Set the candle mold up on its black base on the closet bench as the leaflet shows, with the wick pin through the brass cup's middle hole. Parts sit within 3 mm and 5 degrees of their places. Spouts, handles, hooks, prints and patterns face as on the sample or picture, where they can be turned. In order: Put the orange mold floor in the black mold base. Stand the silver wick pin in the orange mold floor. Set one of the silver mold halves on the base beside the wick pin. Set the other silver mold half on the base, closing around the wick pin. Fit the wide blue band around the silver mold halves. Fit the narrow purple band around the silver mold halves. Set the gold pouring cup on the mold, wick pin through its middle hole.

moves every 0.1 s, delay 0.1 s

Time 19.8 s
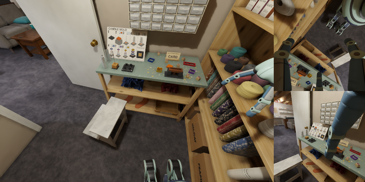C549 R601573306499600500400499498142t500418647i571541647m429541647e547506239

hold
B502500500
B509501500
B518503500
B527505500
B534506500
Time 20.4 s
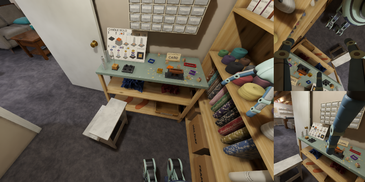C549 R601573306499600500400499498142t500418647i571541647m429541647e547506238

B542507501
B549508501
B555509501
B559510500
B564510500
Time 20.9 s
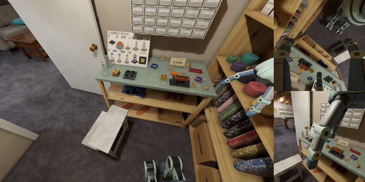C549 R601573306499600500400499498142t500418647i571541647m429541647e547506236

B567511501
B568511501
B569511501
B569511500
B567511500
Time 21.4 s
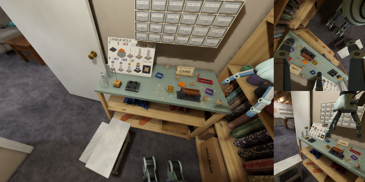C549 R601573306499600500400499498142t500418647i571541647m429541647e547506235

B565511501
B560510501
B555509501
B549508500
B543507500
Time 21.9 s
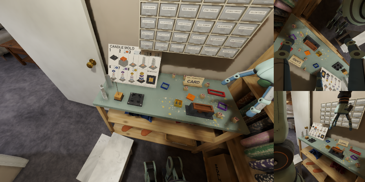C549 R601573306499600499400499498142t500418647i571541647m429541647e547506236

B535506500
B528505501
B519503500
B511501500
hold
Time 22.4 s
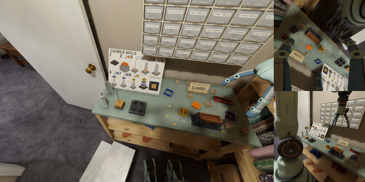C550 R601573306499600499400499498142t500418647i571541647m429541647e547506238

hold
hold
hold
hold
R500501504500499500500t500511500i491495500m509495500
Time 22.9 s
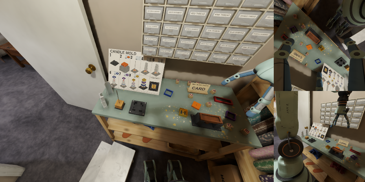C549 R601573306499600500400499498142t500418647i571541647m429541647e547506239

R500504509500498500500t500512500i490494500m510494500
R500517516500496500500t500510499i491495499m509495499
R500531523500495500500t500507499i491495499m509495499
R501541528500494500500t500506500i490494500m510494500
R500547531501493500500t500506500i489494500m511494500
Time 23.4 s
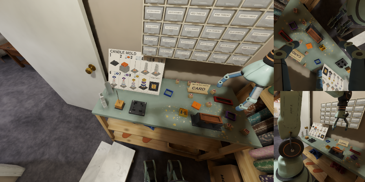C549 R601582314499600499400499491116t500433646i557533646m443533646e551506243

R500550532501493500500t500506500i489494500m511494500
R500550532501493500500t500507500i490494500m510494500
R501551532501493500500t500508500i490494500m510494500
R501550532501493499500t500508500i496497500m504497500
R500550532501493499500t500509500i496498500m504498500
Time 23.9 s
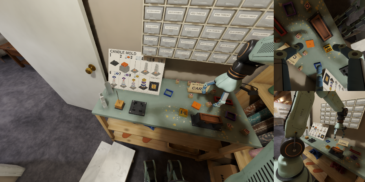C549 R602610331499600499402499478084t500444647i541524647m459524647e561512261

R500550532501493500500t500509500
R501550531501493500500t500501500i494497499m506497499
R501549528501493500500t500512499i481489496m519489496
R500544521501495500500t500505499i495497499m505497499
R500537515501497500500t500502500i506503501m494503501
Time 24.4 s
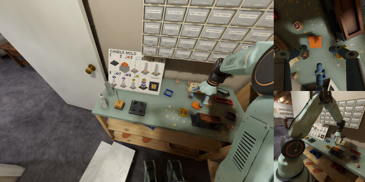C549 R602637347499600499406499466058t500457646i529517645m471517645e569524281

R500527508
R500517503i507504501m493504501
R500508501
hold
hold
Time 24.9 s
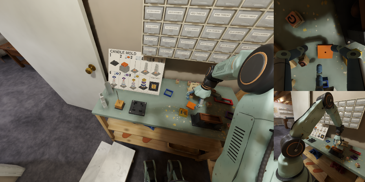C549 R602647350499600500407499464072t500456646i538522646m462522646e572531289

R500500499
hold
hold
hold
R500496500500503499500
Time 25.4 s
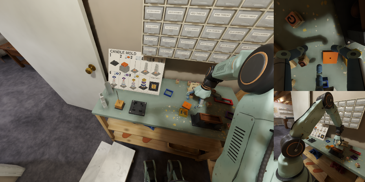C549 R602647350499600500407499464072t500456646i538522646m462522646e572531288

R499492500501508499500
R496491500502520499500
R493493501502531499500
R492496501502536500500
R492498501503538500500
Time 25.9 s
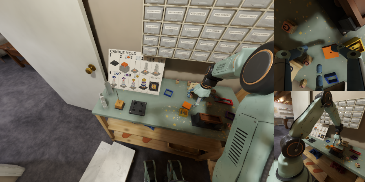C549 R600644350502600502400502499072t500456646i538522646m462522646e570529286

R493499500504539500500
R492499500504539500500
R492500500503539501500
R492500501504538501500
R493502500504538501500
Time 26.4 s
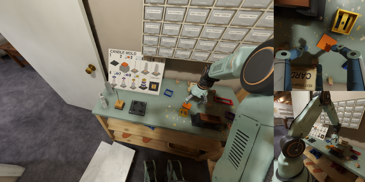C549 R596643351505600506425500566072t500456646i538522646m462522646e567526284

R493504500504535502500
R495507500503524501500
R497509500502513501500
R499506500501506501500
hold
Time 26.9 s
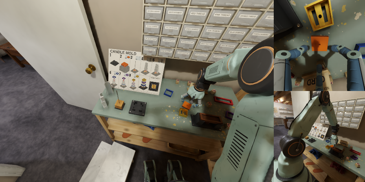C549 R593646351506599509462494592072t500456646i538522646m462522646e565526284

hold
hold
R500503500
R500507501
R499511501499499500500
R499513501
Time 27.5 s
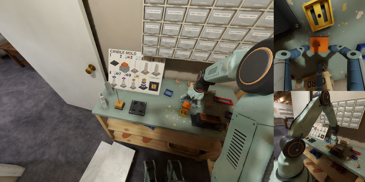C549 R593649351506599509462494592072t500456646i538522646m462522646e566527285

R500512501
R500509500
R500504500
R500501500
hold
hold
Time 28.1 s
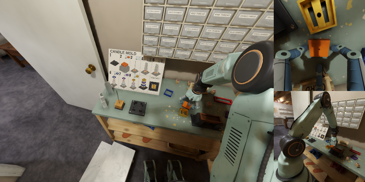C549 R593653351506599508462495592072t500456646i538522646m462522646e567530288

Rt500512500i490494500m510494500
hold
Rt500512500i490494500m510494500
Rt500501500i499499500m501500500
Rt500503498i495496498m503499498
Rt500507497i490492496m506497497
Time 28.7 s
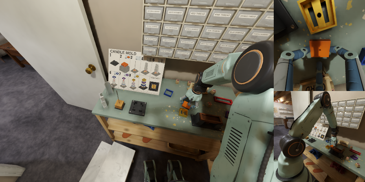C549 R593653351506599508462495592055t500465647i532520647m471516647e567530288

R500498500t500509497m507496497
R500492500t500510498i490491497m507496498
R496483499500498499500i491490498
R489474499500494499500i491489497
R477473498499487500500i492488497m501499500
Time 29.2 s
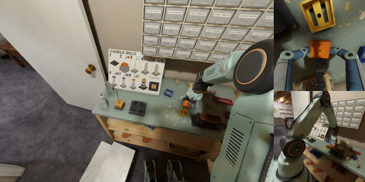C549 R592649351507599508461495592047t500465646i530521646m479512643e566528286

R463480497497478501500
R453489497497471500500
R447495497498468500500
R444498496498467501500
R443498496498466501500i492487497
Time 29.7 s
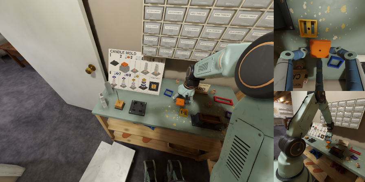C549 R572640350504600507426498567047t500465646i530521646m480511643e557522280

R444499496498465501500
R444499496499466501500
R444498496500466502500
R444498496500466502500
R444498496500466502500
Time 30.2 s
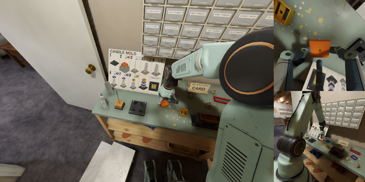C549 R541640347498600505400498509047t500465647i531520646m480511643e549520278

R443499496500465502500
R444499496501466502500
R446499496501467502500
R450500496501470502500
R459503497501476502500i492487496
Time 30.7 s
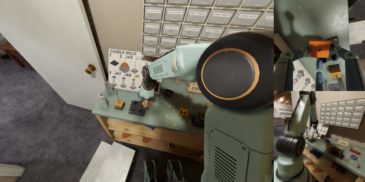C549 R510639345493600503415496447047t500465647i531520646m480511643e539522279

R472506498501483501500
R484508499501490501500
R493507500501495501500
R498503500
hold
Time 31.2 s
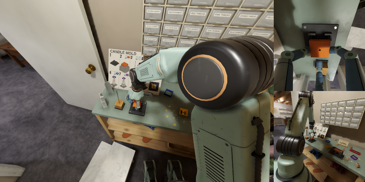C549 R497642344491600503434496425047t500465647i531519646m480511643e534525282

hold
hold
R501500500500501501500
R503501500500501503500
R504502500500501504500
R505502500501501504500
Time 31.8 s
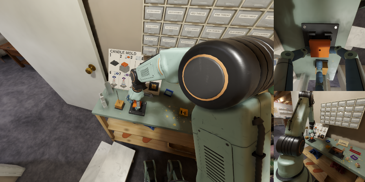C549 R497642344488599503434494425047t500465647i532519646m480511643e535525282

R504502499501501503500
R502503499500501502500
R500504500
R501503500
R501502500
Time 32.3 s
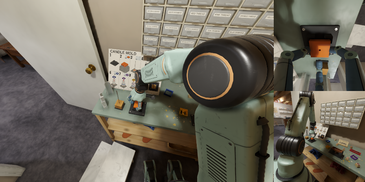C549 R498644344483599504433491426047t500465647i532519646m480511643e536525282

R501502499
R500502500
hold
Ri492487497
hold
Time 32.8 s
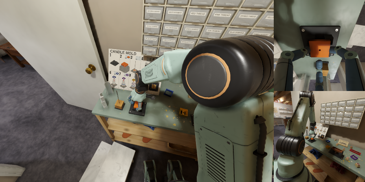C549 R499645344484599504433491426047t500465647i532519646m480511643e536525282

hold
R499500500500500499500
R499500500499500497500
R498501500499500495500
R498502500499500495500
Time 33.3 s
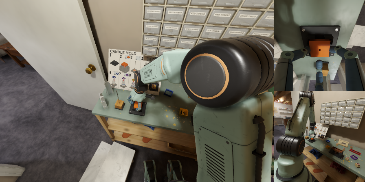C549 R498645344485599503433492426048t500465647i533519647m480511643e535526283

R499503500499500496500
R500504500
R500505500
R500505500
R500505500
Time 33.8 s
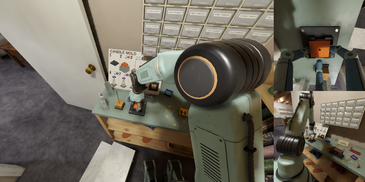C549 R498647344491600502432495426048t500465647i533519647m480511643e533527284

R500505500
R500505499
R500505499
R500505500
R500504500
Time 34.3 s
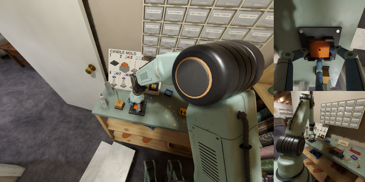C549 R498649344491600502432495426048t500465647i533519647m480511643e533528285

R500503500
R500500500
hold
hold
hold
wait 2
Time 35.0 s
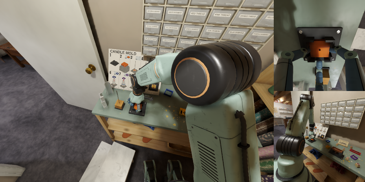C549 R498650344491600502432495426048t500465647i532518647m480511643e533529286

Rt500506498i494493498
Rt500501500i499499500
Rt500498500i502501500m498501500
Rt500497500i504502500m496502500
Rt500496500i504502500m495503500
hold
Rt500499500i503501500
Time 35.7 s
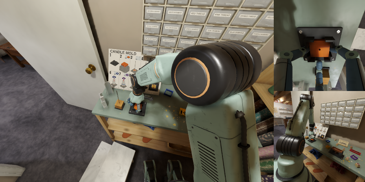C549 R498650344491600502432495426055t500461647i535520647m477513643e533529286

hold
R500498500i503501500
R500492500
R500481500i499499500m495503502
R500468500i497498500m493504503
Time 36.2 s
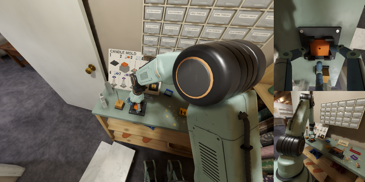C549 R498647344491600502432495426060t500460647i538522647m475514643e533528285

R498456500t500510500i492496500m504498503
R495446500t500513500i489494500m508496502
R490442500500500499500t500513500i489494500m509495501
R483442501499500498500t500513500i489494500m510494500
R474448503499501497500t500506500i489494500m505497500
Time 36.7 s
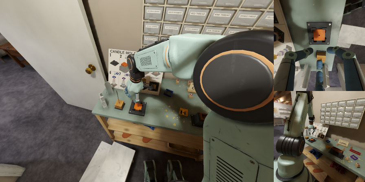C549 R495621344492600502432496427039t500474647i526515647m478513647e536520275

R462460504499501497500t500506500i491495500m505497500
R454474504499501496500t500504498i497498498m505497498
R451484504499501496500t500503500i498499500m502499500
R459493504499501497500t500503499i497498499m503498498
R473501503t500505498i492496497m506496497
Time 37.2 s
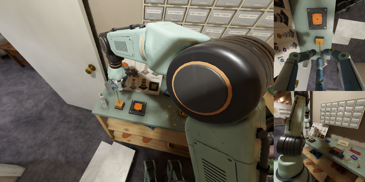C549 R474604346499600501431500428021t500482646i518510646m485509646e527523277

R487505501t500499500i499499500m499501500
R495504500500500500500t500498501
hold
Ri501501501m498501501
hold
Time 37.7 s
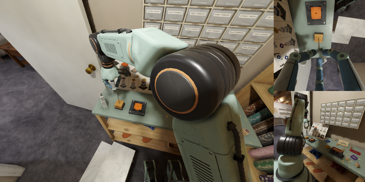C549 R468605347500600500431500428019t500482646i515509646m485509646e522528279

R502501500
R504506500
R505511499
R504515499499501500500
R502516499
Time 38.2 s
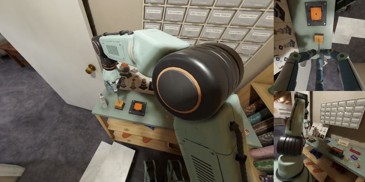C549 R470608346500600500430500428020t500482646i516509646m485509646e522527279

R501515500500500500500
R500511500
hold
hold
R500500500
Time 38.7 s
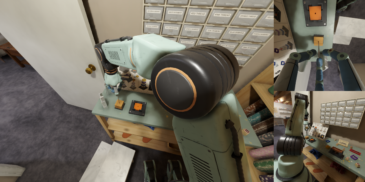C549 R470614346500600500430500429020t500482646i516509646m485509646e522528280

hold
Rt500505500i496498500m504498500
hold
Rt500505500i496497500m504497500
Rt500505500i496497500m504497500
Rt500505500i496497500m504497500
Rt500505500i495498500m505498500
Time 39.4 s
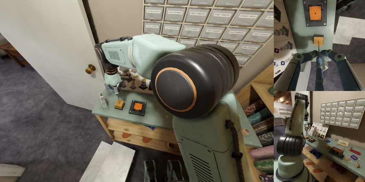C549 R470614346500600500430500429007t500489647i511506647m490506647e522528280

Rt500505500i495498500m505498500
Rt500502499i498499499m502499499
Rt500504497i493496495m507496495
Rt500508494i488493491m512493491
Rt500511493i486492490m514492490
Rt500510494i486493491
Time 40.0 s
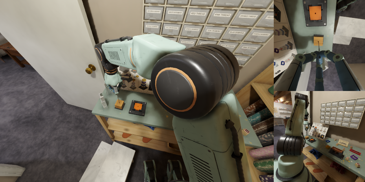C549 R470614346500600500430500429000t500493646i508504646m493504646e522528280

Rm513493492
Rt500509495
hold
hold
R500496500
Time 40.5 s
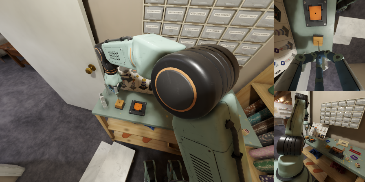C549 R470614346500600500430500429000t500493645i507504646m493504646e522528280

R500490500
R500482500
R501474500
R505476499
R511483498
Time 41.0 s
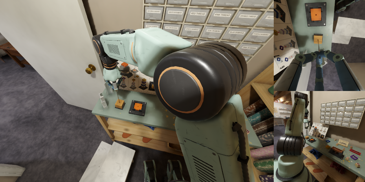C549 R471605346500600500430500429000t500493645i507504646m493504646e523527279

R523491498
R535497496
R545502495
R550505494
R546508495
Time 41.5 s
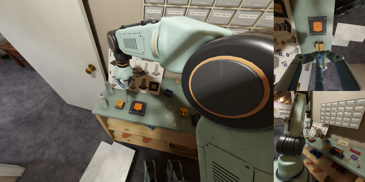C549 R488603344499600500430500429000t500493645i507504646m493504646e532520274

R538510496
R525511497
R513509498
R505506499
hold
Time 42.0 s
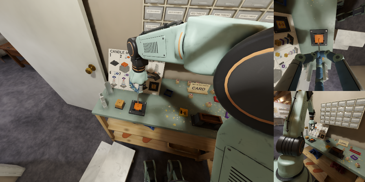C549 R502608342499600500430499429000t500493645i507504646m493504646e539516269

hold
hold
R500501501499500500500
R500503502498500501500
R500504502498500501500
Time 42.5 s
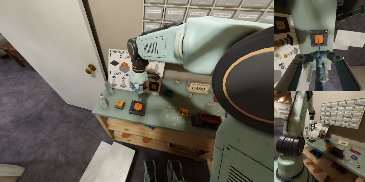C549 R503609343499600499430499429000t500493645i507504646m493504646e539516270

R500504501
R500503500
R500504499m514494492
R500505500
R500506500
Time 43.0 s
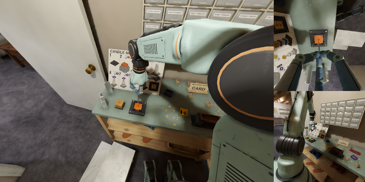C549 R503610343499600498430497429000t500493645i507504646m493504646e539517271

R500500500
hold
hold
hold
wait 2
R499498500t500508496m515493491
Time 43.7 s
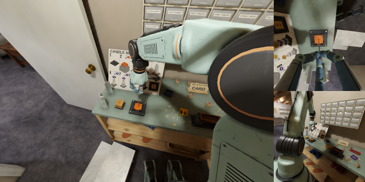C549 R503610343499600497430497429000t500494645i507504646m493504646e539517271

R499495500499500500500
R500495500
hold
hold
hold
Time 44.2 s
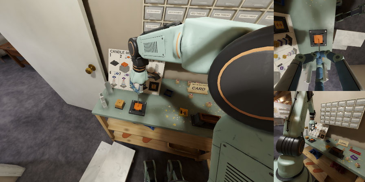C549 R503609343499600497430497429000t500493645i507504646m493504646e539517271

R500501500
R500503500501500500500
R500504500
R500504499501500501500
R500504500
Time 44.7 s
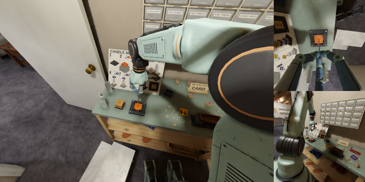C549 R502610343499600498430497429000t500493645i507504646m493504646e539517271

R500504500
R500505500
R500505500
R500506500i486494492
R500506500
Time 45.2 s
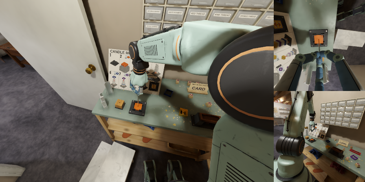C549 R502612343498600498430497429000t500493645i507504646m493504646e539517271

R500505500
R500505500
R500505500
R500505500
R500505500
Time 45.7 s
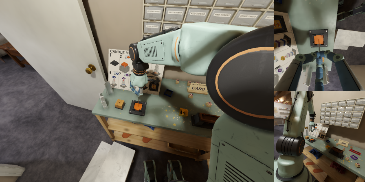C549 R502613343498600498430497429000t500494645i507504646m493504646e539518272

R500500500
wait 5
Rt500506497i490496494m511495493
Rt500502499i497499498m503498498
Rt500499500i501501500m499501500
Rt500496500i503501500m497502500
Rt500494500i504502500m496502500
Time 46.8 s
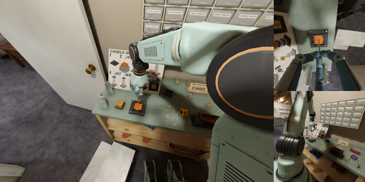C549 R503613343498600498430497429003t500492646i509505646m491505646e539517271

Rt500493500i505503500m495503500
Rt500495501
Ri502502501
R500498500
R500493500
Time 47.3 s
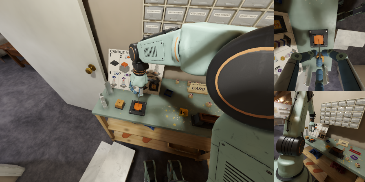C549 R503613343498600498430497429016t500485646i514508646m486508646e539518271

R500488500t500499500
R499483501500501500500
R494481504501503500500
R484486510503508500500
R473495517504513501500
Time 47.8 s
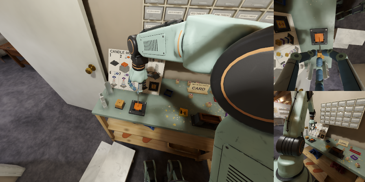C549 R501606344498600499428498431016t500484646i514508647m486508646e539517270

R463502523505518502500
R455507527506522504500t500492501i507504500m493504501
R452509529507523505500t500481501i517510500m483510501
R451509530507523505500t500480500i518510500m483510500
R450509530507524506500
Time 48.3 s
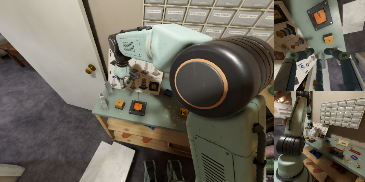C549 R479608358495599511408500462040t500471647i524514647m476514647e529524279

R451509530507524507500
R451509530506523508500
R453509529506522508500m499501500
R460510525506519507500
R468511519505515506500
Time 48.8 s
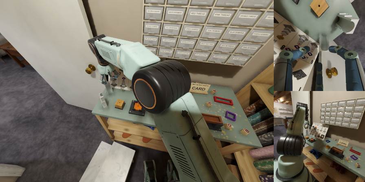C549 R453613374491597524401490503060t500462647i533519647m468519646e513542289

R481511512503509504500
R491510507502504502500
R496506503501502501500
hold
hold
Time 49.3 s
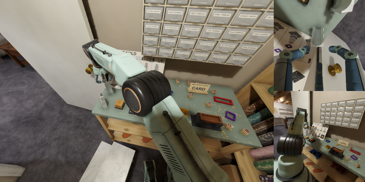C549 R445617379490595529402485516060t500462647i533519647m468519646e506552293

hold
R503504501500499501500
R505509502
R504513501
R502517501500500501500
R501516501
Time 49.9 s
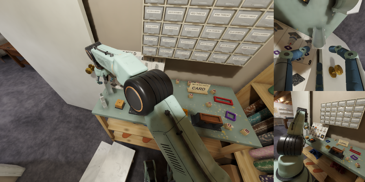C549 R446621379489595529402484515060t500462647i533519647m468519646e507551293

R501512500
R500507500
R500502500
hold
hold
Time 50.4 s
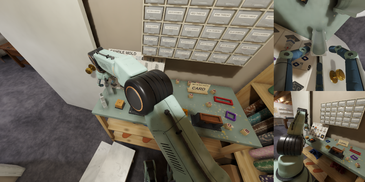C549 R447626379489595529402484515060t500462647i533519647m468519646e507552294

Rt500512500i489494500m510494500
hold
Rt500512500i489494500m510494500
Rt500501499i498498498m501499499
Rt500504498i495495497m502498498
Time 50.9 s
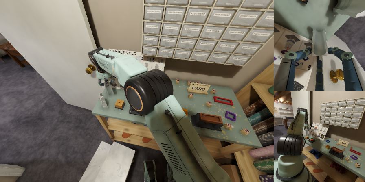C549 R447626380488595529402484515041t500471648i525517648m477513647e507552294

Rt500507496i491492494m506497496
R501497500t500509497m507496497
R502491499t500510497i489491496m507496498
R509486497498503500500i491490497m504498499
R520484494494508500500i492489497
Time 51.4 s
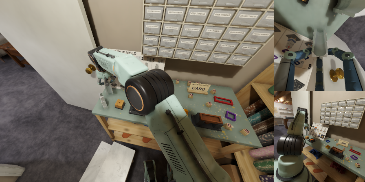C549 R448624379489595529403484515034t500471646i523517646m484509643e508551294

R533482492491513500500
R543483488489516500500
R550484486487519500500
R552485486487520499500
R553486486488520498500i492488495
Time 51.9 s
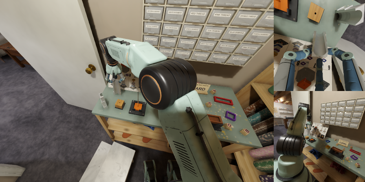C549 R469615373494599513411489544034t500472646i524517647m485509642e517542292

R552488486489517497500
R548492487491513497500
R541497490495507498500
R535500491497503499500i493487496
R530503490
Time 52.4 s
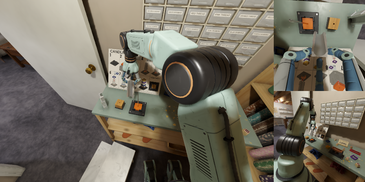C549 R494612366499600500424499565033t500471647i523516646m485509642e529533289

R525506485
R521508477
R514508475
R507506480
R502503489
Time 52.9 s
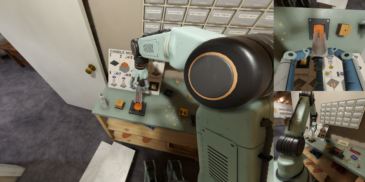C549 R505615356499600499424500565034t500471647i524516647m485509642e536524281

hold
hold
hold
R499499498502501500500
R499499497505501499500
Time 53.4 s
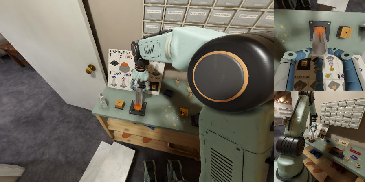C549 R505616354499600499424500565034t500471647i524516647m485509642e537523279

R499499494509500498500i493487496
R498499491513500497500
R497498490514500497500
R497498491514500498500
R498499493511500498500
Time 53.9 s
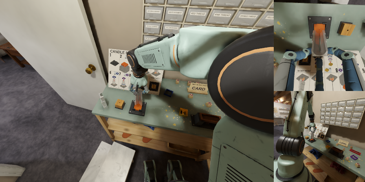C549 R504616351504598520424490565034t500471647i526515647m485509642e539517270

R498499495506500499500
R499499498503500500500
hold
hold
hold
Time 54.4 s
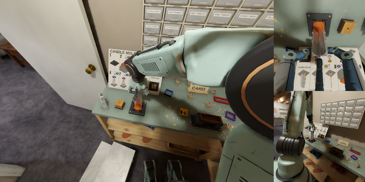C549 R504616349505596529424485563034t500471647i526515647m485509642e540514265

R499500500499500499500
R498501500499502497500
R497501501500503497500
R498502501500502498500
R499502500
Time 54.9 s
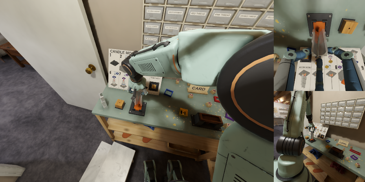C549 R503616350509595528425488565034t500471647i526515647m485509642e539515267

R499501500
R499501500
R500502499500500501500
R502503500500500502500
R504502501500500503500
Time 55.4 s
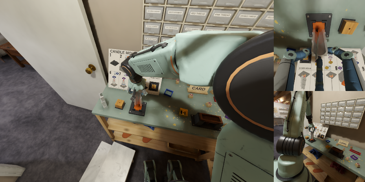C549 R503618350509596528426487566034t500471647i526515647m485509642e538516267

R504502501501500503500
R504502501501500502500
R503503501
R501504501500500501500
R500504500
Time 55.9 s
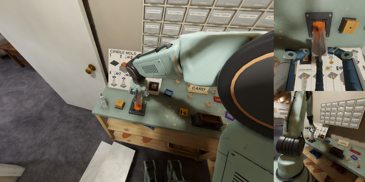C549 R504620350505596529426484566034t500471647i526515647m485509642e539515267

hold
R500499500
hold
hold
hold
hold
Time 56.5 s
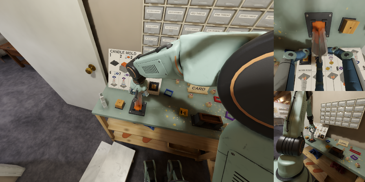C549 R504620350505596529426484566035t500471647i526515647m485509642e539515267

hold
R500500500t500505498i495494497
Rt500501500i499499500
Rt500498500i502501500m498501500
Rt500496500i503502500m496502500
Rt500494500i505502500m491505502
Rm489506503
Rt500498500i502501500m490506503
Ri500500499m493504502
R500498500m496502501
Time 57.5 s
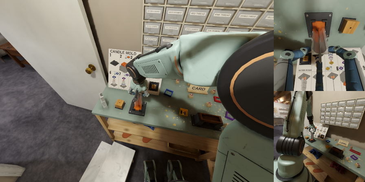C549 R504620350505596529426484566051t500464647i531518647m475515645e539515267

R500492500m497501501
R499482499
R497469499
R491464499499499500500t500498500i502502500m497502500
R481468499497498500500
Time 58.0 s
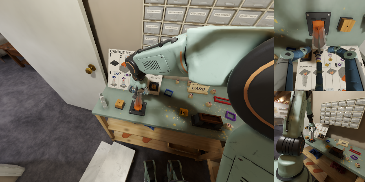C549 R504612350505596529426483566054t500464647i531517646m470517647e541514264

R468480498495497499500i502501500
R455495497494496499500
R448506497493495500500
R444511497493494501500
R444513496493494501500
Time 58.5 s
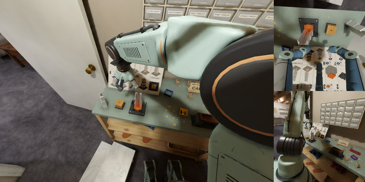C549 R485604349504598520422490562059t500462647i533519646m467519646e533518269

R443513496493494501500
R443513496493494501500
R443514496493494501500
R447514497493494501500
R454515497494495501500
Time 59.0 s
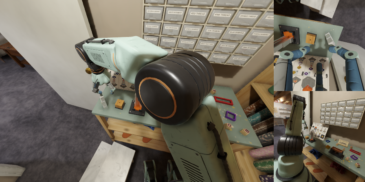C549 R454611346502600507416497554059t500462647i533519646m467519646e513533281

R466514498496496501500
R480513499498498501500
R491509499499499501500
R498504500
R500501500500500501500
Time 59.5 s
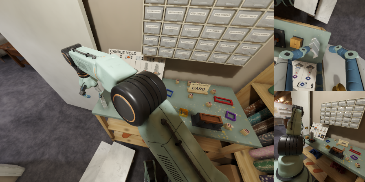C549 R438618345501600500413501549059t500462647i533519646m467519646e501547286

hold
hold
R503504501
R505510501
R504514501
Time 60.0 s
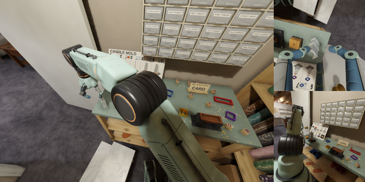C549 R438619345500600500413500549059t500462647i533519646m467519646e501547286

R502516501
R501516501
R501513500
R500506500
R500502500
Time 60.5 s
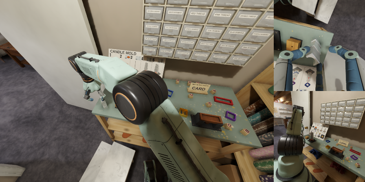C549 R440626346500600500413500549059t500462647i533519646m467519646e502547286

hold
hold
Rt500507500i495497500m505497500
Rt500513500i490494500m510494500
Rt500513500i490494500m510494500
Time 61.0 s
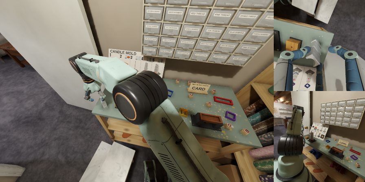C549 R440627346500600500413500549053t500466647i531517646m470517647e502547287

Rt500502499i493496500
Rt500503498i499500499m503497498
Rt500506496i496498497m507494496
R500499500t500510496i494497496m508493495
R500494500
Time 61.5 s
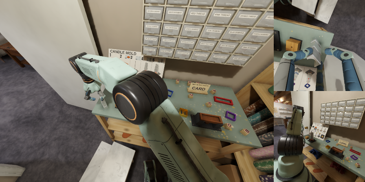C549 R440627346500600500413500549039t500471646i521512645m475516646e502547287

R501486500t500510497i496497498m509491496
R505474498500497500500i498499500m508490497
R512465496500493500500
R524467493500487500500
R536476490500480499500m508488496
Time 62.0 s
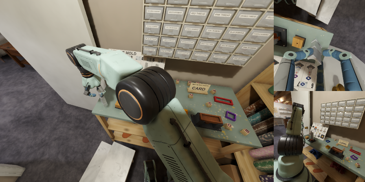C549 R443615344499600500409499542035t500473646i516510643m476518646e505543285

R547486487500473499500
R553494485500469500500
R556498484500469500500
R556499484500471499500
R552500486499477499500
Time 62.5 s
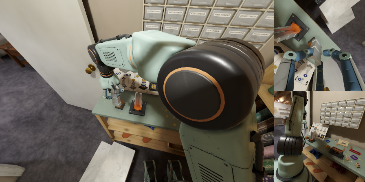C549 R470611337499600500400499492035t500472646i516510643m475517646e524524275

R546501488499484499500
R537502492500492499500
R530503495m508487496
R530506499
R531509502500500499500
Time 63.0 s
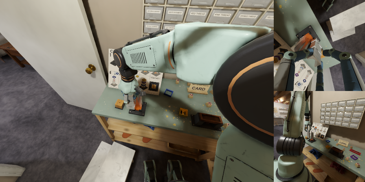C549 R492612332499600500404499472035t500472646i516510643m475517646e537515266

R524509505
R513507506
R505504505
hold
hold
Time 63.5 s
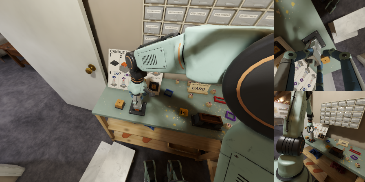C549 R501616334500600500404499472035t500472646i516510643m474516647e540515266

hold
R500499501
R499500502500499499500
R499501504
R498502505500499499500
R499502504
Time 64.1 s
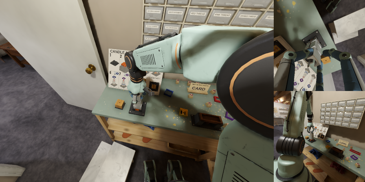C549 R500617335501600499404500471035t500472646i516510643m474516647e539515267

R499501503500500499500
R499501502
R499502501
R499502500
R500501500500500501500
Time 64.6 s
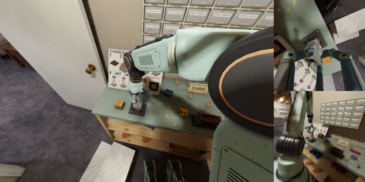C549 R500618336502600499404501471035t500472646i516510643m474516647e538517269

R501502499501500502500
R503502499501500502500
R504502499501500502500t500508498m509487495
R504504499500500503500
R503504499500500502500
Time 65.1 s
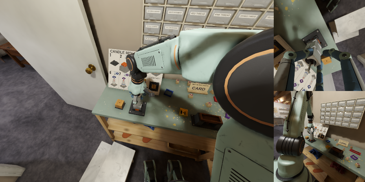C549 R501620336498600500404498471035t500472647i516510643m474515647e539516269

R501504500
R500503500
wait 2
R500501500t500505499m505494498
Rt500501500m500500501
Rt500498500i502501500m498501500
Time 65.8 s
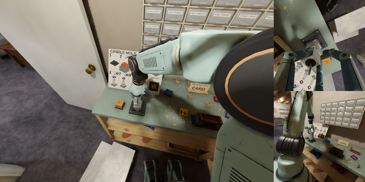C549 R501621336497600500404497471036t500471647i516510643m474515647e539516269

R500501499t500495500i504502501m497501500
Rt500493499i509505501m495502499
Ri510506502m495502499
Rt500498500i509505503m498501500
Rm501499500
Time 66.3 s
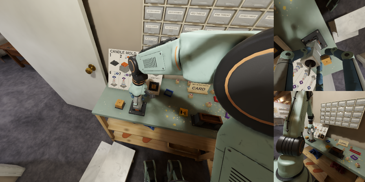C549 R501621336497600500404497471050t500465646i524514644m469518646e539516269

R500497500t500501500i503502501
R500491500i502501500
R501480500
R502467499500502501500
R507463496501508503500t500488500i511506500m490506500
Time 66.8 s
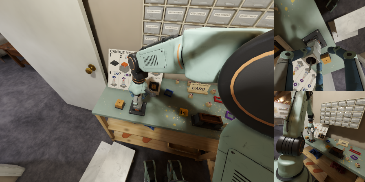C549 R501617336497600500404497471054t500465646i530517646m470518646e540515267

R514470492502516505500t500487500i512507500m489507500
R521484488502524508500
R527499484501531511500
R531510485500535513500m498501500
R533515491500536514500
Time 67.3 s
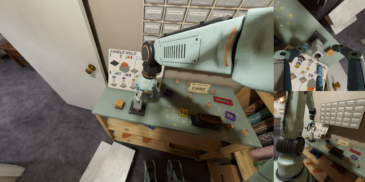C549 R510605331486599506401486505079t500453646i541524646m459524647e549509253

R536516502498536514500
R539516514496535515500
R540516526495534516500
R540515537495531515500
R538514544495528514500
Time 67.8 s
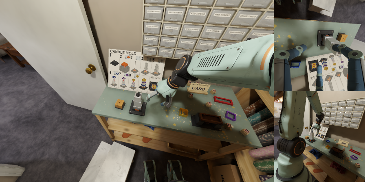C549 R529613335467593518433464565080t500452646i541524646m459524647e552508250

R535513546495524513500
R533511547494522513500
R532511548494521513500
R532513547494520513500
R530516545494518512500
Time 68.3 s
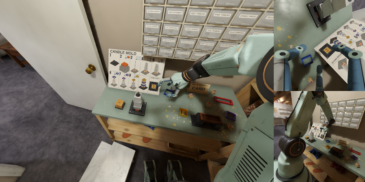C549 R548620360454585526481462590080t500452646i542524646m459524647e559518274

R524522537495515510500
R517529526497511507500
R509534516498506504500
R504537508499503502500
R501533503
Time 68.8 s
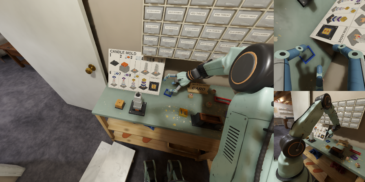C549 R559633377447579530509469595080t500452646i542524646m459524647e568533291

R500523500
R500513499
R500505500
hold
hold
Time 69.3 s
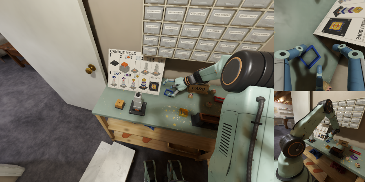C549 R560644378447579531510469595080t500452646i542524646m459524647e570538296

hold
R500506501500501500500
R500511502
R499514502
R500512501
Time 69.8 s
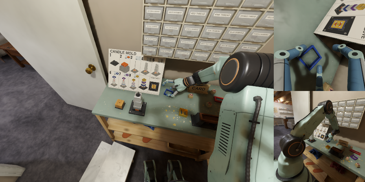C549 R560647378447579531511469595080t500452646i542524646m459524647e570540297

R500508500
hold
hold
hold
Rt500512500i490494500m510494500
hold
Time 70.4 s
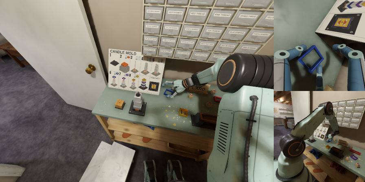C549 R560650378447579531511469595079t500453646i541524646m459524647e570541298

Rt500512500i490494500m510494500
Rt500501500i497498501m501499500
Rt500505499i496498499m507494498
Rt500510497i491495497m513489496
Rt500514496i486492495m517487494
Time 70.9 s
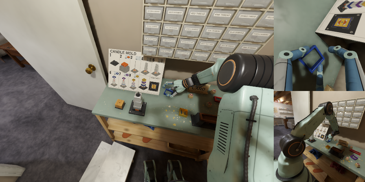C549 R560650378447579531511469595060t500461647i530517646m466522647e570541298

Ri490494496
R500497500t500516496i492495497m516484494
R500491500i496498499m514482495
R499483496500499500500i498499500m513481495
R497476490500498500500
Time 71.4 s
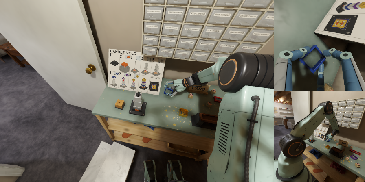C549 R560647378447579531511469595047t500463646i517510641m470524646e570541298

R492475479500495499500m512480494
R487481466500491499500
R483489456500488499500
R481495452499486499500m512479494
R481499458499484499500
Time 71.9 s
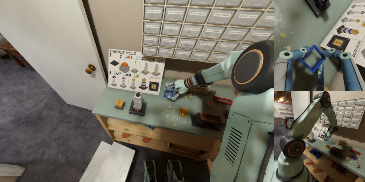C549 R553637362444580524497469595047t500463646i516509642m469523646e566529288

R483500469499483500500
R486502484498484501500
R490505497498485501500
R493512504499487501500
R495523505500490502500m511479494
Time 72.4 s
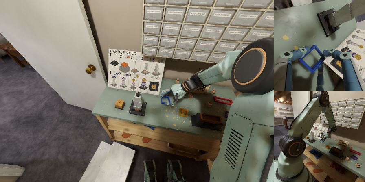C549 R546639351440580506470470591047t500462647i516509642m469523646e564527286

R496526504500494502500
R498520502
R500511501
hold
R501501500
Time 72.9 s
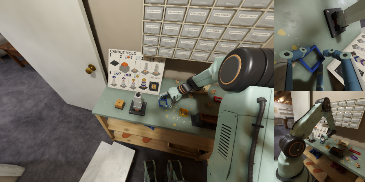C549 R544648352438578501464470588048t500462647i516509642m467522646e565535294

hold
hold
R499501500500500498500
R499502500499500497500
R499503501499500496500
R499505501
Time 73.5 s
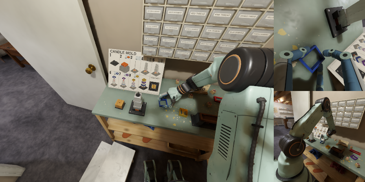C549 R544649352440580501463471588048t500462647i516509642m467522646e565535294

R499506500
R500506500499500499500
R500500500500500500500
hold
hold
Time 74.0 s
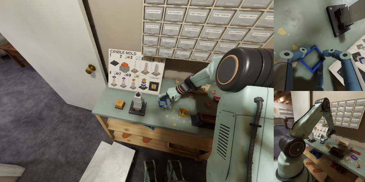C549 R544650352442581500462473588048t500463646i516509642m467522646e564536295

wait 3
Rt500510498m508487498
R499500500t500502500m501498500
R499500500500500499500t500498500i502501500m499501500
Rt500496500i504502501m497501500
Rt500492500i511506502m493502500
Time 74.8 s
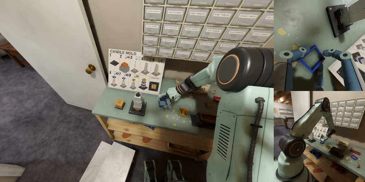C549 R544650352442582501462473588051t500461647i517510642m466524647e564535295

Rt500488500i520511504m488504500
Rt500494500i519511504m493502500
Rt500497500i514508502m497500500
Rm498498500
Ri503502500
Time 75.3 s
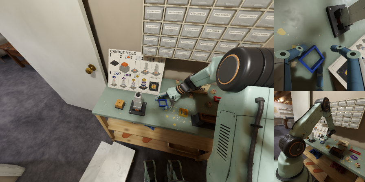C549 R544650352442582501462473588078t500452647i539522646m459526647e564535294

R500499500
R500496500500500499500m498498500
R499493500500500496500
R498491500500500491500i501501500m501500500
R497492500500500486500
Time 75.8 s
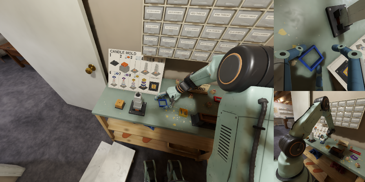C549 R544648352446584500461474588080t500452647i541523646m457524647e563534293

R495494500500499481500
R494496501500499478500
R494497501500500477500
R494497501500500479500
R495498501500499482500
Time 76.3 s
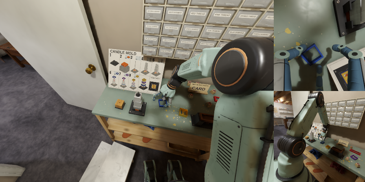C549 R542646352480598500453491588081t500452647i541524646m458524647e554527287

R496500501500499485500
R498500500500500490500
R499500500500500494500
hold
hold
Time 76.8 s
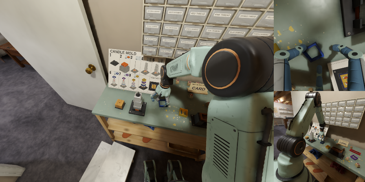C549 R541646352500600500452501588081t500452647i541524646m458524647e548527286

R500504500
R501508499
R501512499501499501500
R501514500
R501513500
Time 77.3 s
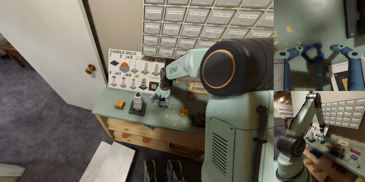C549 R542650352500600500451499587081t500452647i541524646m458524647e548528288

R500510500
R500505500
hold
hold
Rt500512500i490494500m510494500
hold
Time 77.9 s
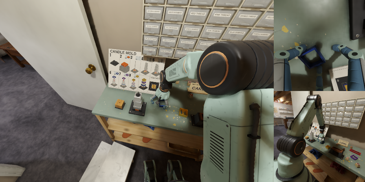C549 R542653352500600500451499587081t500452647i541524646m458524647e548530290

Rt500512500i490494500m510494500
Rt500501499i497498500m501499499
Rt500505498i496498499m507494498
Rt500511497i491495497m513490496
Rt500515496i487492495m517488495
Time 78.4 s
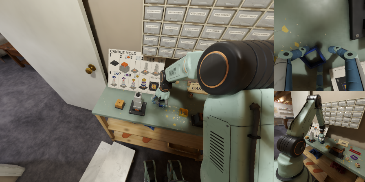C549 R542653352500600501451499587061t500460647i531518646m465522647e548530290

Rm515487495
R500497500t500515497i492496498m515484495
R500491500t500515497i496498500m513482495
R499479499i498499500
R498465499
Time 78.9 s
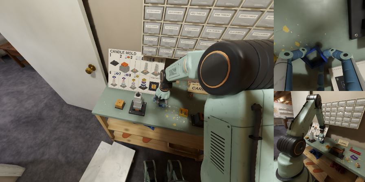C549 R542651352500600500451499587048t500463647i517510642m469524646e548529289

R496454499m513480495
R493446498499501500500
R486443497499502500500
R478446495500503500500
R467454494500505500500t500515496m513480494
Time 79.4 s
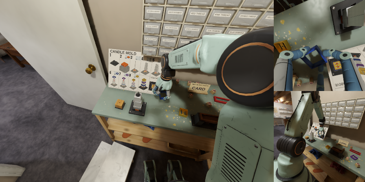C549 R538626351500600500452500588047t500463647i516509642m469523647e548520277

R457464492499507500500
R450471490499507500500
R447473489499507501500m512479494
R450479490500507501500
R454487491500507501500
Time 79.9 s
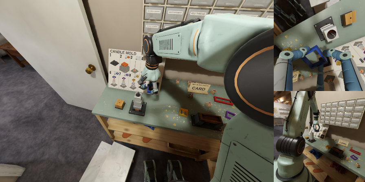C549 R515606347500600500463500593047t500463647i516509642m468523647e543516269

R463502493499505501500
R474518495499504501500
R486525497
R495521499
R499513500
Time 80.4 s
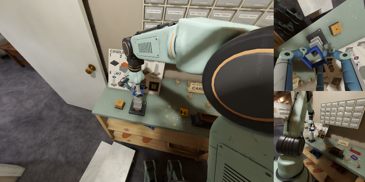C549 R498609343500600499471501596048t500463647i516509642m468522647e537518271

R500505500
hold
Rm512479494
hold
R500502501500501499500
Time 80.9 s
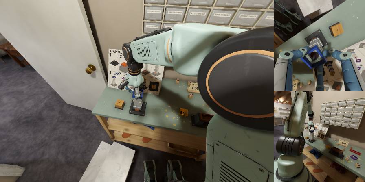C549 R497613343499600499471500596048t500463647i516509642m467522647e537518272

R500506502500502497500
R500513502500501497500
R500523501500501498500
R500525500
R500521500
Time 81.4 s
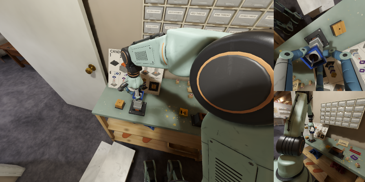C549 R497618344503600499473501596048t500463647i516509642m466522647e535520275

R500513500
R500506500
hold
hold
R500502499501498500500
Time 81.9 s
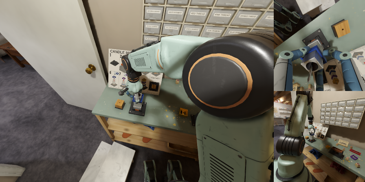C549 R497625344503600499473501596048t500463647i516509642m466522647e534522277

R499504499501497501500
R499505500
R500505500500499500500
hold
hold
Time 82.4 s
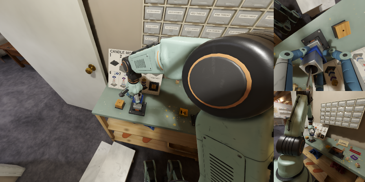C549 R497627344502600500470500595048t500463647i516509642m466522647e534522277

hold
R500504500t501519494i496498498m517477492
R500507500t501520493i495497498m518476491
R500509500
R500510500i498499499
R500511501t501519494i499501499m519475490
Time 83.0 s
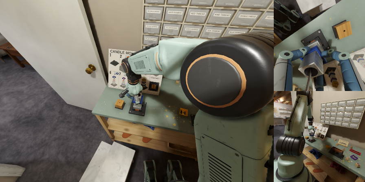C549 R497629344503600500470500596045t500463646i513508640m466522647e533523278

R500510501
R500507500
R500505500
Ri499500500m518474490
hold
hold
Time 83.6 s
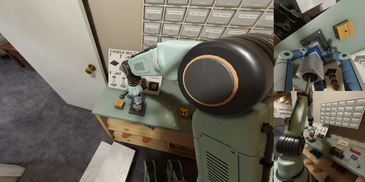C549 R497631344503600500470501595046t500463646i513509640m466522646e533523279

R500502500499500498500
R499501500499500495500
R498502500498500491500
R498503500497500486500
R498504501496500483500i499498499m517475491
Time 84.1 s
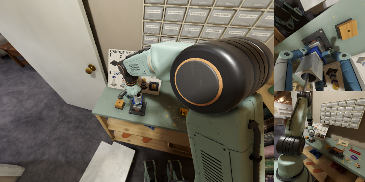C549 R497631344513599498470506595045t500463646i512509640m466522646e530525280

R498504501496500482500
R498504501497501483500i500501500m517474490
R498505500497501484500
R499508500497500488500
R500512500498500493500
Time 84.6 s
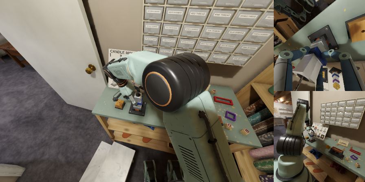C549 R497633344542590491475521595046t500463646i512509640m466521646e519536287

R500516500i500498500m519476491
R500520500
R500521500
R500521500
R500519500
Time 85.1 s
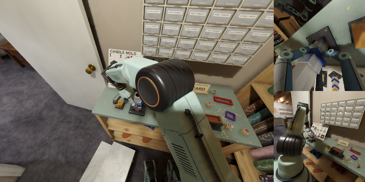C549 R497640344547588490476523594046t500463646i512508640m464520646e515541291

R500516500
R500511500
R500508500i500501500
Ri499500500m526486492
hold
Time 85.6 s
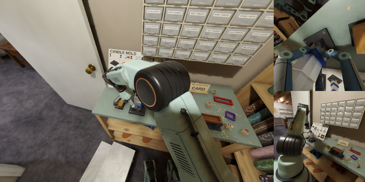C549 R497643344547588490476523594046t500462646i512508640m464520646e514543292

hold
R500503500
R500500500t500514497i500499500m519488495
Rt500505499m506495499
R499501501t500498500i500500499m498499500
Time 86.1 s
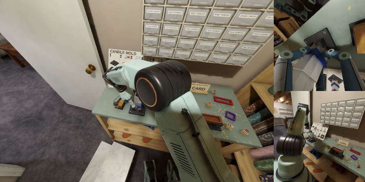C549 R497643344547588490477523594046t500464646i513508641m467523646e514543292

Rt500496500i502501500m496500500
Rt500495500i504503500m495501500
Rt500491500i520511504m491503500
Ri521512505m493502500
Rt500497501i518510505m499500501
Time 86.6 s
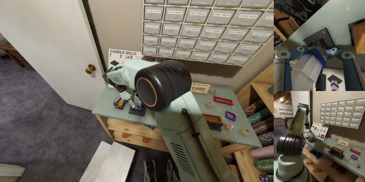C549 R497643344546588490476523594065t500455646i524514643m459525646e514543292

R500499500i511506503m503498501
R497495500
R494488501t500501500
R489478502m500499500
R485469503
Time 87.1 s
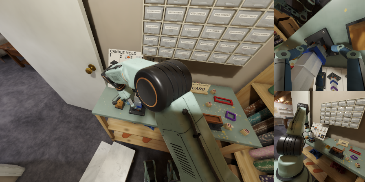C549 R495639344546588490476523594075t500454647i539522647m460523647e514542291

R487460502
R492454501t500501500i499499500m502499500
R496448501t500505499i494496499m506497499
R499443500t500501500i499499500m501499500
R505442499i501501500
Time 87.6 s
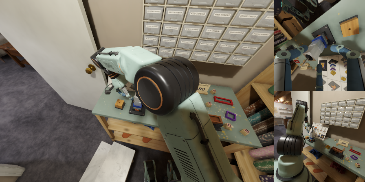C549 R490615345546588490476523594069t500457646i536521646m463521646e515538287

R512446498501501500500m498501500
R523456498501502501500
R534470497501502502500
R546486496502503503500
R554497495503503504500
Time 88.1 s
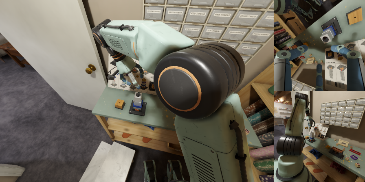C549 R502592344543590491478520595073t500455647i538522647m461522647e523528280

R557504495502503504500
R559505495502504504500
R559505495503504504500
R559505494503504505500
R559506494502504505500
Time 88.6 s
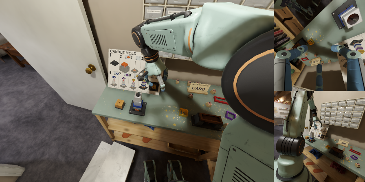C549 R533594341534594493483513598073t500455647i538522647m461522647e541515268

R558505495502504504500
R558505495502503504500
R559505494502503504500
R558505494502504504500
R558505495502504504500
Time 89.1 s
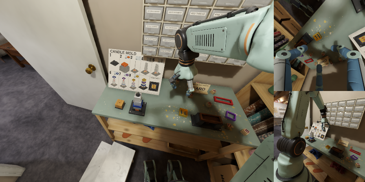C549 R564597338525597495489508599073t500455647i538522647m461522647e551511259

R559506495502504503500
R558505495502504503500
R558505495502504504500
R558506495502504504500
R559506494502504504500
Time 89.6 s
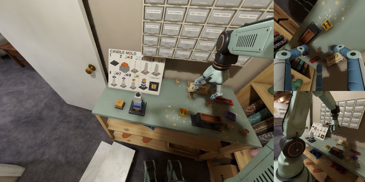C549 R596600335516599497496504600073t500455647i538522647m461522647e556511259

R558506494501503504500
R559505495501504504500
R558506495501504504500
R558506494501504504500
R557508495502504503500
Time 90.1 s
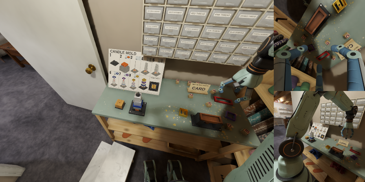C549 R627603331506600499503501600073t500455647i538522647m461522647e569516267

R551515495501503503500
R542522496501503503500
R528529498
R516533499500501500500
R507536500
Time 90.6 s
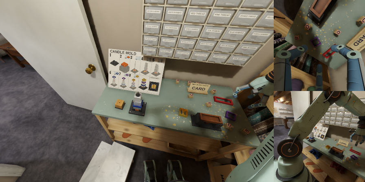C549 R649614329500600500508500600073t500455647i538522647m461522646e586525274

R503538500
R500538500501500500500
R500538500
R500538500
R500534501
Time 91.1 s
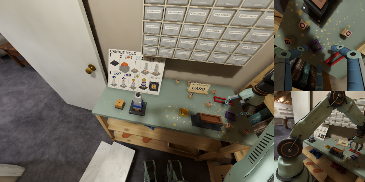C549 R651635329500600501508499600073t500455647i538522647m461522646e591531279

R499521501
R499507500
hold
hold
R500506500
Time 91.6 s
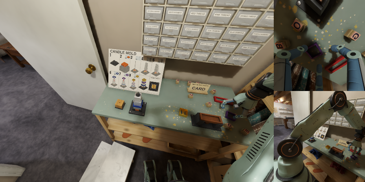C549 R651643330500600501508499600073t500455647i538522647m461522646e593535281

R500511500
R500508500
hold
hold
R501504500
R502508500
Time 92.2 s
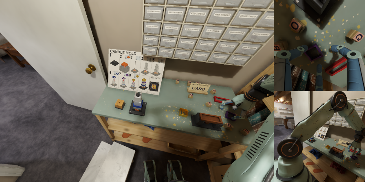C549 R651646329500600501508499600073t500455647i538522647m461522646e594536282

R502512500499501500500
R502514500
R501513500
R501509500
R500505500
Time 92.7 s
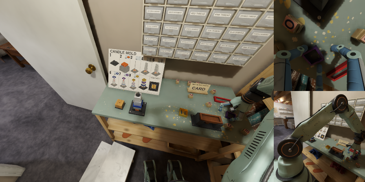C549 R652652329500600500509500600073t500455647i538522647m461522646e596539284

hold
hold
hold
Rt500512500i490494500m510494500
hold
Rt500513500i490494500m511494500
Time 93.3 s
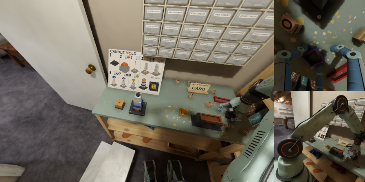C549 R652653329500600500509500600068t500458647i536521647m463521647e597540284

Rt500502499i498499499m502498499
Rt500507498i494497498m508493497
Rt500511495i489494495m514488494
R500497500t500514495i487493495m516487494
R500491500t500516495i489494496m516485494
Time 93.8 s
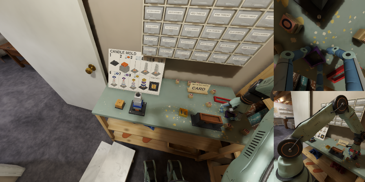C549 R652653329500600500509500600050t500465647i524514644m470520646e597540284

R499481500i495496498
R496469500t500514496i498498500m513482494
R488460500500499500500
R478456501500498500500
R465461503500498501500m512480494
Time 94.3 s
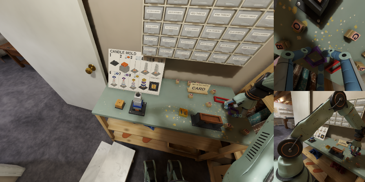C549 R649640329500600500509500600041t500466646i514508641m472522646e592533281

R454472504500497501500
R447481505500496500500
R445486505499496500500
R444487506500496501500
R444487505500496501500m512480494
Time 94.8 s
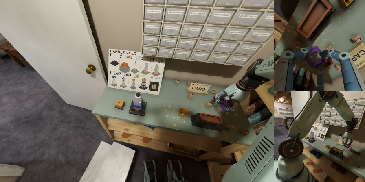C549 R625626332501600500503500600041t500466646i514508641m471521646e575521274

R444487505500496501500
R444488505500496501500
R445488505500496501500
R445487505500496501500
R445487506500496501500
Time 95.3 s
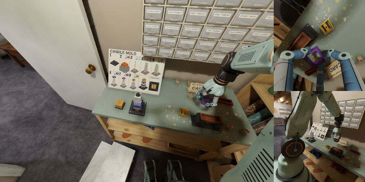C549 R594619335501600500495500600041t500466646i514508641m471520646e561514266

R444488505499496501500
R444488505499496501500m512480494
R444487506500496501500
R445487505500496501500
R445487505500496501500
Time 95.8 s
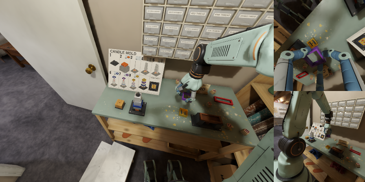C549 R564612337501600500488500599042t500466646i514508641m470520647e554511260

R444487506500496501500
R444487506500496501500
R444488505500496501500
R444488505500496501500
R444487505500496501500
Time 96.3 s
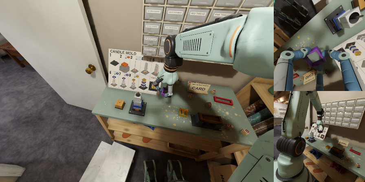C549 R534605340501600500480500598042t500466646i514508641m469520647e549511260

R444488506500496501500
R447493505500496501500
R453502505500497501500
R463513504500498501500
R476524502500498501500
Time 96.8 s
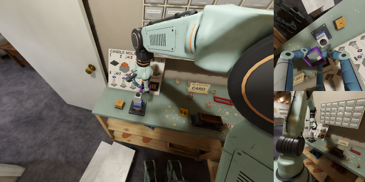C549 R505601343501600500473501596042t500466646i514508641m469520647e541515267

R488526501
R496521501
R499513500
hold
hold
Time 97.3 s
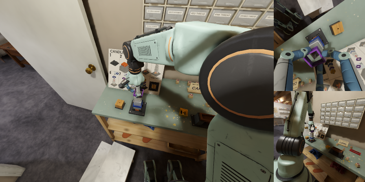C549 R498612344501600500472501596042t500466646i514508641m469520647e537518272

hold
R500503501501499499500
R499506501501499498500
R498507500501499498500
R498507500501500498500
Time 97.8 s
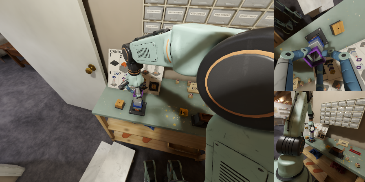C549 R498613344502600501471500596042t500466646i514508641m469520647e536519272

R499507500
R500506500
R500506500
R500507500
hold
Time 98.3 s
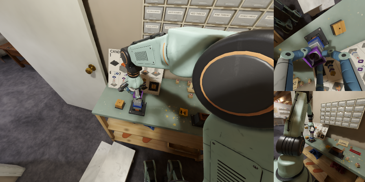C549 R498616344504600502471499596042t500466646i514508641m469520647e535519274

hold
hold
R500508500t501518495i496498498m517477491
R500513500t501519494i495497497m518476490
R500517500
R500520500i497500499m518476490
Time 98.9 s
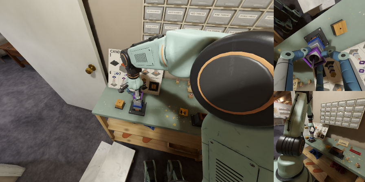C549 R498619344504600502471499596040t500466646i512507640m470520646e535520274

R500520500
R500520501
R500519500
R500516500m518475490
R500511500
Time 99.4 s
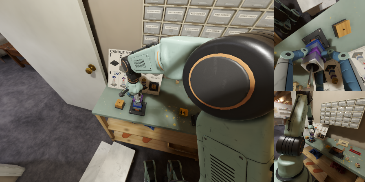C549 R498626344504600502471500596040t500466646i512507641m470520646e534522277

Ri497498499m523485491
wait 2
R500504501
R500500501t500514496i498498498m517487494
Rt500505499i499499499m506495499
R499501501t500499500i501500500m499500500
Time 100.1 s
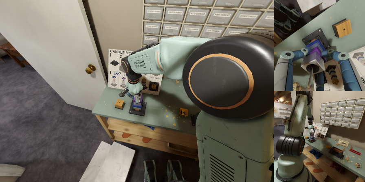C549 R498626344504600501471500596040t500467646i513507641m471522646e534522277

Rt500497500i502502500m497501500
Rt500496500i504503501m496502500
Rt500490500i518511504m491503500
Rt500489500i520511505m494501500
Rt500496500i517509504m497498500
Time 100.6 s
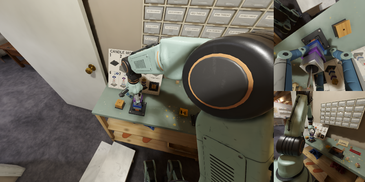C549 R498627344504600502471500596059t500458646i523514644m464524647e534522277

Rt500501500
Ri505503501
R500499500
R500494500
R500486500
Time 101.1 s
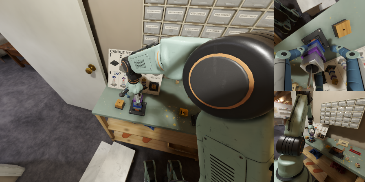C549 R498626344504600502471500596070t500457646i536521647m462522647e534522277

R501474499
R502463499
R505455499
R511454499i501500500
R522467497499501500500
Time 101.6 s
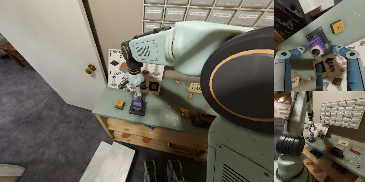C549 R499608344503600502471499596070t500457646i537521647m462522647e537518271

R532484496
R541503495500502500500
R549515495500502501500
R552521494
R553523494500502500500
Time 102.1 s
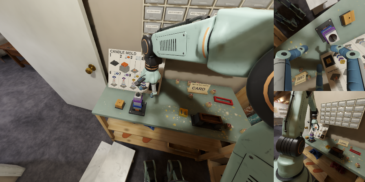C549 R520606341502600501473499596071t500457646i537521647m462522647e545513264

R552524494500503500500
R553524494
R553524493500502500500
R553524493500502500500
R552525494499502500500
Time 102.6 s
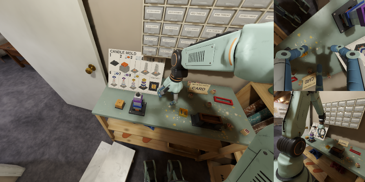C549 R548619337500600501477499597071t500457646i537521647m462522647e551512261

R550526494499502500500
R542529495
R532532496500501499500
R520534498
R511533499
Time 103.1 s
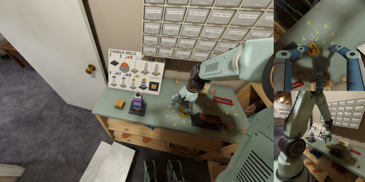C549 R571635334499600500480500598071t500457646i537521647m462522647e556515268

R505526499
R501517499
R500508500
hold
hold
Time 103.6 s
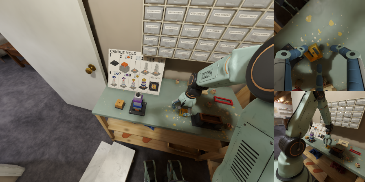C549 R573645334500600500480500598071t500457646i537521647m462522647e558519275

hold
R501503500500501500500
R502507499
R502512499
R502514500
R501513500
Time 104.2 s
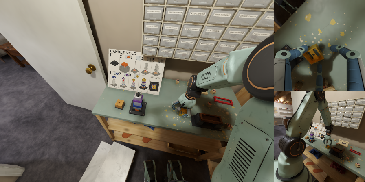C549 R574648334500600500481500598071t500457646i537521647m462522647e559520277

R500510500
hold
R500501500
hold
hold
Rt500511500i489494500m510494500
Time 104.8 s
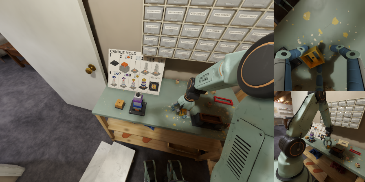C549 R574652334500600500481500598071t500457646i537521647m462522647e559522280

hold
Rt500512500i489494500m511494500
Rt500500499i499500499m502499499
Rt500503498i497499498m505495497
Rt500506498i494496497m509491496
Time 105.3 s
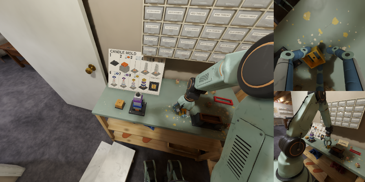C549 R574652334500600500481500598053t500464647i527516646m470520647e559522280

R499497500500501500500t500508498i493496497
R498491500500502500500t500510498i493496498m509491497
R492483501500505500500t500510498
R481475503500511500500m509490497
R469469506500518500500m508489497
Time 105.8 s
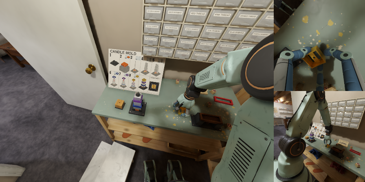C549 R571647334500600500487500599044t500465646i518511643m472520646e558520277

R460466507500524500500
R455464508500527501500
R453465509500528501500
R452465509500529501500m508488496
R452465509500529501500
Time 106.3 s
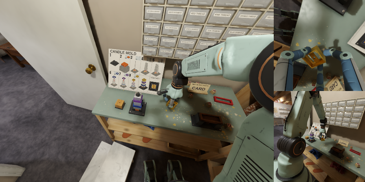C549 R548628339500600500533499594044t500466646i518511643m472520646e551515268

R453464509500528501500
R453464509500528501500m507487496
R454465508499528501500
R452465509499529501500
R454468508500528501500
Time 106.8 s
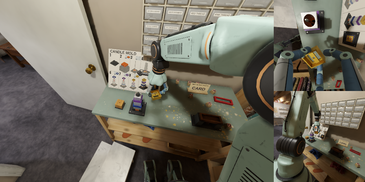C549 R523609343501600500576500565044t500465647i518511643m471518646e546514266

R458473508500526501500
R465485506500522501500
R474502505500516500500
R484512503500510500500
R493515502500505501500
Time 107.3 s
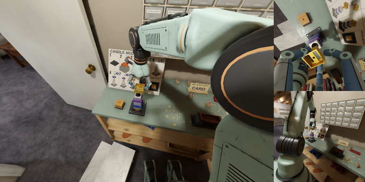C549 R504602347501600500595499530044t500465647i518511643m471518646e540517270

R498512500
hold
hold
hold
R500501501499499500500m507488497
R501503501497499501500
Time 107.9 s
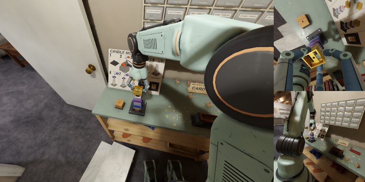C549 R503606347500600500596500528044t500465647i518511643m471518646e539518272

R501505501497499501500
R501505501498500501500
R501505500
R501505500499500500500
R500505500
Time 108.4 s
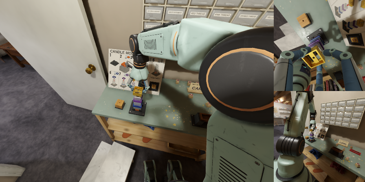C549 R503608347499600496596502528044t500465647i518511643m470518647e538519274

R500505501
R500505500
R500505500
R500505500
R500505501
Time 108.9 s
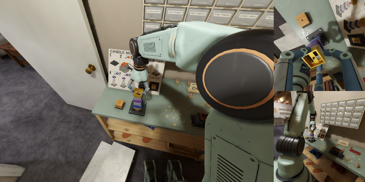C549 R503611348499600496596502529044t500465647i518511643m470518647e538520275

R501505501
R501505500
R500506499
R499505500
R500505500
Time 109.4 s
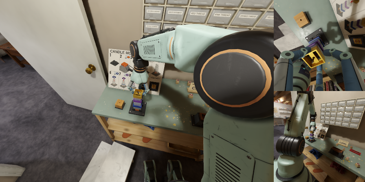C549 R504614348499600496596502529044t500465647i518511643m470518647e537521276

R500503500
hold
R500501500
hold
Rt500508497m508492497
Rt500504499m503496499
R500501500t500499500i501500500m499500500
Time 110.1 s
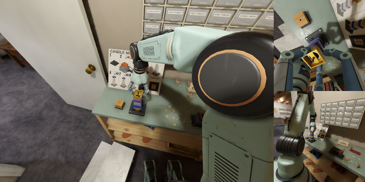C549 R503616348499600495596502529044t500465646i518511643m470518646e537521277

Rt500497500i503502500m497501500
Rt500495500i505503500m496502500
Rt500493500i513507502m494503500
Rt500496500i513507503m496501500
Rt500499500i511506503m499500500
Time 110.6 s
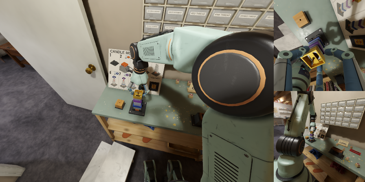C549 R503616348499600495596502529056t500460646i523514643m466521647e537521277

Rt500501500m500499500
R500496500i503502501
R500491500i502501500
R500481500
R500473500
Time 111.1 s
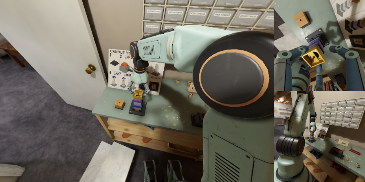C549 R503614348499600496596502529066t500459646i534520647m464521647e537521276

R504471498
R508472497501500500500
R519473493
R530473490502500499500
R534477488502500499500
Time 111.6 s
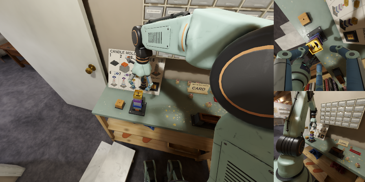C549 R508599346499600497596502529066t500459646i535520646m464521647e541516270

R531481489502500499500
R522487492
R514492495501500499500
R507496498
hold
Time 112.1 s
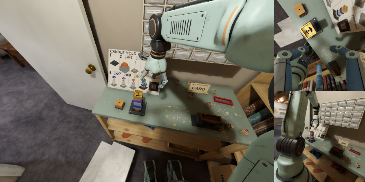C549 R521590341500600500596500529066t500459646i535520646m464521647e547511260

hold
hold
hold
hold
hold
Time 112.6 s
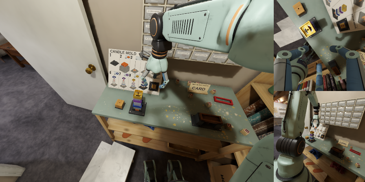C549 R522590341500600500596500529066t500459646i535520646m464521647e547511259

hold
hold
hold
hold
hold
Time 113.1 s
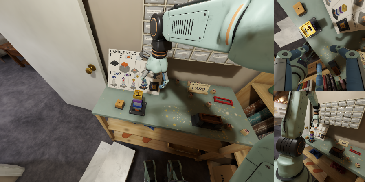C549 R522590341500600500596500529066t500459646i535520646m464521647e547511259

done
